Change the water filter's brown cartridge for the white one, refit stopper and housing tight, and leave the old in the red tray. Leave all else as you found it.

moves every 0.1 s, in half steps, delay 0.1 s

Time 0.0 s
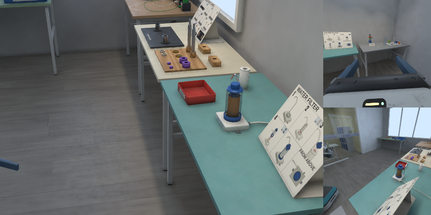C528 R382676483596507472473487405110e337603439

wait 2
B503500501
B507500502
B510500503
B513500505
B516500507
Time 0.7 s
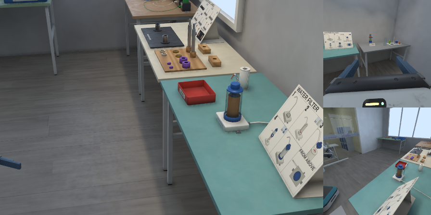C528 R384676485596507472473487405110e338603440

B520500510
B523500512
B526500513
B529501513
B532501515
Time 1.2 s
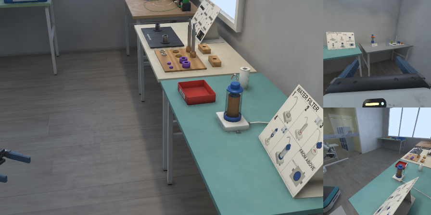C528 R389676494596507473474487404110e344603448

B535501515
B538501516
B541501517
B543502517
B546502518
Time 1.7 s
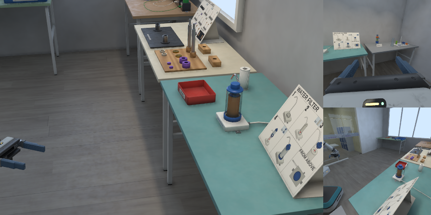C528 R397676510597507477478487403110e354603463

B548502518
B550502518
B552502518
B554503518
B555503518
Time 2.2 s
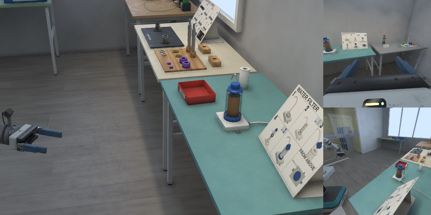C528 R407676532598507482483487402110e367603483

B556503517
B558503515
B560503515
B561503514
B561503514
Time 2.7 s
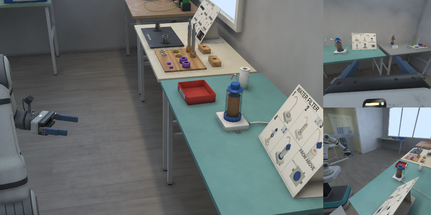C528 R417676559599507489490487401110e380603508

B561503514
B562503514
B563503514
B564503514
B564503515
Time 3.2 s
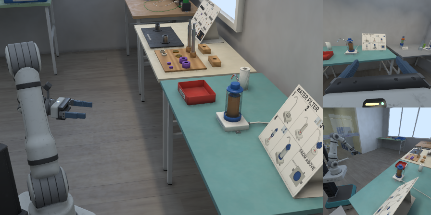C528 R427676589600507495496487401110e394603535

B564503515
B563503514
B562503513
B562503512
B562503511
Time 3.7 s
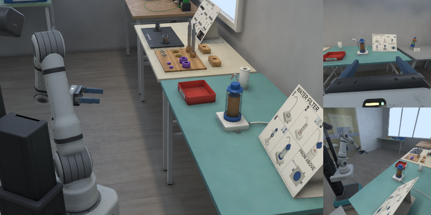C528 R435676620600507502503487401110e405603564

B561502511
B559502510
B557502510
B556502510
B555502509
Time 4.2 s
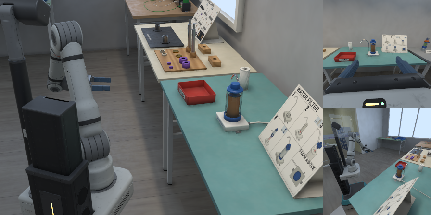C528 R440676650599507508509487401110e414603592

B552502508
B550502508
B547502507
B545502506
B543502505
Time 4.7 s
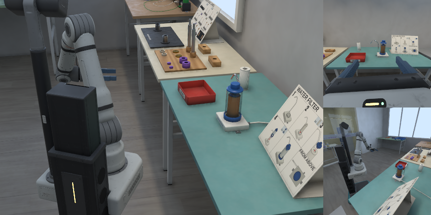C528 R444676675599507513514487402110e421603616

B541502504
B537502503
B534502502
B531502501
B528502499
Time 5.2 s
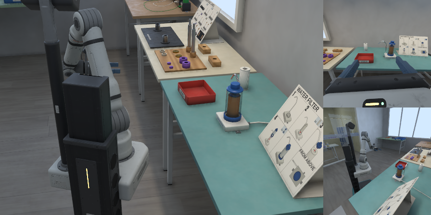C528 R445676695598507518518487403110e425603635

B525502498
B522502497
B518502496
B515502497
B512502498
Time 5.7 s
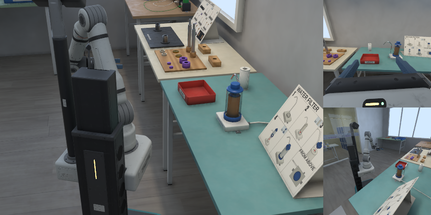C528 R447676708598507519520487403110e427603648

B508502499
B505502499
hold
hold
hold
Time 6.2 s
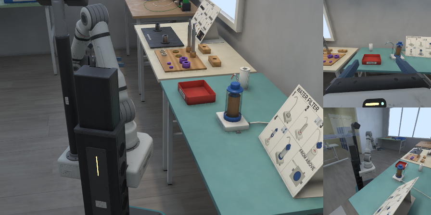C528 R448676713598507519520487403110e428603652

hold
hold
R526498489514514504500 B500500500
R553498476530530509460
R574498469542544511500
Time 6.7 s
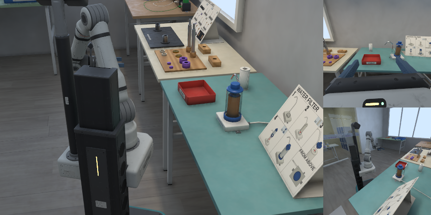C528 R449676712598507516517491402110e429603652

R583498464550550511500
R594498458558558510500
R601500456562564509500
R603500455565568506500
R601502456566570503500
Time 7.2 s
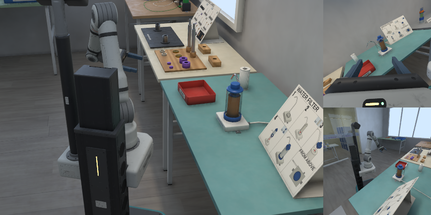C528 R472676702595519475470536412082e440601653

R599502456565572499500
R600500458564574496500
R599500461563576492500
R599502463561576488500
R597502463560578484500
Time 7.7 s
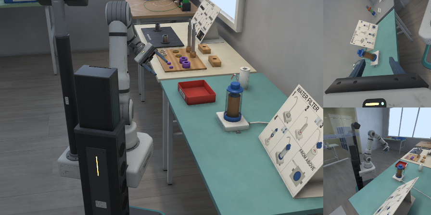C528 R498677691565544439433571480070e454600649

R598502465559580482500
R597502470557582481500
R598502472553582480500
R597500474550582479500
R597500474547584478500
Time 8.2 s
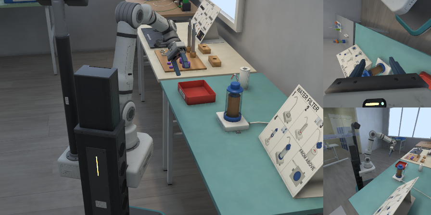C528 R523677683525572435461569561070e466600646

R597500476545586477500
R600500477543588477500
R600498477540588476500
R600498477539590477500
R601498479537590477500
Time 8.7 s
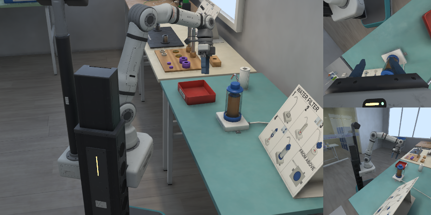C528 R549677676499592460536537586070e479602643

R602498479535590478500
R601496479532590481500
R594496479528586484500
R575498484521568487500
R549498490516546491500
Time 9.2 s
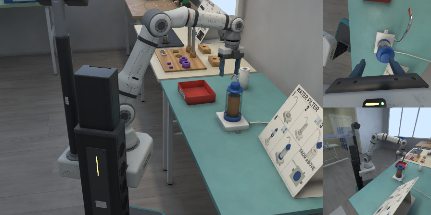C528 R576677671497600493593506535070e493606639

R524498496509524495500
hold
hold
hold
hold
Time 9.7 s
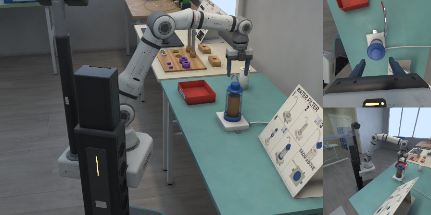C528 R582676670500600500599500514070e496607637

hold
R499516503
R499534503500500500486
R497552503
R497558503
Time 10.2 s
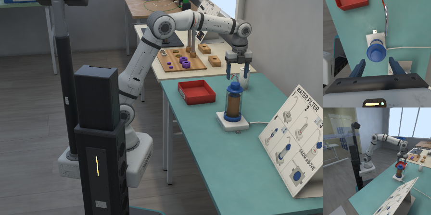C528 R582681670500600500599500514068e496608638

R497550503
R497538503
R497520503
hold
hold
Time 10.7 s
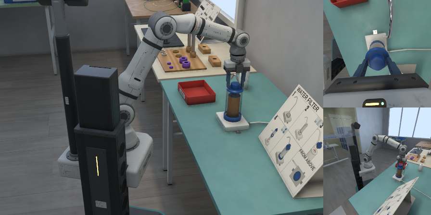C528 R581691671500600500599500514056e497608639

R501500497500500500473
hold
R500500500
hold
hold
hold
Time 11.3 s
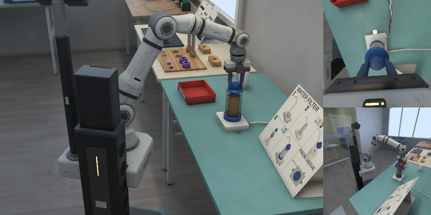C528 R582691671500600500599500514042e498608639

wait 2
R498498501500454500500
R498498501500408500500
R498498501500384500500
R498500501500382500500
R498500501500384500500
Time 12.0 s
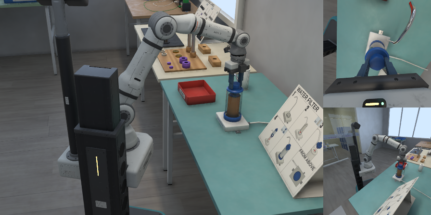C528 R582691671500600500579500561042e498608639

R498500501499384498500
R498500501499384498500
R498500501499384498500
R498500501500386500500
R498500501497384499500
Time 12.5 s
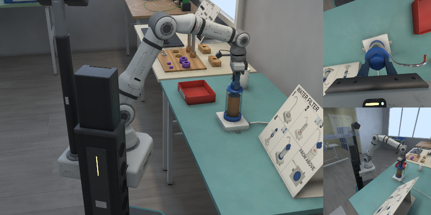C528 R582691671500600501488499599042e498608639

R497500499499384498500
R497502499499384498500
R497502499497386499500
R497502499497386499500
R499502498497384499500
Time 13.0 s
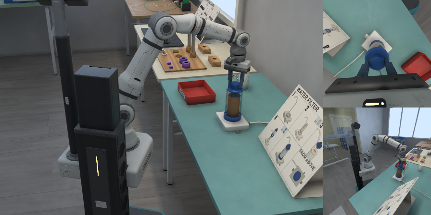C528 R582691671500600501409499541042e498608639

R499502498499384498500
R499502498499384498500
R499502498499386498500
R499504498499386498500
R500504500499384498500
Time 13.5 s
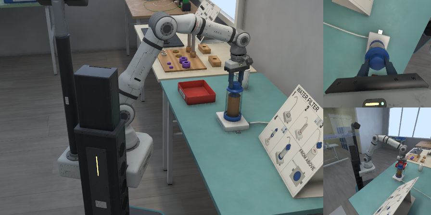C528 R581691671499600500418499443042e498609639

R500504500499384498500
R500504500499392498500
R500504500501430497500
hold
hold
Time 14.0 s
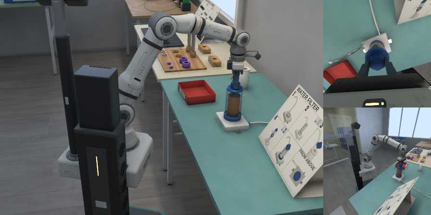C528 R581690671499600500494500400042e498609639

hold
R500504500500500500510
hold
hold
hold
hold
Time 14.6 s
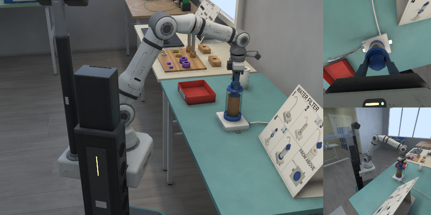C528 R581691671499600500496500400052e498609639

hold
R500498500499508498500
R500496500499522498500
R500494500502550499500
R500496500502584499500
R500500500500606500500
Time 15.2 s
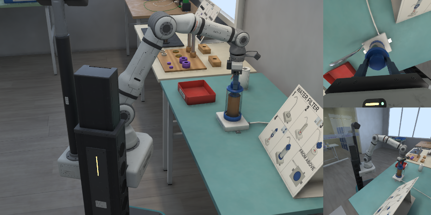C528 R581690671500600500478500402052e497608639

R500500500500614500500
R500500500500614500500
R499500498500614500500
R500500500500614500500
R500500500502614499500
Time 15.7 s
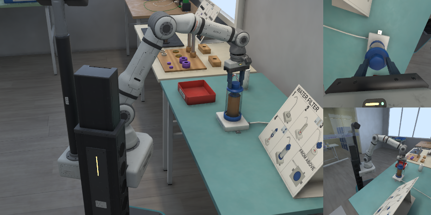C528 R581690671500600500406500465052e497608639

R500500500502614499500
R500498500500616500500
R500500500501616502500
R500500500502614499500
R499500498502614499500
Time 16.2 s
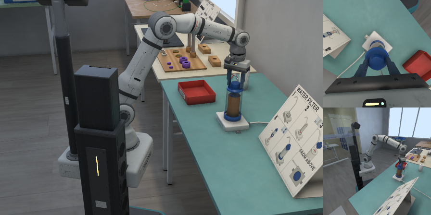C528 R581690671500600500422500563052e497608639

R500498500500614500500
R500500500501614502500
R500500500500614500500
R500500500500614500500
R501500502500614500500
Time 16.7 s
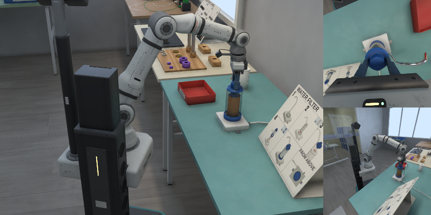C528 R581690671500600500514500599052e497608639

R500500500502614499500
R500500500502614499500
R499498498500590500500
R500500500500546500500
R500500500500514500500
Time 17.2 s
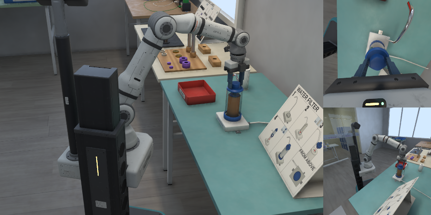C528 R581690671500600500589500545052e497608639

hold
R500500500500500500478
hold
hold
hold
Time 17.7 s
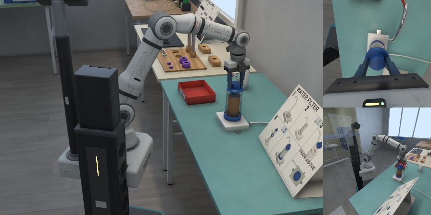C528 R581690671500600500592500539050e497608639

hold
hold
R500500500500476500490
R500500500500434500500
R500500500500404500500
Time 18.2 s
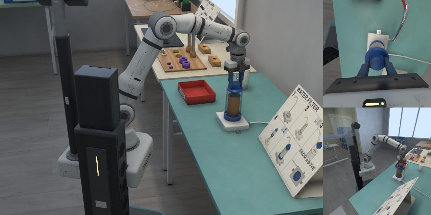C528 R581690671500600500590500544042e497608639

R500500500500394500500
R500500500500394500500
R500500500500392500500
R500500500500392500500
R500500500498392501500
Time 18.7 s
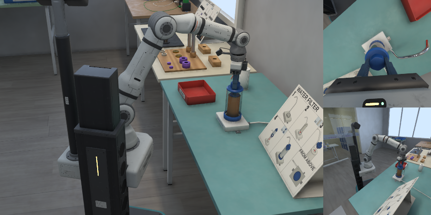C528 R581690671500600501519500598042e497608639

R500500500497392499500
R500502500499392498500
R500502500499392498500
R500502500499392498500
R500502500499392498500
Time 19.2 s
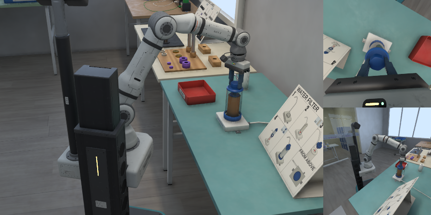C528 R581690671500600501430499571042e498608639

R500502500499394498500
R500502500499394498500
R500502500499392498500
R500502500499392498500
R500504500499392498500
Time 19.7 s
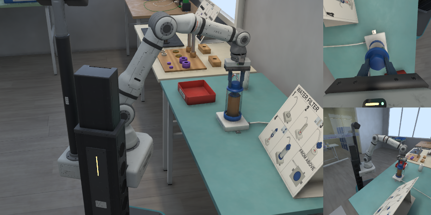C528 R581690671499600500402499483042e498609639

R500504500499392498500
R500504500499392498500
R500504500499392498500
R500504500499392498500
R500504500501416497500
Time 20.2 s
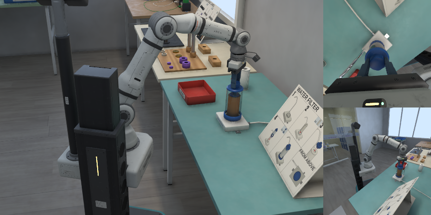C528 R581690671499600500459500409042e498609639

R500504500501456497500
hold
hold
hold
R500504500500500500510
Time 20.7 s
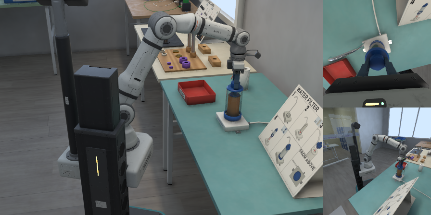C528 R581690671500600500497500400042e497608639

hold
R500504500
hold
R500498500501510497500
R500496500502524499500
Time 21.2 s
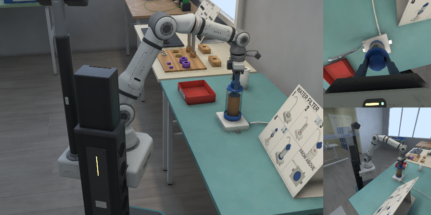C528 R581690671500600500496500400052e498609639

R498494501500552500500
R500496500500584500500
R500498500500606500500
R500500500500612500500
R500500500500614500500
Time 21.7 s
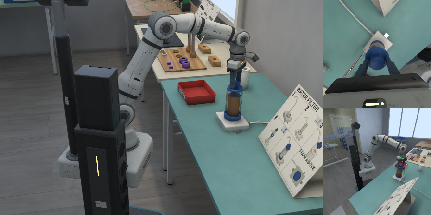C528 R581689671500600500436500423052e497608639

R500500500500614500500
R499500498500614500500
R500500500500614500500
R500500500502616499500
R500500500502616499500
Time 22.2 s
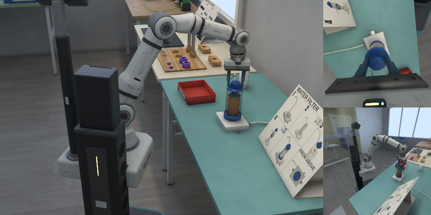C528 R581690671500600500401500515052e497608639

R500500500500614500500
R500500500500614500500
R500500500500614500500
R500498500502614499500
R500500500502614499500
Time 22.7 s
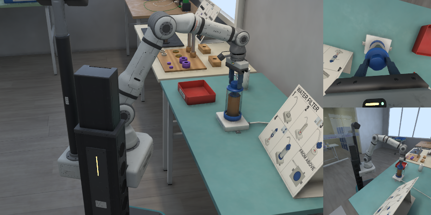C528 R581690671500600500463500593052e497608639

R500500500501614502500
R500500500501614502500
R500500500500616500500
R500498500500616500500
R500498500502614499500
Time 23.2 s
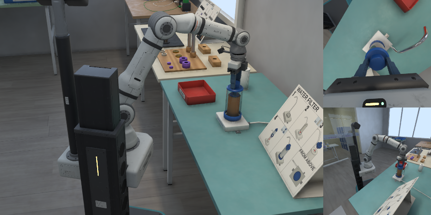C528 R581690671500600500561500579052e497608639

R500500500502590499500
R500500500500546500500
R500500500
hold
R500500500500500500478
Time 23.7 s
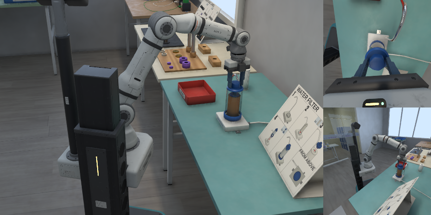C528 R581690671500600500592500539052e497608639

hold
R500500500
hold
hold
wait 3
R500498500500454500500
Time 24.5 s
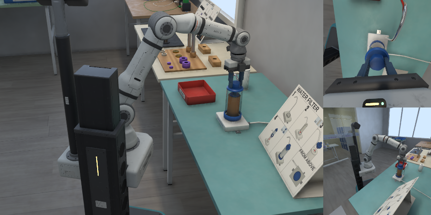C528 R581690671500600500592500539041e497608639

R500498500499410498500
R500500500499390498500
R500500500500390500500
R500500500500390500500
R500500500500390500500
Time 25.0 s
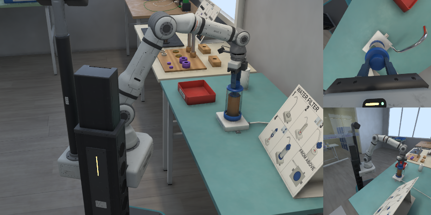C528 R581690671500600500544500590041e497608639

R500500500500390500500
R500500500500390500500
R500500500500390500500
R500500500500390500500
R500502500500388500500
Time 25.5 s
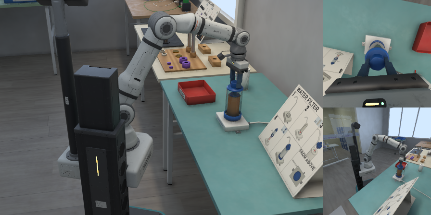C528 R581689671500600500449500586041e497608639

R500502500500388500500
R500502500499390498500
R500502500499390498500
R500502500499390498500
R500502500499390498500
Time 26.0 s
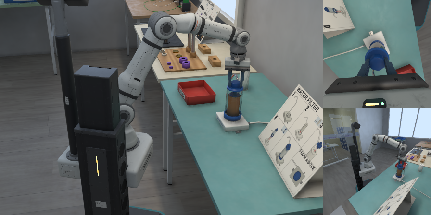C528 R581689671500600500400500504041e497608639

R500502500499388498500
R498502501499388498500
R498504501499390498500
R498502501499394498500
R498498501500418500500
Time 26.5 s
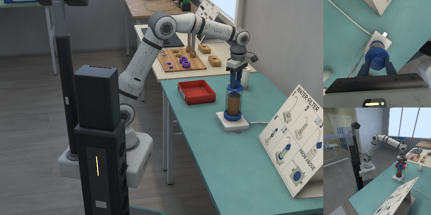C528 R581689671500600500442500418041e497608639

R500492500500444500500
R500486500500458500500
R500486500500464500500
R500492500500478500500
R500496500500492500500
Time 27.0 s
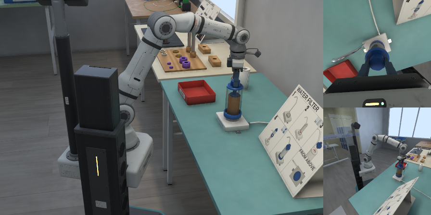C528 R581687671500600500493500400041e497608638

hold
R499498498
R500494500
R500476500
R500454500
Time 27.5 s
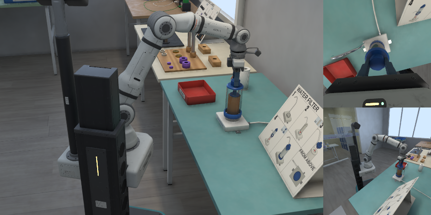C528 R581687671500600500496500400041e497608638

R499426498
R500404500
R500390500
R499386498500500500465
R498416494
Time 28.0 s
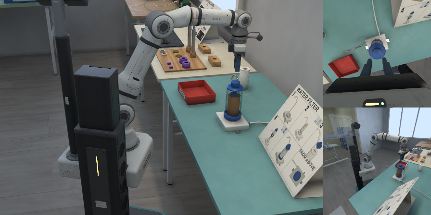C528 R581666671500600500496500400030e495607638

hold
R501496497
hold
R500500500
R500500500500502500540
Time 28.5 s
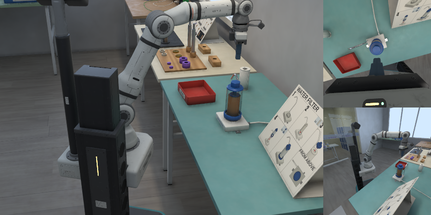C528 R581656670500600500496500400000e495607637

R500510500500512500540
R500522500500524500540
R500532500500530500540
R501534502500534500540
R499534503500536500536
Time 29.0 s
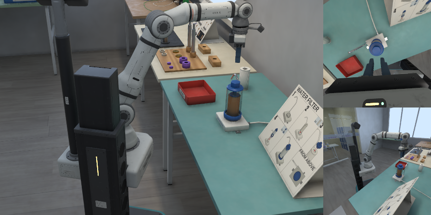C528 R581660670500600500482500402024e494607637

R501532502500536500500
R500534500500534500500
R500534500500534500500
R501534502500536500500
R499534503500536500500
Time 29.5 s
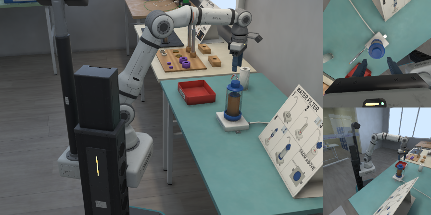C528 R581669670500600500452500412060e495607637

R501538502500534500500
R500542500500532500500
R500552500500524500500
R500560500500516500500
R500556500
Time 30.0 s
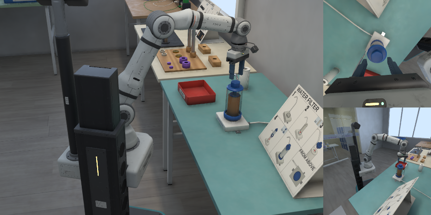C528 R581680671500600500429500430060e496607638

R500542500
R500522500
R500508500
hold
R500500500502500499470
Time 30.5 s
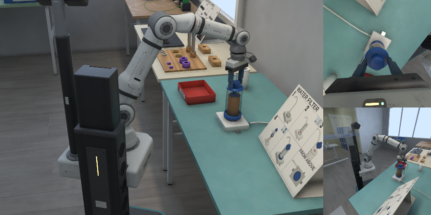C528 R581689671500600500427500432060e497608639

hold
hold
hold
hold
hold
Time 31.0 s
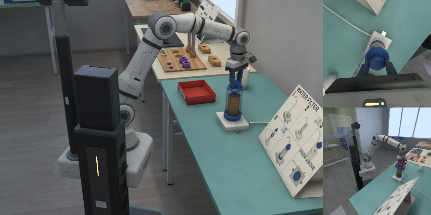C528 R581689671500600501427501432042e497608638

R498498501498498501490
R498498501498474501500
R498498501498446501500
R500498500498430501500
R500498500500424500500
R500496500500436500500
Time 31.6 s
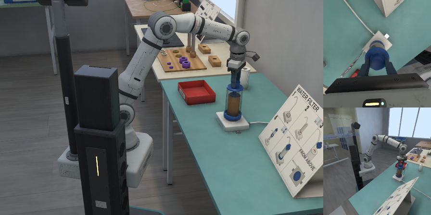C528 R581689671500600500455500411042e497608639

R500492500500446500500
R500488500500454500500
R500484500500458500500
R500484500499472498500
hold
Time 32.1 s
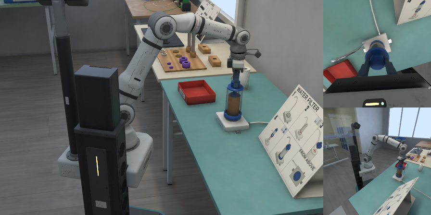C528 R581687671500600500495500400042e497608638

R500498500500498500500
hold
hold
R497478499
R500452500
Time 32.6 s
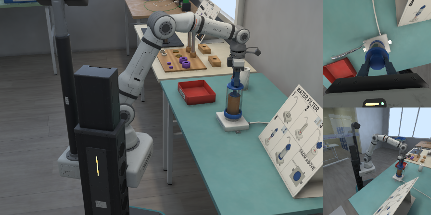C528 R581687671500600500497500400042e497608638

R500420500
R500402500
R500388500
R499384496
R498388488500502500500
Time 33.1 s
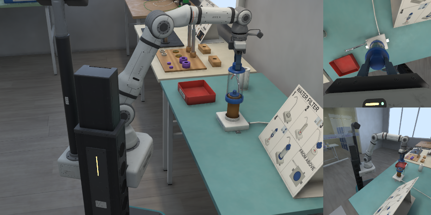C528 R581663671500600500497500400042e495607638

R494400470500506500500
R489436436500514500500
R485476404500520500500
R481502386500522500500
R481512386500524500500
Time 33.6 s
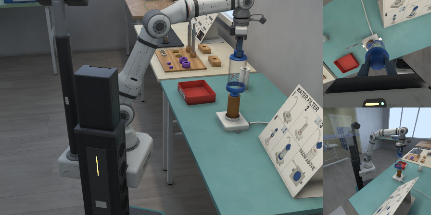C528 R579647656500600500486500401042e492605633

R481530392500522500500
R482550403500520500500
R487574424498516501500
R491594448498512501500
R495608472
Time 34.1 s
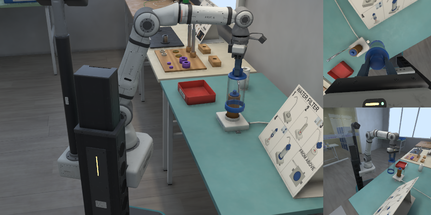C528 R575660631500600500469500405042e483601624

R496612489
R499612498
R500608500
R500590500
R500568500
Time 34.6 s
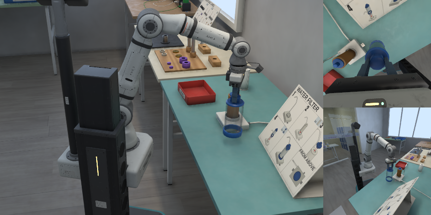C528 R574689629500600500468500405042e485602623

R500548500
R500534500
R500518500
hold
hold
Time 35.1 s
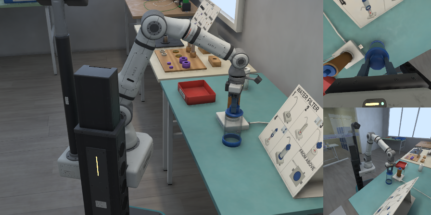C528 R575698629500600500468500405042e489603623

R498504501500500500518
hold
hold
hold
hold
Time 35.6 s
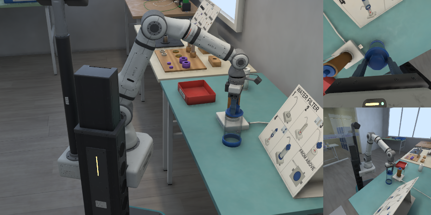C528 R574699629500600500468500405060e489603623

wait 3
R500480500
R499458503497502499520
R492442509490504495500
R485442518480504490500
R480456528473504484500
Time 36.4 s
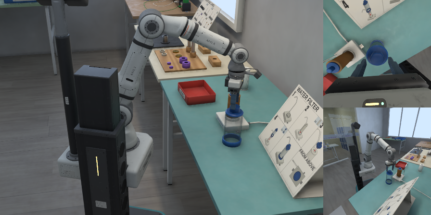C528 R574692629502600497466498406069e486602624

R479472532472502478500
R481482538474500473500
R484486541477496470500
R487490544482492466500
R494494546487488466500
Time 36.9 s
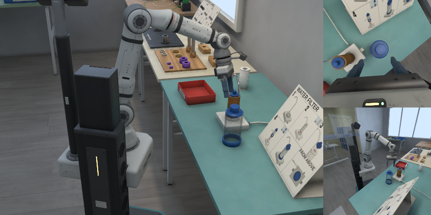C528 R569684638522594474463484408080e472598628

R500500551489484468500
R506506551491482467500
R511512553496480468500
R514514554500476468500
R521520556505474471500
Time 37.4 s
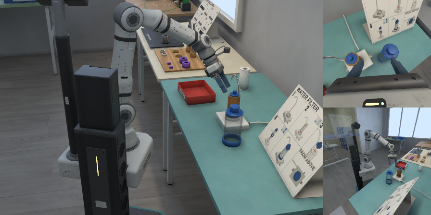C528 R569685651553580471471485405080e465597628

R525526557506472475500
R532532557510470480500
R533534556511470484500
R527532548511472488500
R521526539511476494500
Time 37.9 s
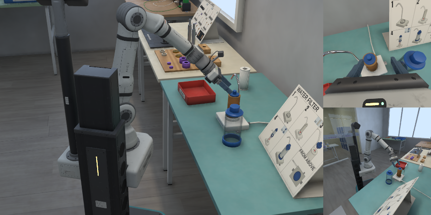C528 R576692665573567492494495400080e468598631

R511516522
R504504507502496499500
hold
hold
hold
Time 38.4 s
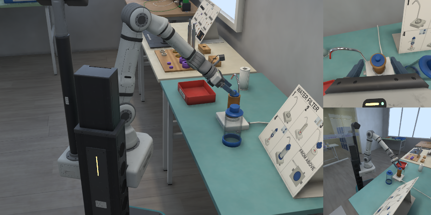C528 R579695671575566504505500400080e472598633

R506512500
R515526499500500500490
R521542499
R523548499
R525552500
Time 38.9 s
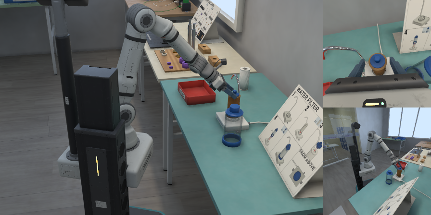C528 R582702671575566504505500400070e477600635

R525552500
R519542500
R513530500
R506514500
hold
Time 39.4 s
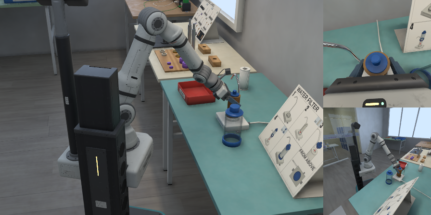C528 R587713671575566504505500400070e488604640

R500500500
R500500500500500500473
hold
hold
hold
hold
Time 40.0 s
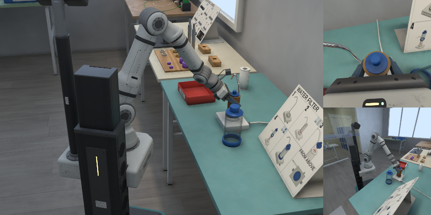C528 R587713671575565504505500400056e488605640

hold
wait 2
R500478500
R499454503500498500500
R491432518500496500500
R479430539500492500500
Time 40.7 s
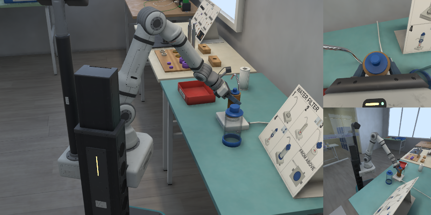C528 R587708671575566504505500400055e485603639

R465454571500486500500
R454484595500482500500
R447502608500480500500
R446504609502478499500
R445502607502478499500
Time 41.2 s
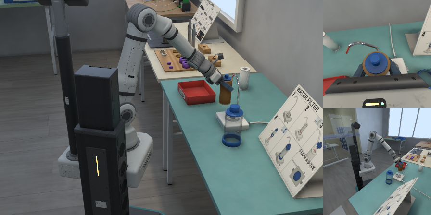C528 R578699690574566513517499402055e477601640

R445504607501478502500
R443504607501478502500
R445504607500478500500
R446504609500480500500
R445504607500480500500
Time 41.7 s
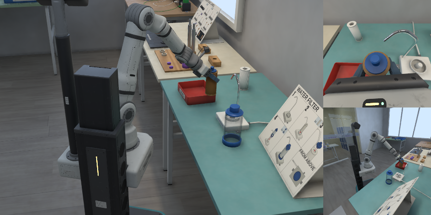C528 R563700718570566527536500407055e475602648

R446502602502480499500
R451502594502480499500
R461502574500484500500
R475500551500490500500
R487498525500494500500
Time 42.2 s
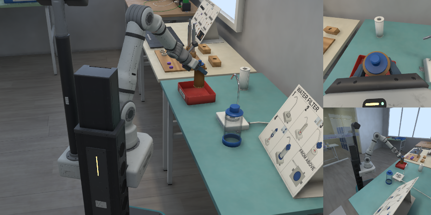C528 R550702743565566538551500414055e474605658

hold
hold
R499498498
R499502498
R499514498
R500530500
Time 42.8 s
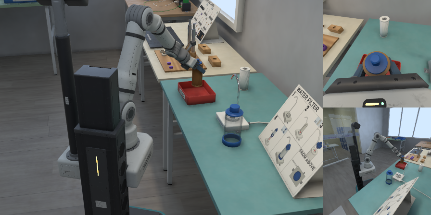C528 R548702746564566540553500415055e474606660

R500548500
R500560500
R500556500
R500546500
R497534499
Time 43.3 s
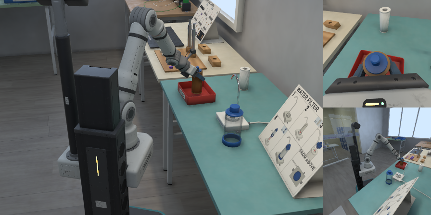C528 R548714746564566540553500415055e478610666

R497526499
R500512500
hold
hold
R499504498500500500517
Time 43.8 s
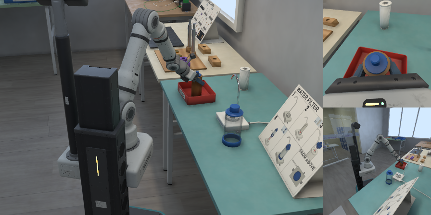C528 R548719746564565540553500415055e479612669

hold
hold
hold
R500498500
hold
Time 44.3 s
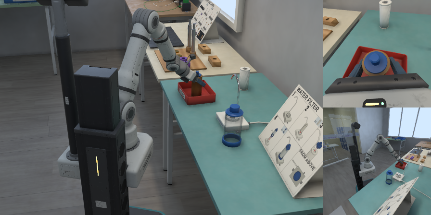C528 R548720746564565540553500415072e479612669

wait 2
R500482500
R500460500
R502432499
R509420503500500500514
R536426513500502500500
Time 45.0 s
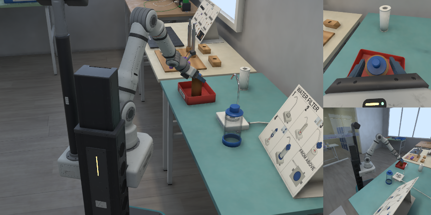C528 R548712746564565540553500415072e477609665

R564444523502502499500
R587472532501502497500
R595492534501504496500
R599502537
R601502536501504497500
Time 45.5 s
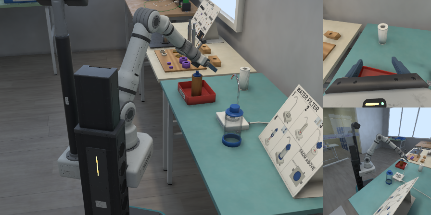C528 R565700753566564539551500414086e482611666

R599500537503504497500
R599500537503502495500
R599500537503502495500
R598500535
R593502532501504497500
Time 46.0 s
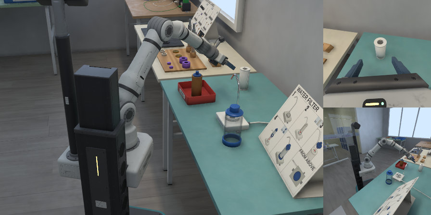C528 R591701762568562538549500413086e497624675

R584502531501504497500
R565500525
R545500515501502497500
R521498508
R507498502501500497500
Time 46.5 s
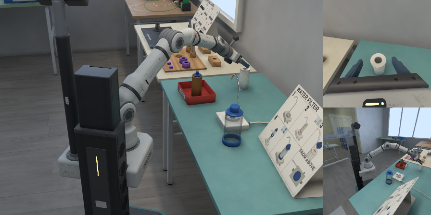C528 R610701769570561537547500412086e508639682

R500498500
hold
hold
R505514503
R512528504500500500484
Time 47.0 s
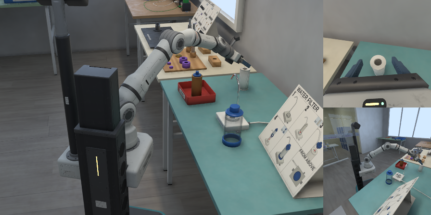C528 R611701770571560537547500412086e509640682

R520544508
R522550509
R524554509
R525552511
R520542508
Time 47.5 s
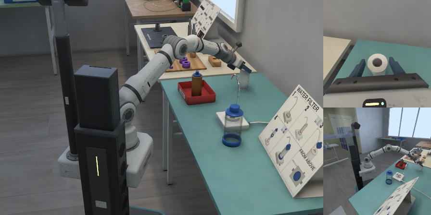C528 R615712772570560537547500412070e513649685

R513532506
R505516503
hold
R500498500
R500498500500500500473
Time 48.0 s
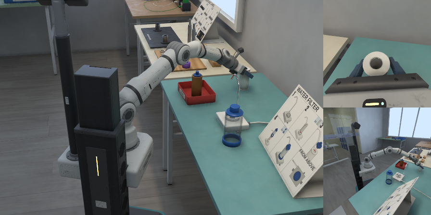C528 R618720773571560537547500411070e516655687

hold
hold
hold
hold
hold
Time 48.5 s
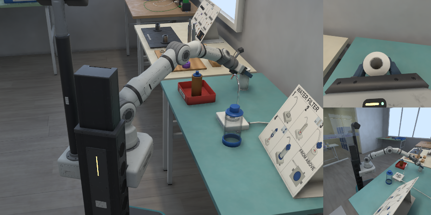C528 R618719773571560537547500411055e516656687

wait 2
R499480498
R498456494
R494426483500502500500
R490412470500504500500
R486406452500504500500
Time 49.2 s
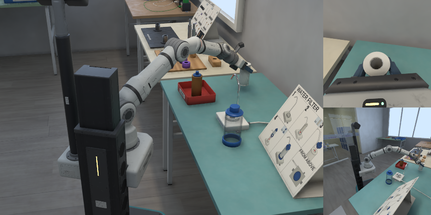C528 R618709771571560537546500411054e514651685

R481412437500506500500
R478416427500508500500
R477420423500510500500
R475424420498510501500
R475426418498510501500
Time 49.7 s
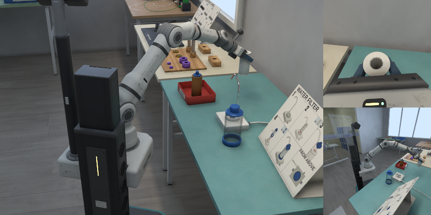C528 R612687754573560532540500408054e506630674

R475426418500510500500
R476428415501510502500
R475434413501510502500
R473436412500510500500
R472442408500510500500
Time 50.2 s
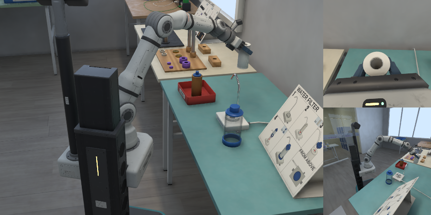C528 R606669732575560526532501405054e494613659

R470446404498510501500
R469454401498510501500
R468462399500512500500
R467476395500512500500
R467490393500512500500
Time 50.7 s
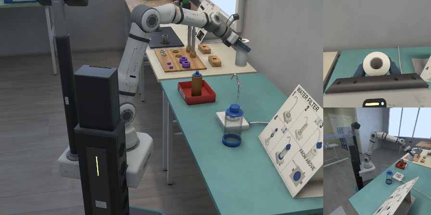C528 R598657706578560519523501403054e480602643

R468504392498512501500
R469516394498512501500
R470534403500512500500
R473554412501510502500
R480578435501508502500
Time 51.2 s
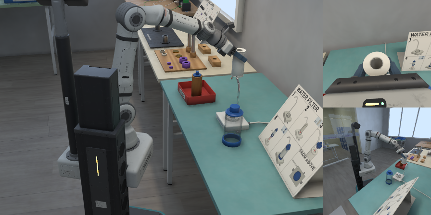C528 R590661679579560511513500401054e467597630

R489598460
R492608484498502501500
R496610495
R500606500
R500598500
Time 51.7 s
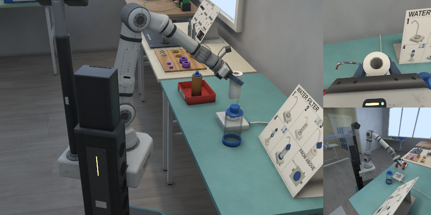C528 R587687671579561508510500401054e471598631

R500576500
R498550501
R498524501
hold
hold
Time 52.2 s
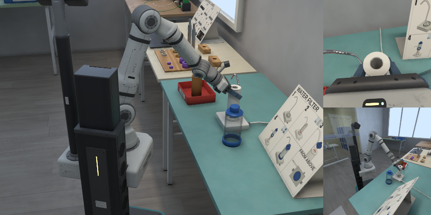C528 R587702671579560508510500401054e481601636

hold
hold
R502514499
R502530499
R502540499
R500538500
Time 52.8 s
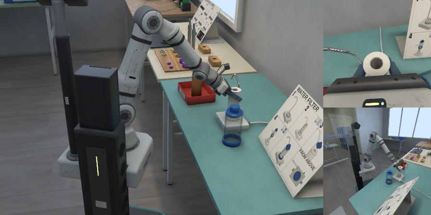C528 R588706671579560508510500401054e484602637

R499534498
R498528501
R498516501
hold
R500506500501500502500
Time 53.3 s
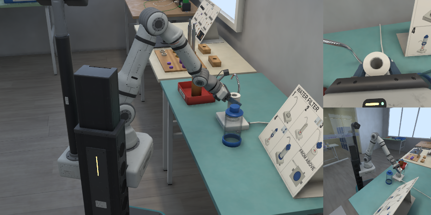C528 R588712671580560508510500401054e489605640

hold
hold
R498508501501500502518
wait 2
R500506500
hold
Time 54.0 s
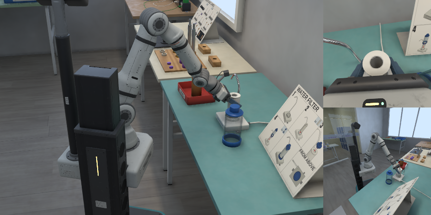C528 R588713671579561508510500401070e489605640

hold
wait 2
R491482499
R480462498
R467438496
R458424501
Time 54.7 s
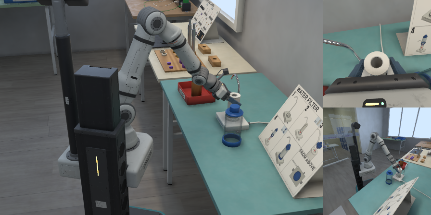C528 R586709671579561508510500401072e485603638

R449426525500496500500
R444440552498492501474
R446468577499488503500
R449490593499484503500
R453502598499484503500
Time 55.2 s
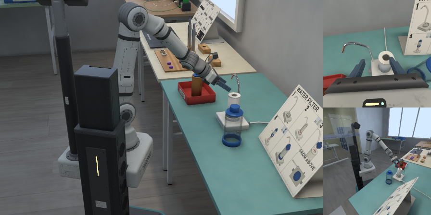C528 R573693680578561512515500401067e468598633

R453504600499484503500
R451502601501482504500
R449502601501482504500
R451502601501484502500
R451502601499484503500
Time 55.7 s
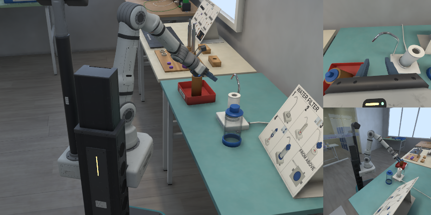C528 R560694706574563523530500404046e468598639

R451502601499482503500
R451502599501482502500
R454502595501484502500
R458502588501486504500
R467500566501488502500
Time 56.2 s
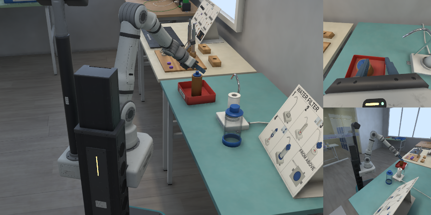C528 R547695732569565533543499410046e468601649

R477500544501492502500
R489500523
hold
hold
hold
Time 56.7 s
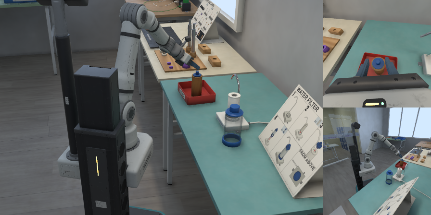C528 R541695743566566536548500412046e468602654

hold
hold
R507518502
R515538506500500500484
R517548507
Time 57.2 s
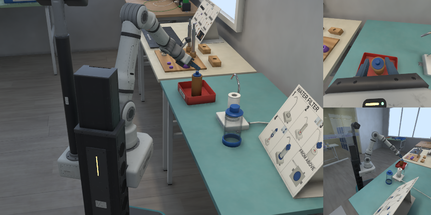C528 R542697743566566537548500412046e469603655

R515542506
R508524504
hold
hold
R499498498500498500477
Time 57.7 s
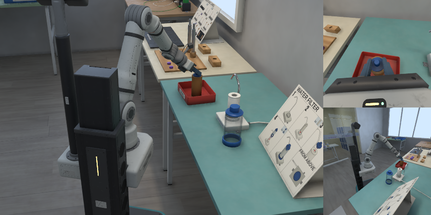C528 R545704744566566537548500412030e473606660

R500500500
hold
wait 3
R500498500
R500496500
R500494500
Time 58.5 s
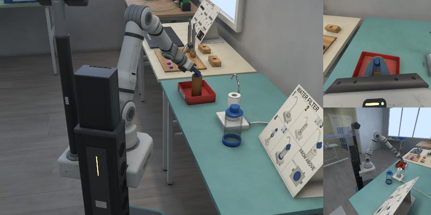C528 R545704744566566537549500413016e473606660

R500492500
hold
R499494498
R499494498
R500494500
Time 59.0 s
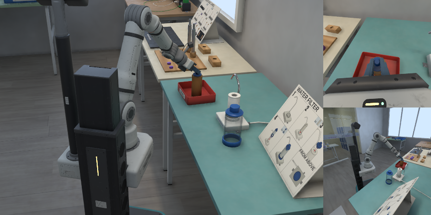C528 R545703744566566537549500413016e472605659

R500494500
R500494500
R500494500
R500494500
R500494500
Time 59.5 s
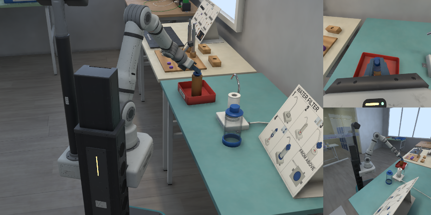C528 R545702744566566537549500413016e472605659

R500494500
R500490500
R500488500
hold
hold
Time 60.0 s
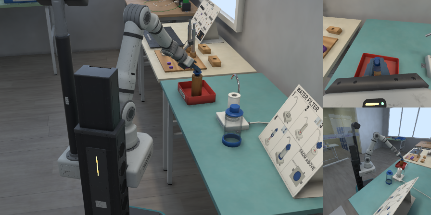C528 R545700744566566537549500413016e471604657

hold
R503480495500502500500
R506464487500504500500
R522462457500508500500
R537474429500514500500
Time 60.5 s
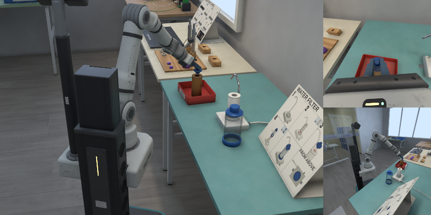C528 R546696743566566536548500412016e470603655

R549484408500518500500
R551490401500520500500
R553490398500522500500
R553490398497522499500
R553492398497522499500
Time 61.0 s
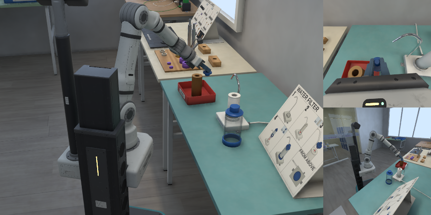C528 R558691720571566526534501406016e469600644

R553492398500520500500
R553492398500520500500
R553490398500520500500
R553490398500522500500
R551492399500522500500
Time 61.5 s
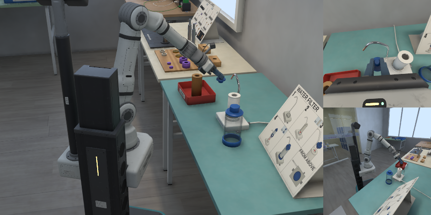C528 R571689694574566513516501401016e469598637

R548496404497520499500
R543500414497518499500
R530514444500512500500
R515526474500506500500
R504524494
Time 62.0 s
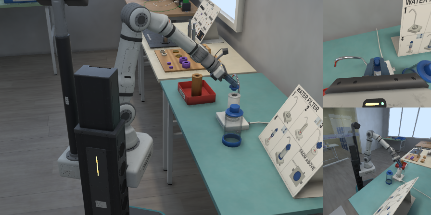C528 R583689671575566501500500400016e472598633

hold
R498500501
hold
R498502501
R498510501
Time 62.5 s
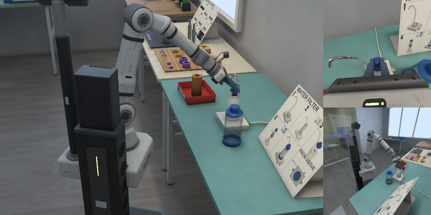C528 R583692671575566500499500400016e474599634

R500518500
R500524500
R500524500
R500522500
R500530500
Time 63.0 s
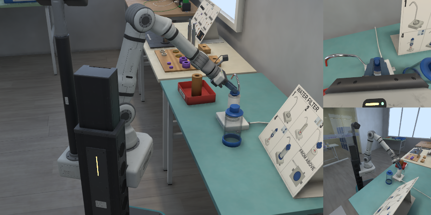C528 R583696671576565500499500400016e476599635

R501534502
R501532502
R500530500
hold
hold
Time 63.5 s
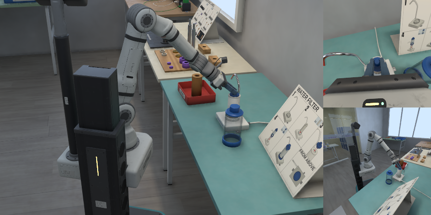C528 R583698671578563500499500400016e477600636

R500516500499500504500
R498504501501500502516
R498502501500500500500
hold
hold
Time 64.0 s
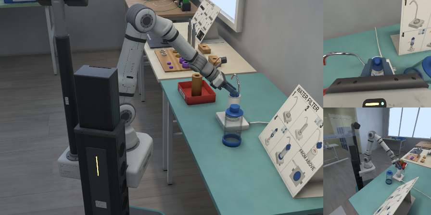C528 R583698671578563500499500400032e477600636

hold
hold
R501480497
R500460494498504501534
R499448477496514501500
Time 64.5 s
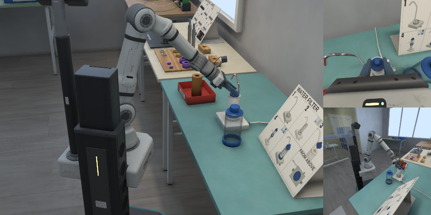C528 R583696670578563499499500400032e476600635

R497458461491526505500
R496474449489532510500
R492488446489534516500
R491494442492532521500
R491496442496530525500
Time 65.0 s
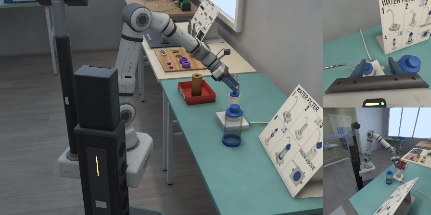C528 R582688659569569476475491404066e473599634

R490496444499528528500
R489496447500526532500
R487496449504522532500
R487496449509518533500
R488496451513514534500
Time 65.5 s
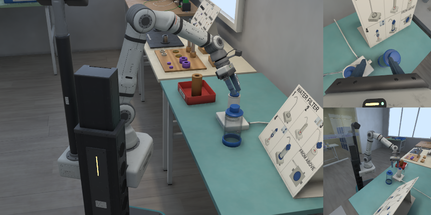C528 R579687645541584464458483411066e477599633

R489496455518510534500
R489496460521506533500
R489496461523504530500
R490496463526500527500
R491496467529496524500
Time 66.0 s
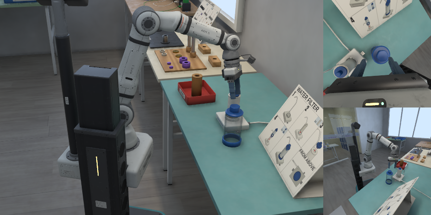C528 R576686634512597479457486411066e482601628

R493494473529494518500
R495496478527492512500
R498498488517494507500
hold
R500500500
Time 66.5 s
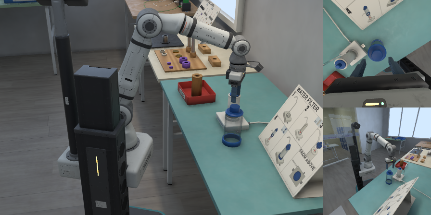C528 R575685628500600500463500407066e485601623

hold
hold
hold
R500516500
R500532500500500500490
R500548500
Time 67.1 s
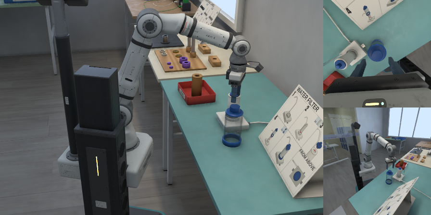C528 R575686629500600500463500407066e485602623

R500554500
R499550498
R501536497
R499518498
R500506500
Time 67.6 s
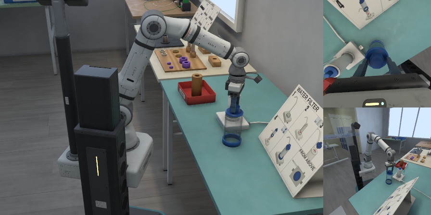C528 R575698628500600500463500407056e489603623

hold
R500500500500500500473
hold
hold
hold
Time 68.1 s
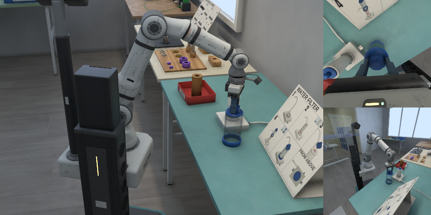C528 R575699628500600500463500407043e489603623

hold
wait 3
R500480500
R500454500
R500424500
R500402500
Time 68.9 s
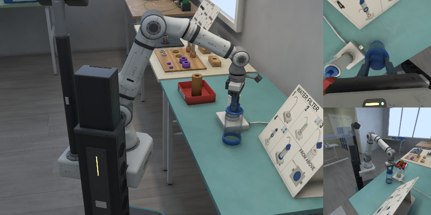C528 R575695628500600500463500407042e488603623

R500390500
R501386502
R501388508500498500500
R504390518500494500500
R507400540500486500500
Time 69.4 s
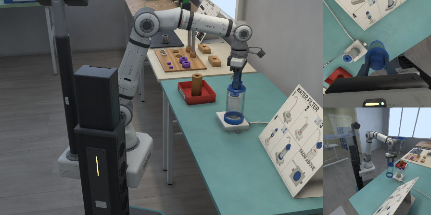C528 R575667629500600500463500407042e482601623

R511414564500476500500
R515440588500468500500
R516462600500464500500
R518480606502462499500
R518490606502462499500
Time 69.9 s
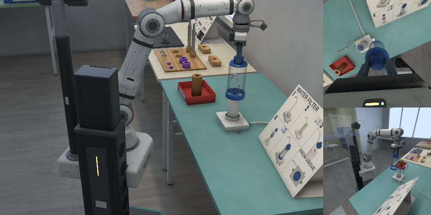C528 R577648646500600500485500401042e487603629

R517502602500464500500
R516512592500468500500
R509526558500480500500
R504532524502490499500
R499522503
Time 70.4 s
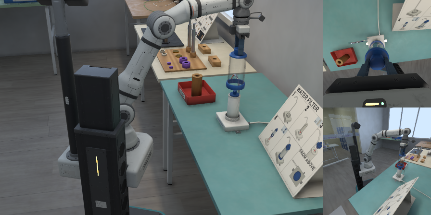C528 R581649670500600499514499401042e496607638

hold
hold
hold
R502516499
R502536499
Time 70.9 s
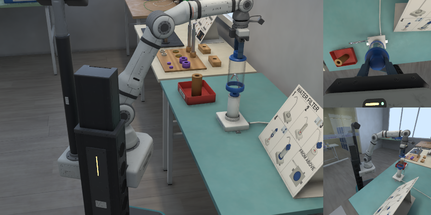C528 R581652671500600500515500401042e495607638

R500560500
R500574500
R500588500
R500594500
R498586501
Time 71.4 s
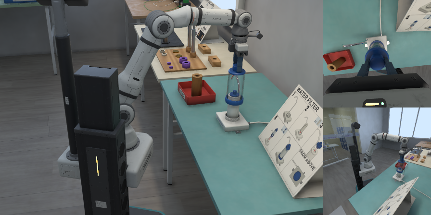C528 R582671671500600500515500401042e495607638

R498572501
R500552500
R500538500
R499528498
R499524498
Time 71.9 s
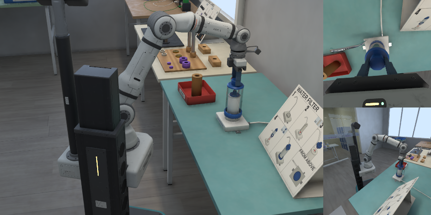C528 R582687671500600500515500401042e497608638

R500514500
hold
hold
R502506499500516500500
R502506499500536500500
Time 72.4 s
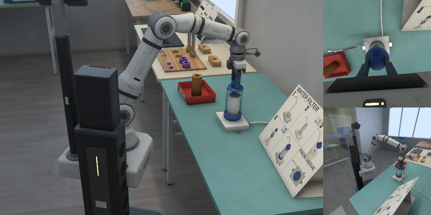C528 R581689671500600500514500401042e497608638

R502506499500568500500
R502506499500596500500
R502506499500612500500
R502506499500614500500
R502506499502614499500
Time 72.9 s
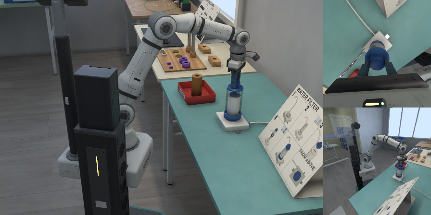C528 R581689671500600500443500418042e497608639

R501506497502614499500
R501506497502616499500
R501506497502616499500
R501504497502614499500
R501504497502614499500
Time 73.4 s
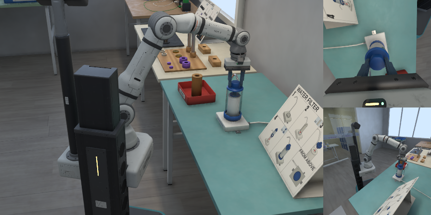C528 R581689671500600500400500505042e497608639

R501504497502616499500
R501504497502616499500
R501504497502614499500
R499504498500614500500
R499504498500614500500
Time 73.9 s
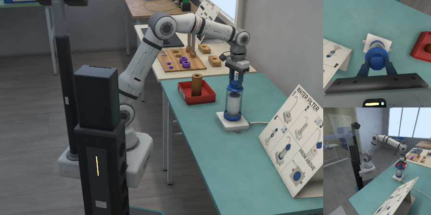C528 R582690671500600500452500588042e498608639

R499504498500614500500
R499502498502616499500
R500502500502616499500
R500502500502614499500
R500502500502614499500
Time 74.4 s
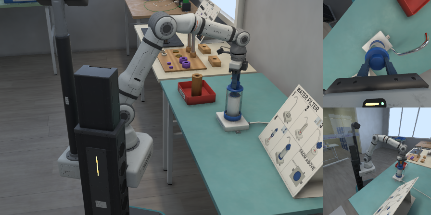C528 R582690671500600500550500586042e498608639

R500502500501614497500
R500502500499614498500
R500502500499614498500
R500502500499614498500
R502500499499614498500
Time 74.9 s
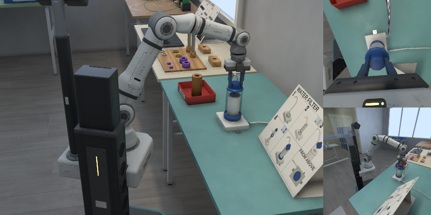C528 R581690671499600500600501502042e498609639

R502500499499614498500
R502500499499614498500
R502500499499606498500
R502500499499568498500
hold
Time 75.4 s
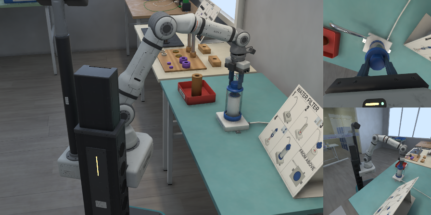C528 R581690671499600500558501418042e498608639

hold
hold
R502500499499500498510
hold
hold
hold
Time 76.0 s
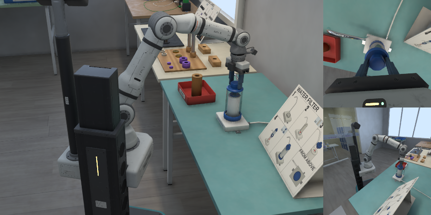C528 R582690671500600500553500415052e498608639

R500500500500490500500
R500498500500476500500
R500498500500452500500
R500498500500422500500
R500500500500404500500
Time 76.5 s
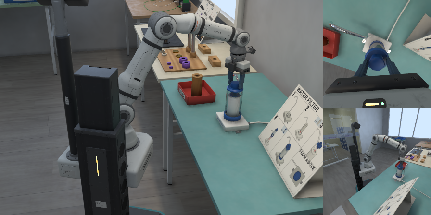C528 R582690671500600500568500426052e497608639

R500500500500398500500
R500500500500396500500
R500500500500394500500
R500500500498396501500
R499500498498396501500
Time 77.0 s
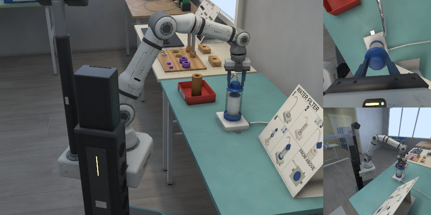C528 R582690671500600500600500508052e497608639

R500500500500396500500
R500500500500396500500
R500498500500396500500
R498498501500394500500
R500500500500396500500
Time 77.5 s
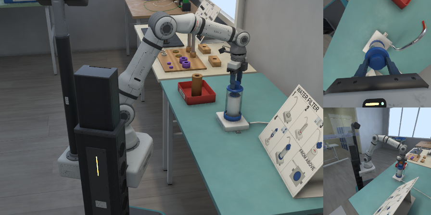C528 R582690671500600500552500585052e497608639

R500500500500396500500
R500500500500396500500
R499500498500396500500
R500500500498396501500
R500500500497396499500
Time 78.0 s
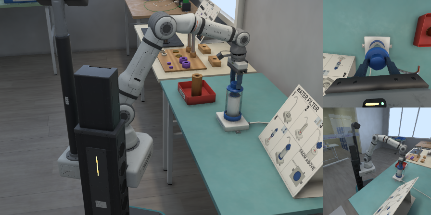C528 R582690671500600501462499592052e497608638

R500500500500418500500
R500498500500458500500
R500500500500488500500
hold
R500500500500500500478
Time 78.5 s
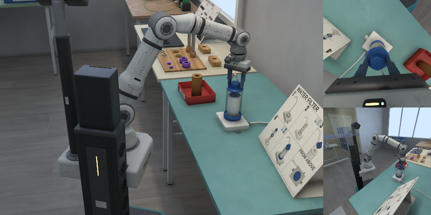C528 R582690671500600500418500557052e497608639

hold
R500500500
hold
hold
hold
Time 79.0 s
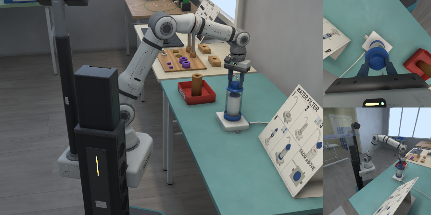C528 R582690671500600500418500557042e498608639

R499498498500524500490
R499498498500566500500
R499498498500596500500
R499498498500608500500
R499498498500610500500
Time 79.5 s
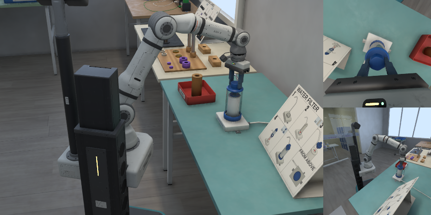C528 R582690671500600500446500584042e497608639

R499498498500610500500
R499498498502608499500
R500498500502608499500
R500498500502608499500
R500496500502608499500
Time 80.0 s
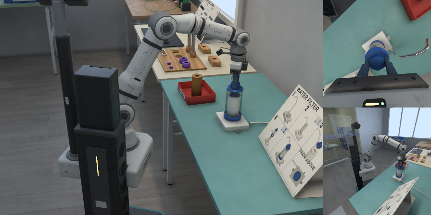C528 R582690671500600500541500591042e498608639

R500496500502610499500
R500496500501610497500
R500496500501608497500
R500496500501608497500
R500496500501608497500
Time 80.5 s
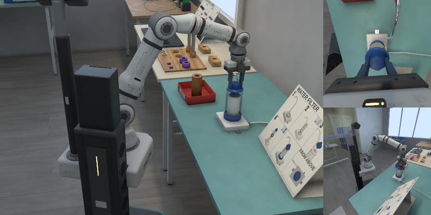C528 R581690671499600500599501517042e498609639

R502496499499610498500
R502496499499610498500
R502494499499608498500
R502494499499584498500
R502494499499544498500
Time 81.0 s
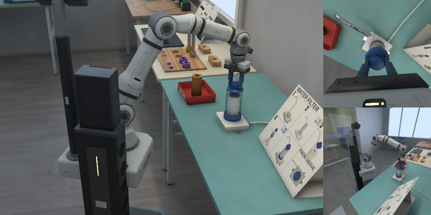C528 R581691671499600500569501428042e498609639

hold
hold
hold
R502494499499500498510
hold
hold
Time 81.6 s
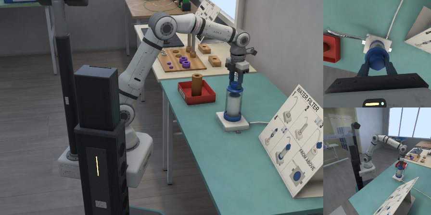C528 R581691671499600500553501415042e498609639

hold
R500502500500490500500
R500504500500476500500
R500504500500448500500
R500502500500416500500
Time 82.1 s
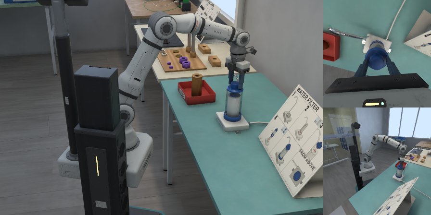C528 R582690671500600500560500420052e497608639

R498500501500396500500
R499500498500388500500
R500500500500386500500
R500500500498386501500
R500500500498386501500
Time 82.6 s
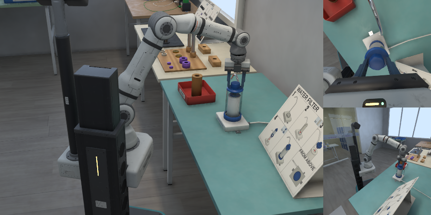C528 R582690671500600501600500496052e498608638

R500500500500386500500
R500500500500386500500
R500500500500386500500
R500500500500386500500
R500500500500388500500
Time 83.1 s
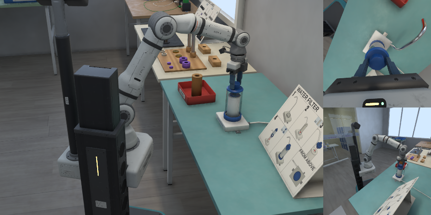C528 R582691671500600500555500584052e498608639

R500498500500388500500
R500498500500386500500
R500500500498386501500
R500500500497386499500
R500500500500386500500
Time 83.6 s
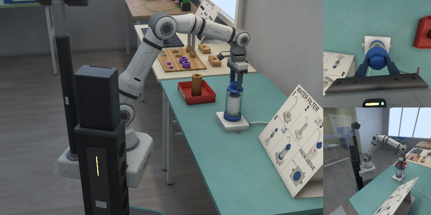C528 R582690671500600500457500590052e498609639

R499498498500386500500
R499500498500412500500
R498500501500454500500
hold
hold
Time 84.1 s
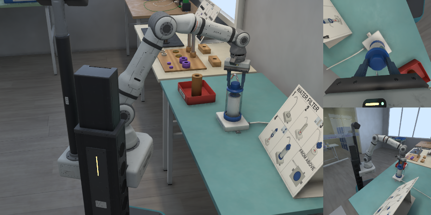C528 R582690671500600500405500531052e497608639

R500500500500500500478
hold
hold
hold
hold
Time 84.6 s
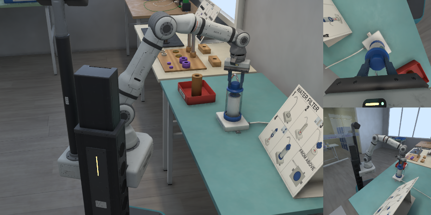C528 R581691671500600500405500530042e498608639

hold
R502498499500522500490
R502498499500562500500
R502498499500592500500
R502498499500602500500
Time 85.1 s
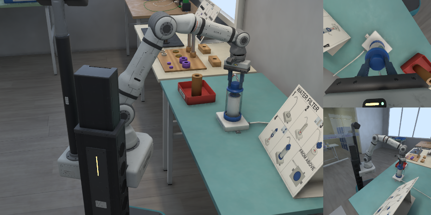C528 R581691671500600500417500556042e498608639

R502498499500602500500
R502498499500602500500
R502498499500602500500
R502498499500602500500
R502498499500604500500
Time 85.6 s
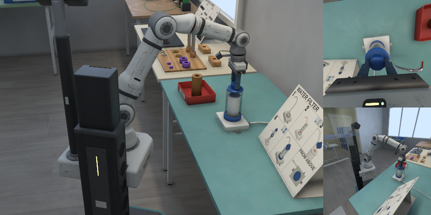C528 R581691671500600500493500600042e497608639

R502498499500604500500
R502498499500602500500
R502496499500602500500
R501496497502602499500
R501496497502604499500
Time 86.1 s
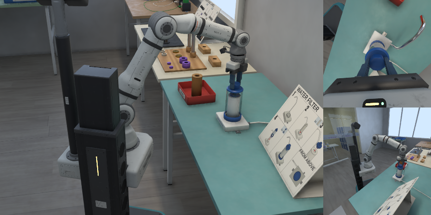C528 R581691671500600500575500566042e498609639

R501496497502604499500
R501496497502602499500
R501496497502598499500
R501496497501592497500
R501496497501588497500
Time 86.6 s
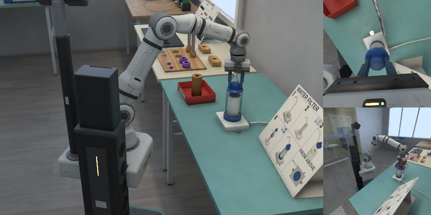C528 R582691671499600500599501484042e498609639

R501496497501586497500
R501494497499570498500
R501496497500540500500
R502496499
hold
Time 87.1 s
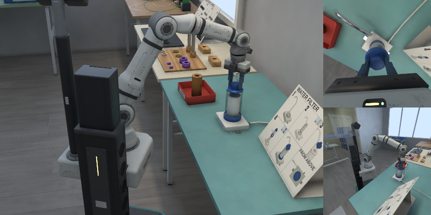C528 R581691671499600500577501437042e498609639

hold
R502496499499502498514
hold
hold
hold
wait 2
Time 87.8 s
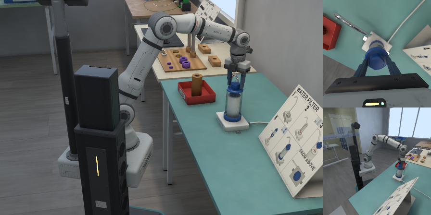C528 R582690671500600500577500436056e498608639

hold
hold
R500480500500500500524
R497458499
R486434496
R471422489500500500540
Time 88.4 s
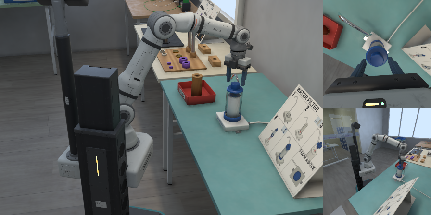C528 R581685671500600500576500435070e497608638

R444428478500500500536
R420446470
R409460467
R414466470
R435476475
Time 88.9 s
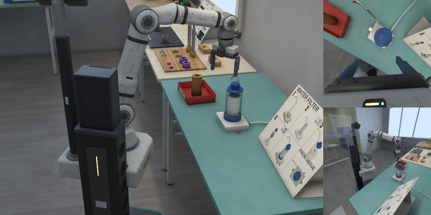C528 R564670664501600500576500435110e480600632

R456484483
R479492492
hold
hold
hold
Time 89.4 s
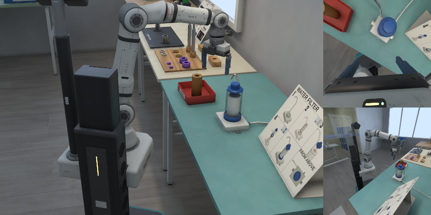C528 R556667661500600500576500435110e469597628

hold
hold
hold
hold
hold
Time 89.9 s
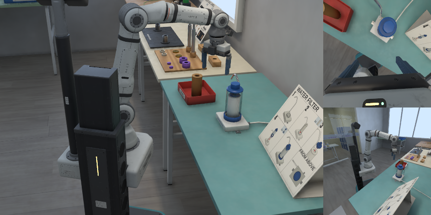C528 R556667661500600500576500435110e469597628

hold
hold
hold
hold
hold
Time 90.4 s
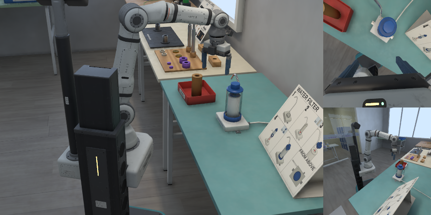C528 R556667661500600500576500435110e469597628

done
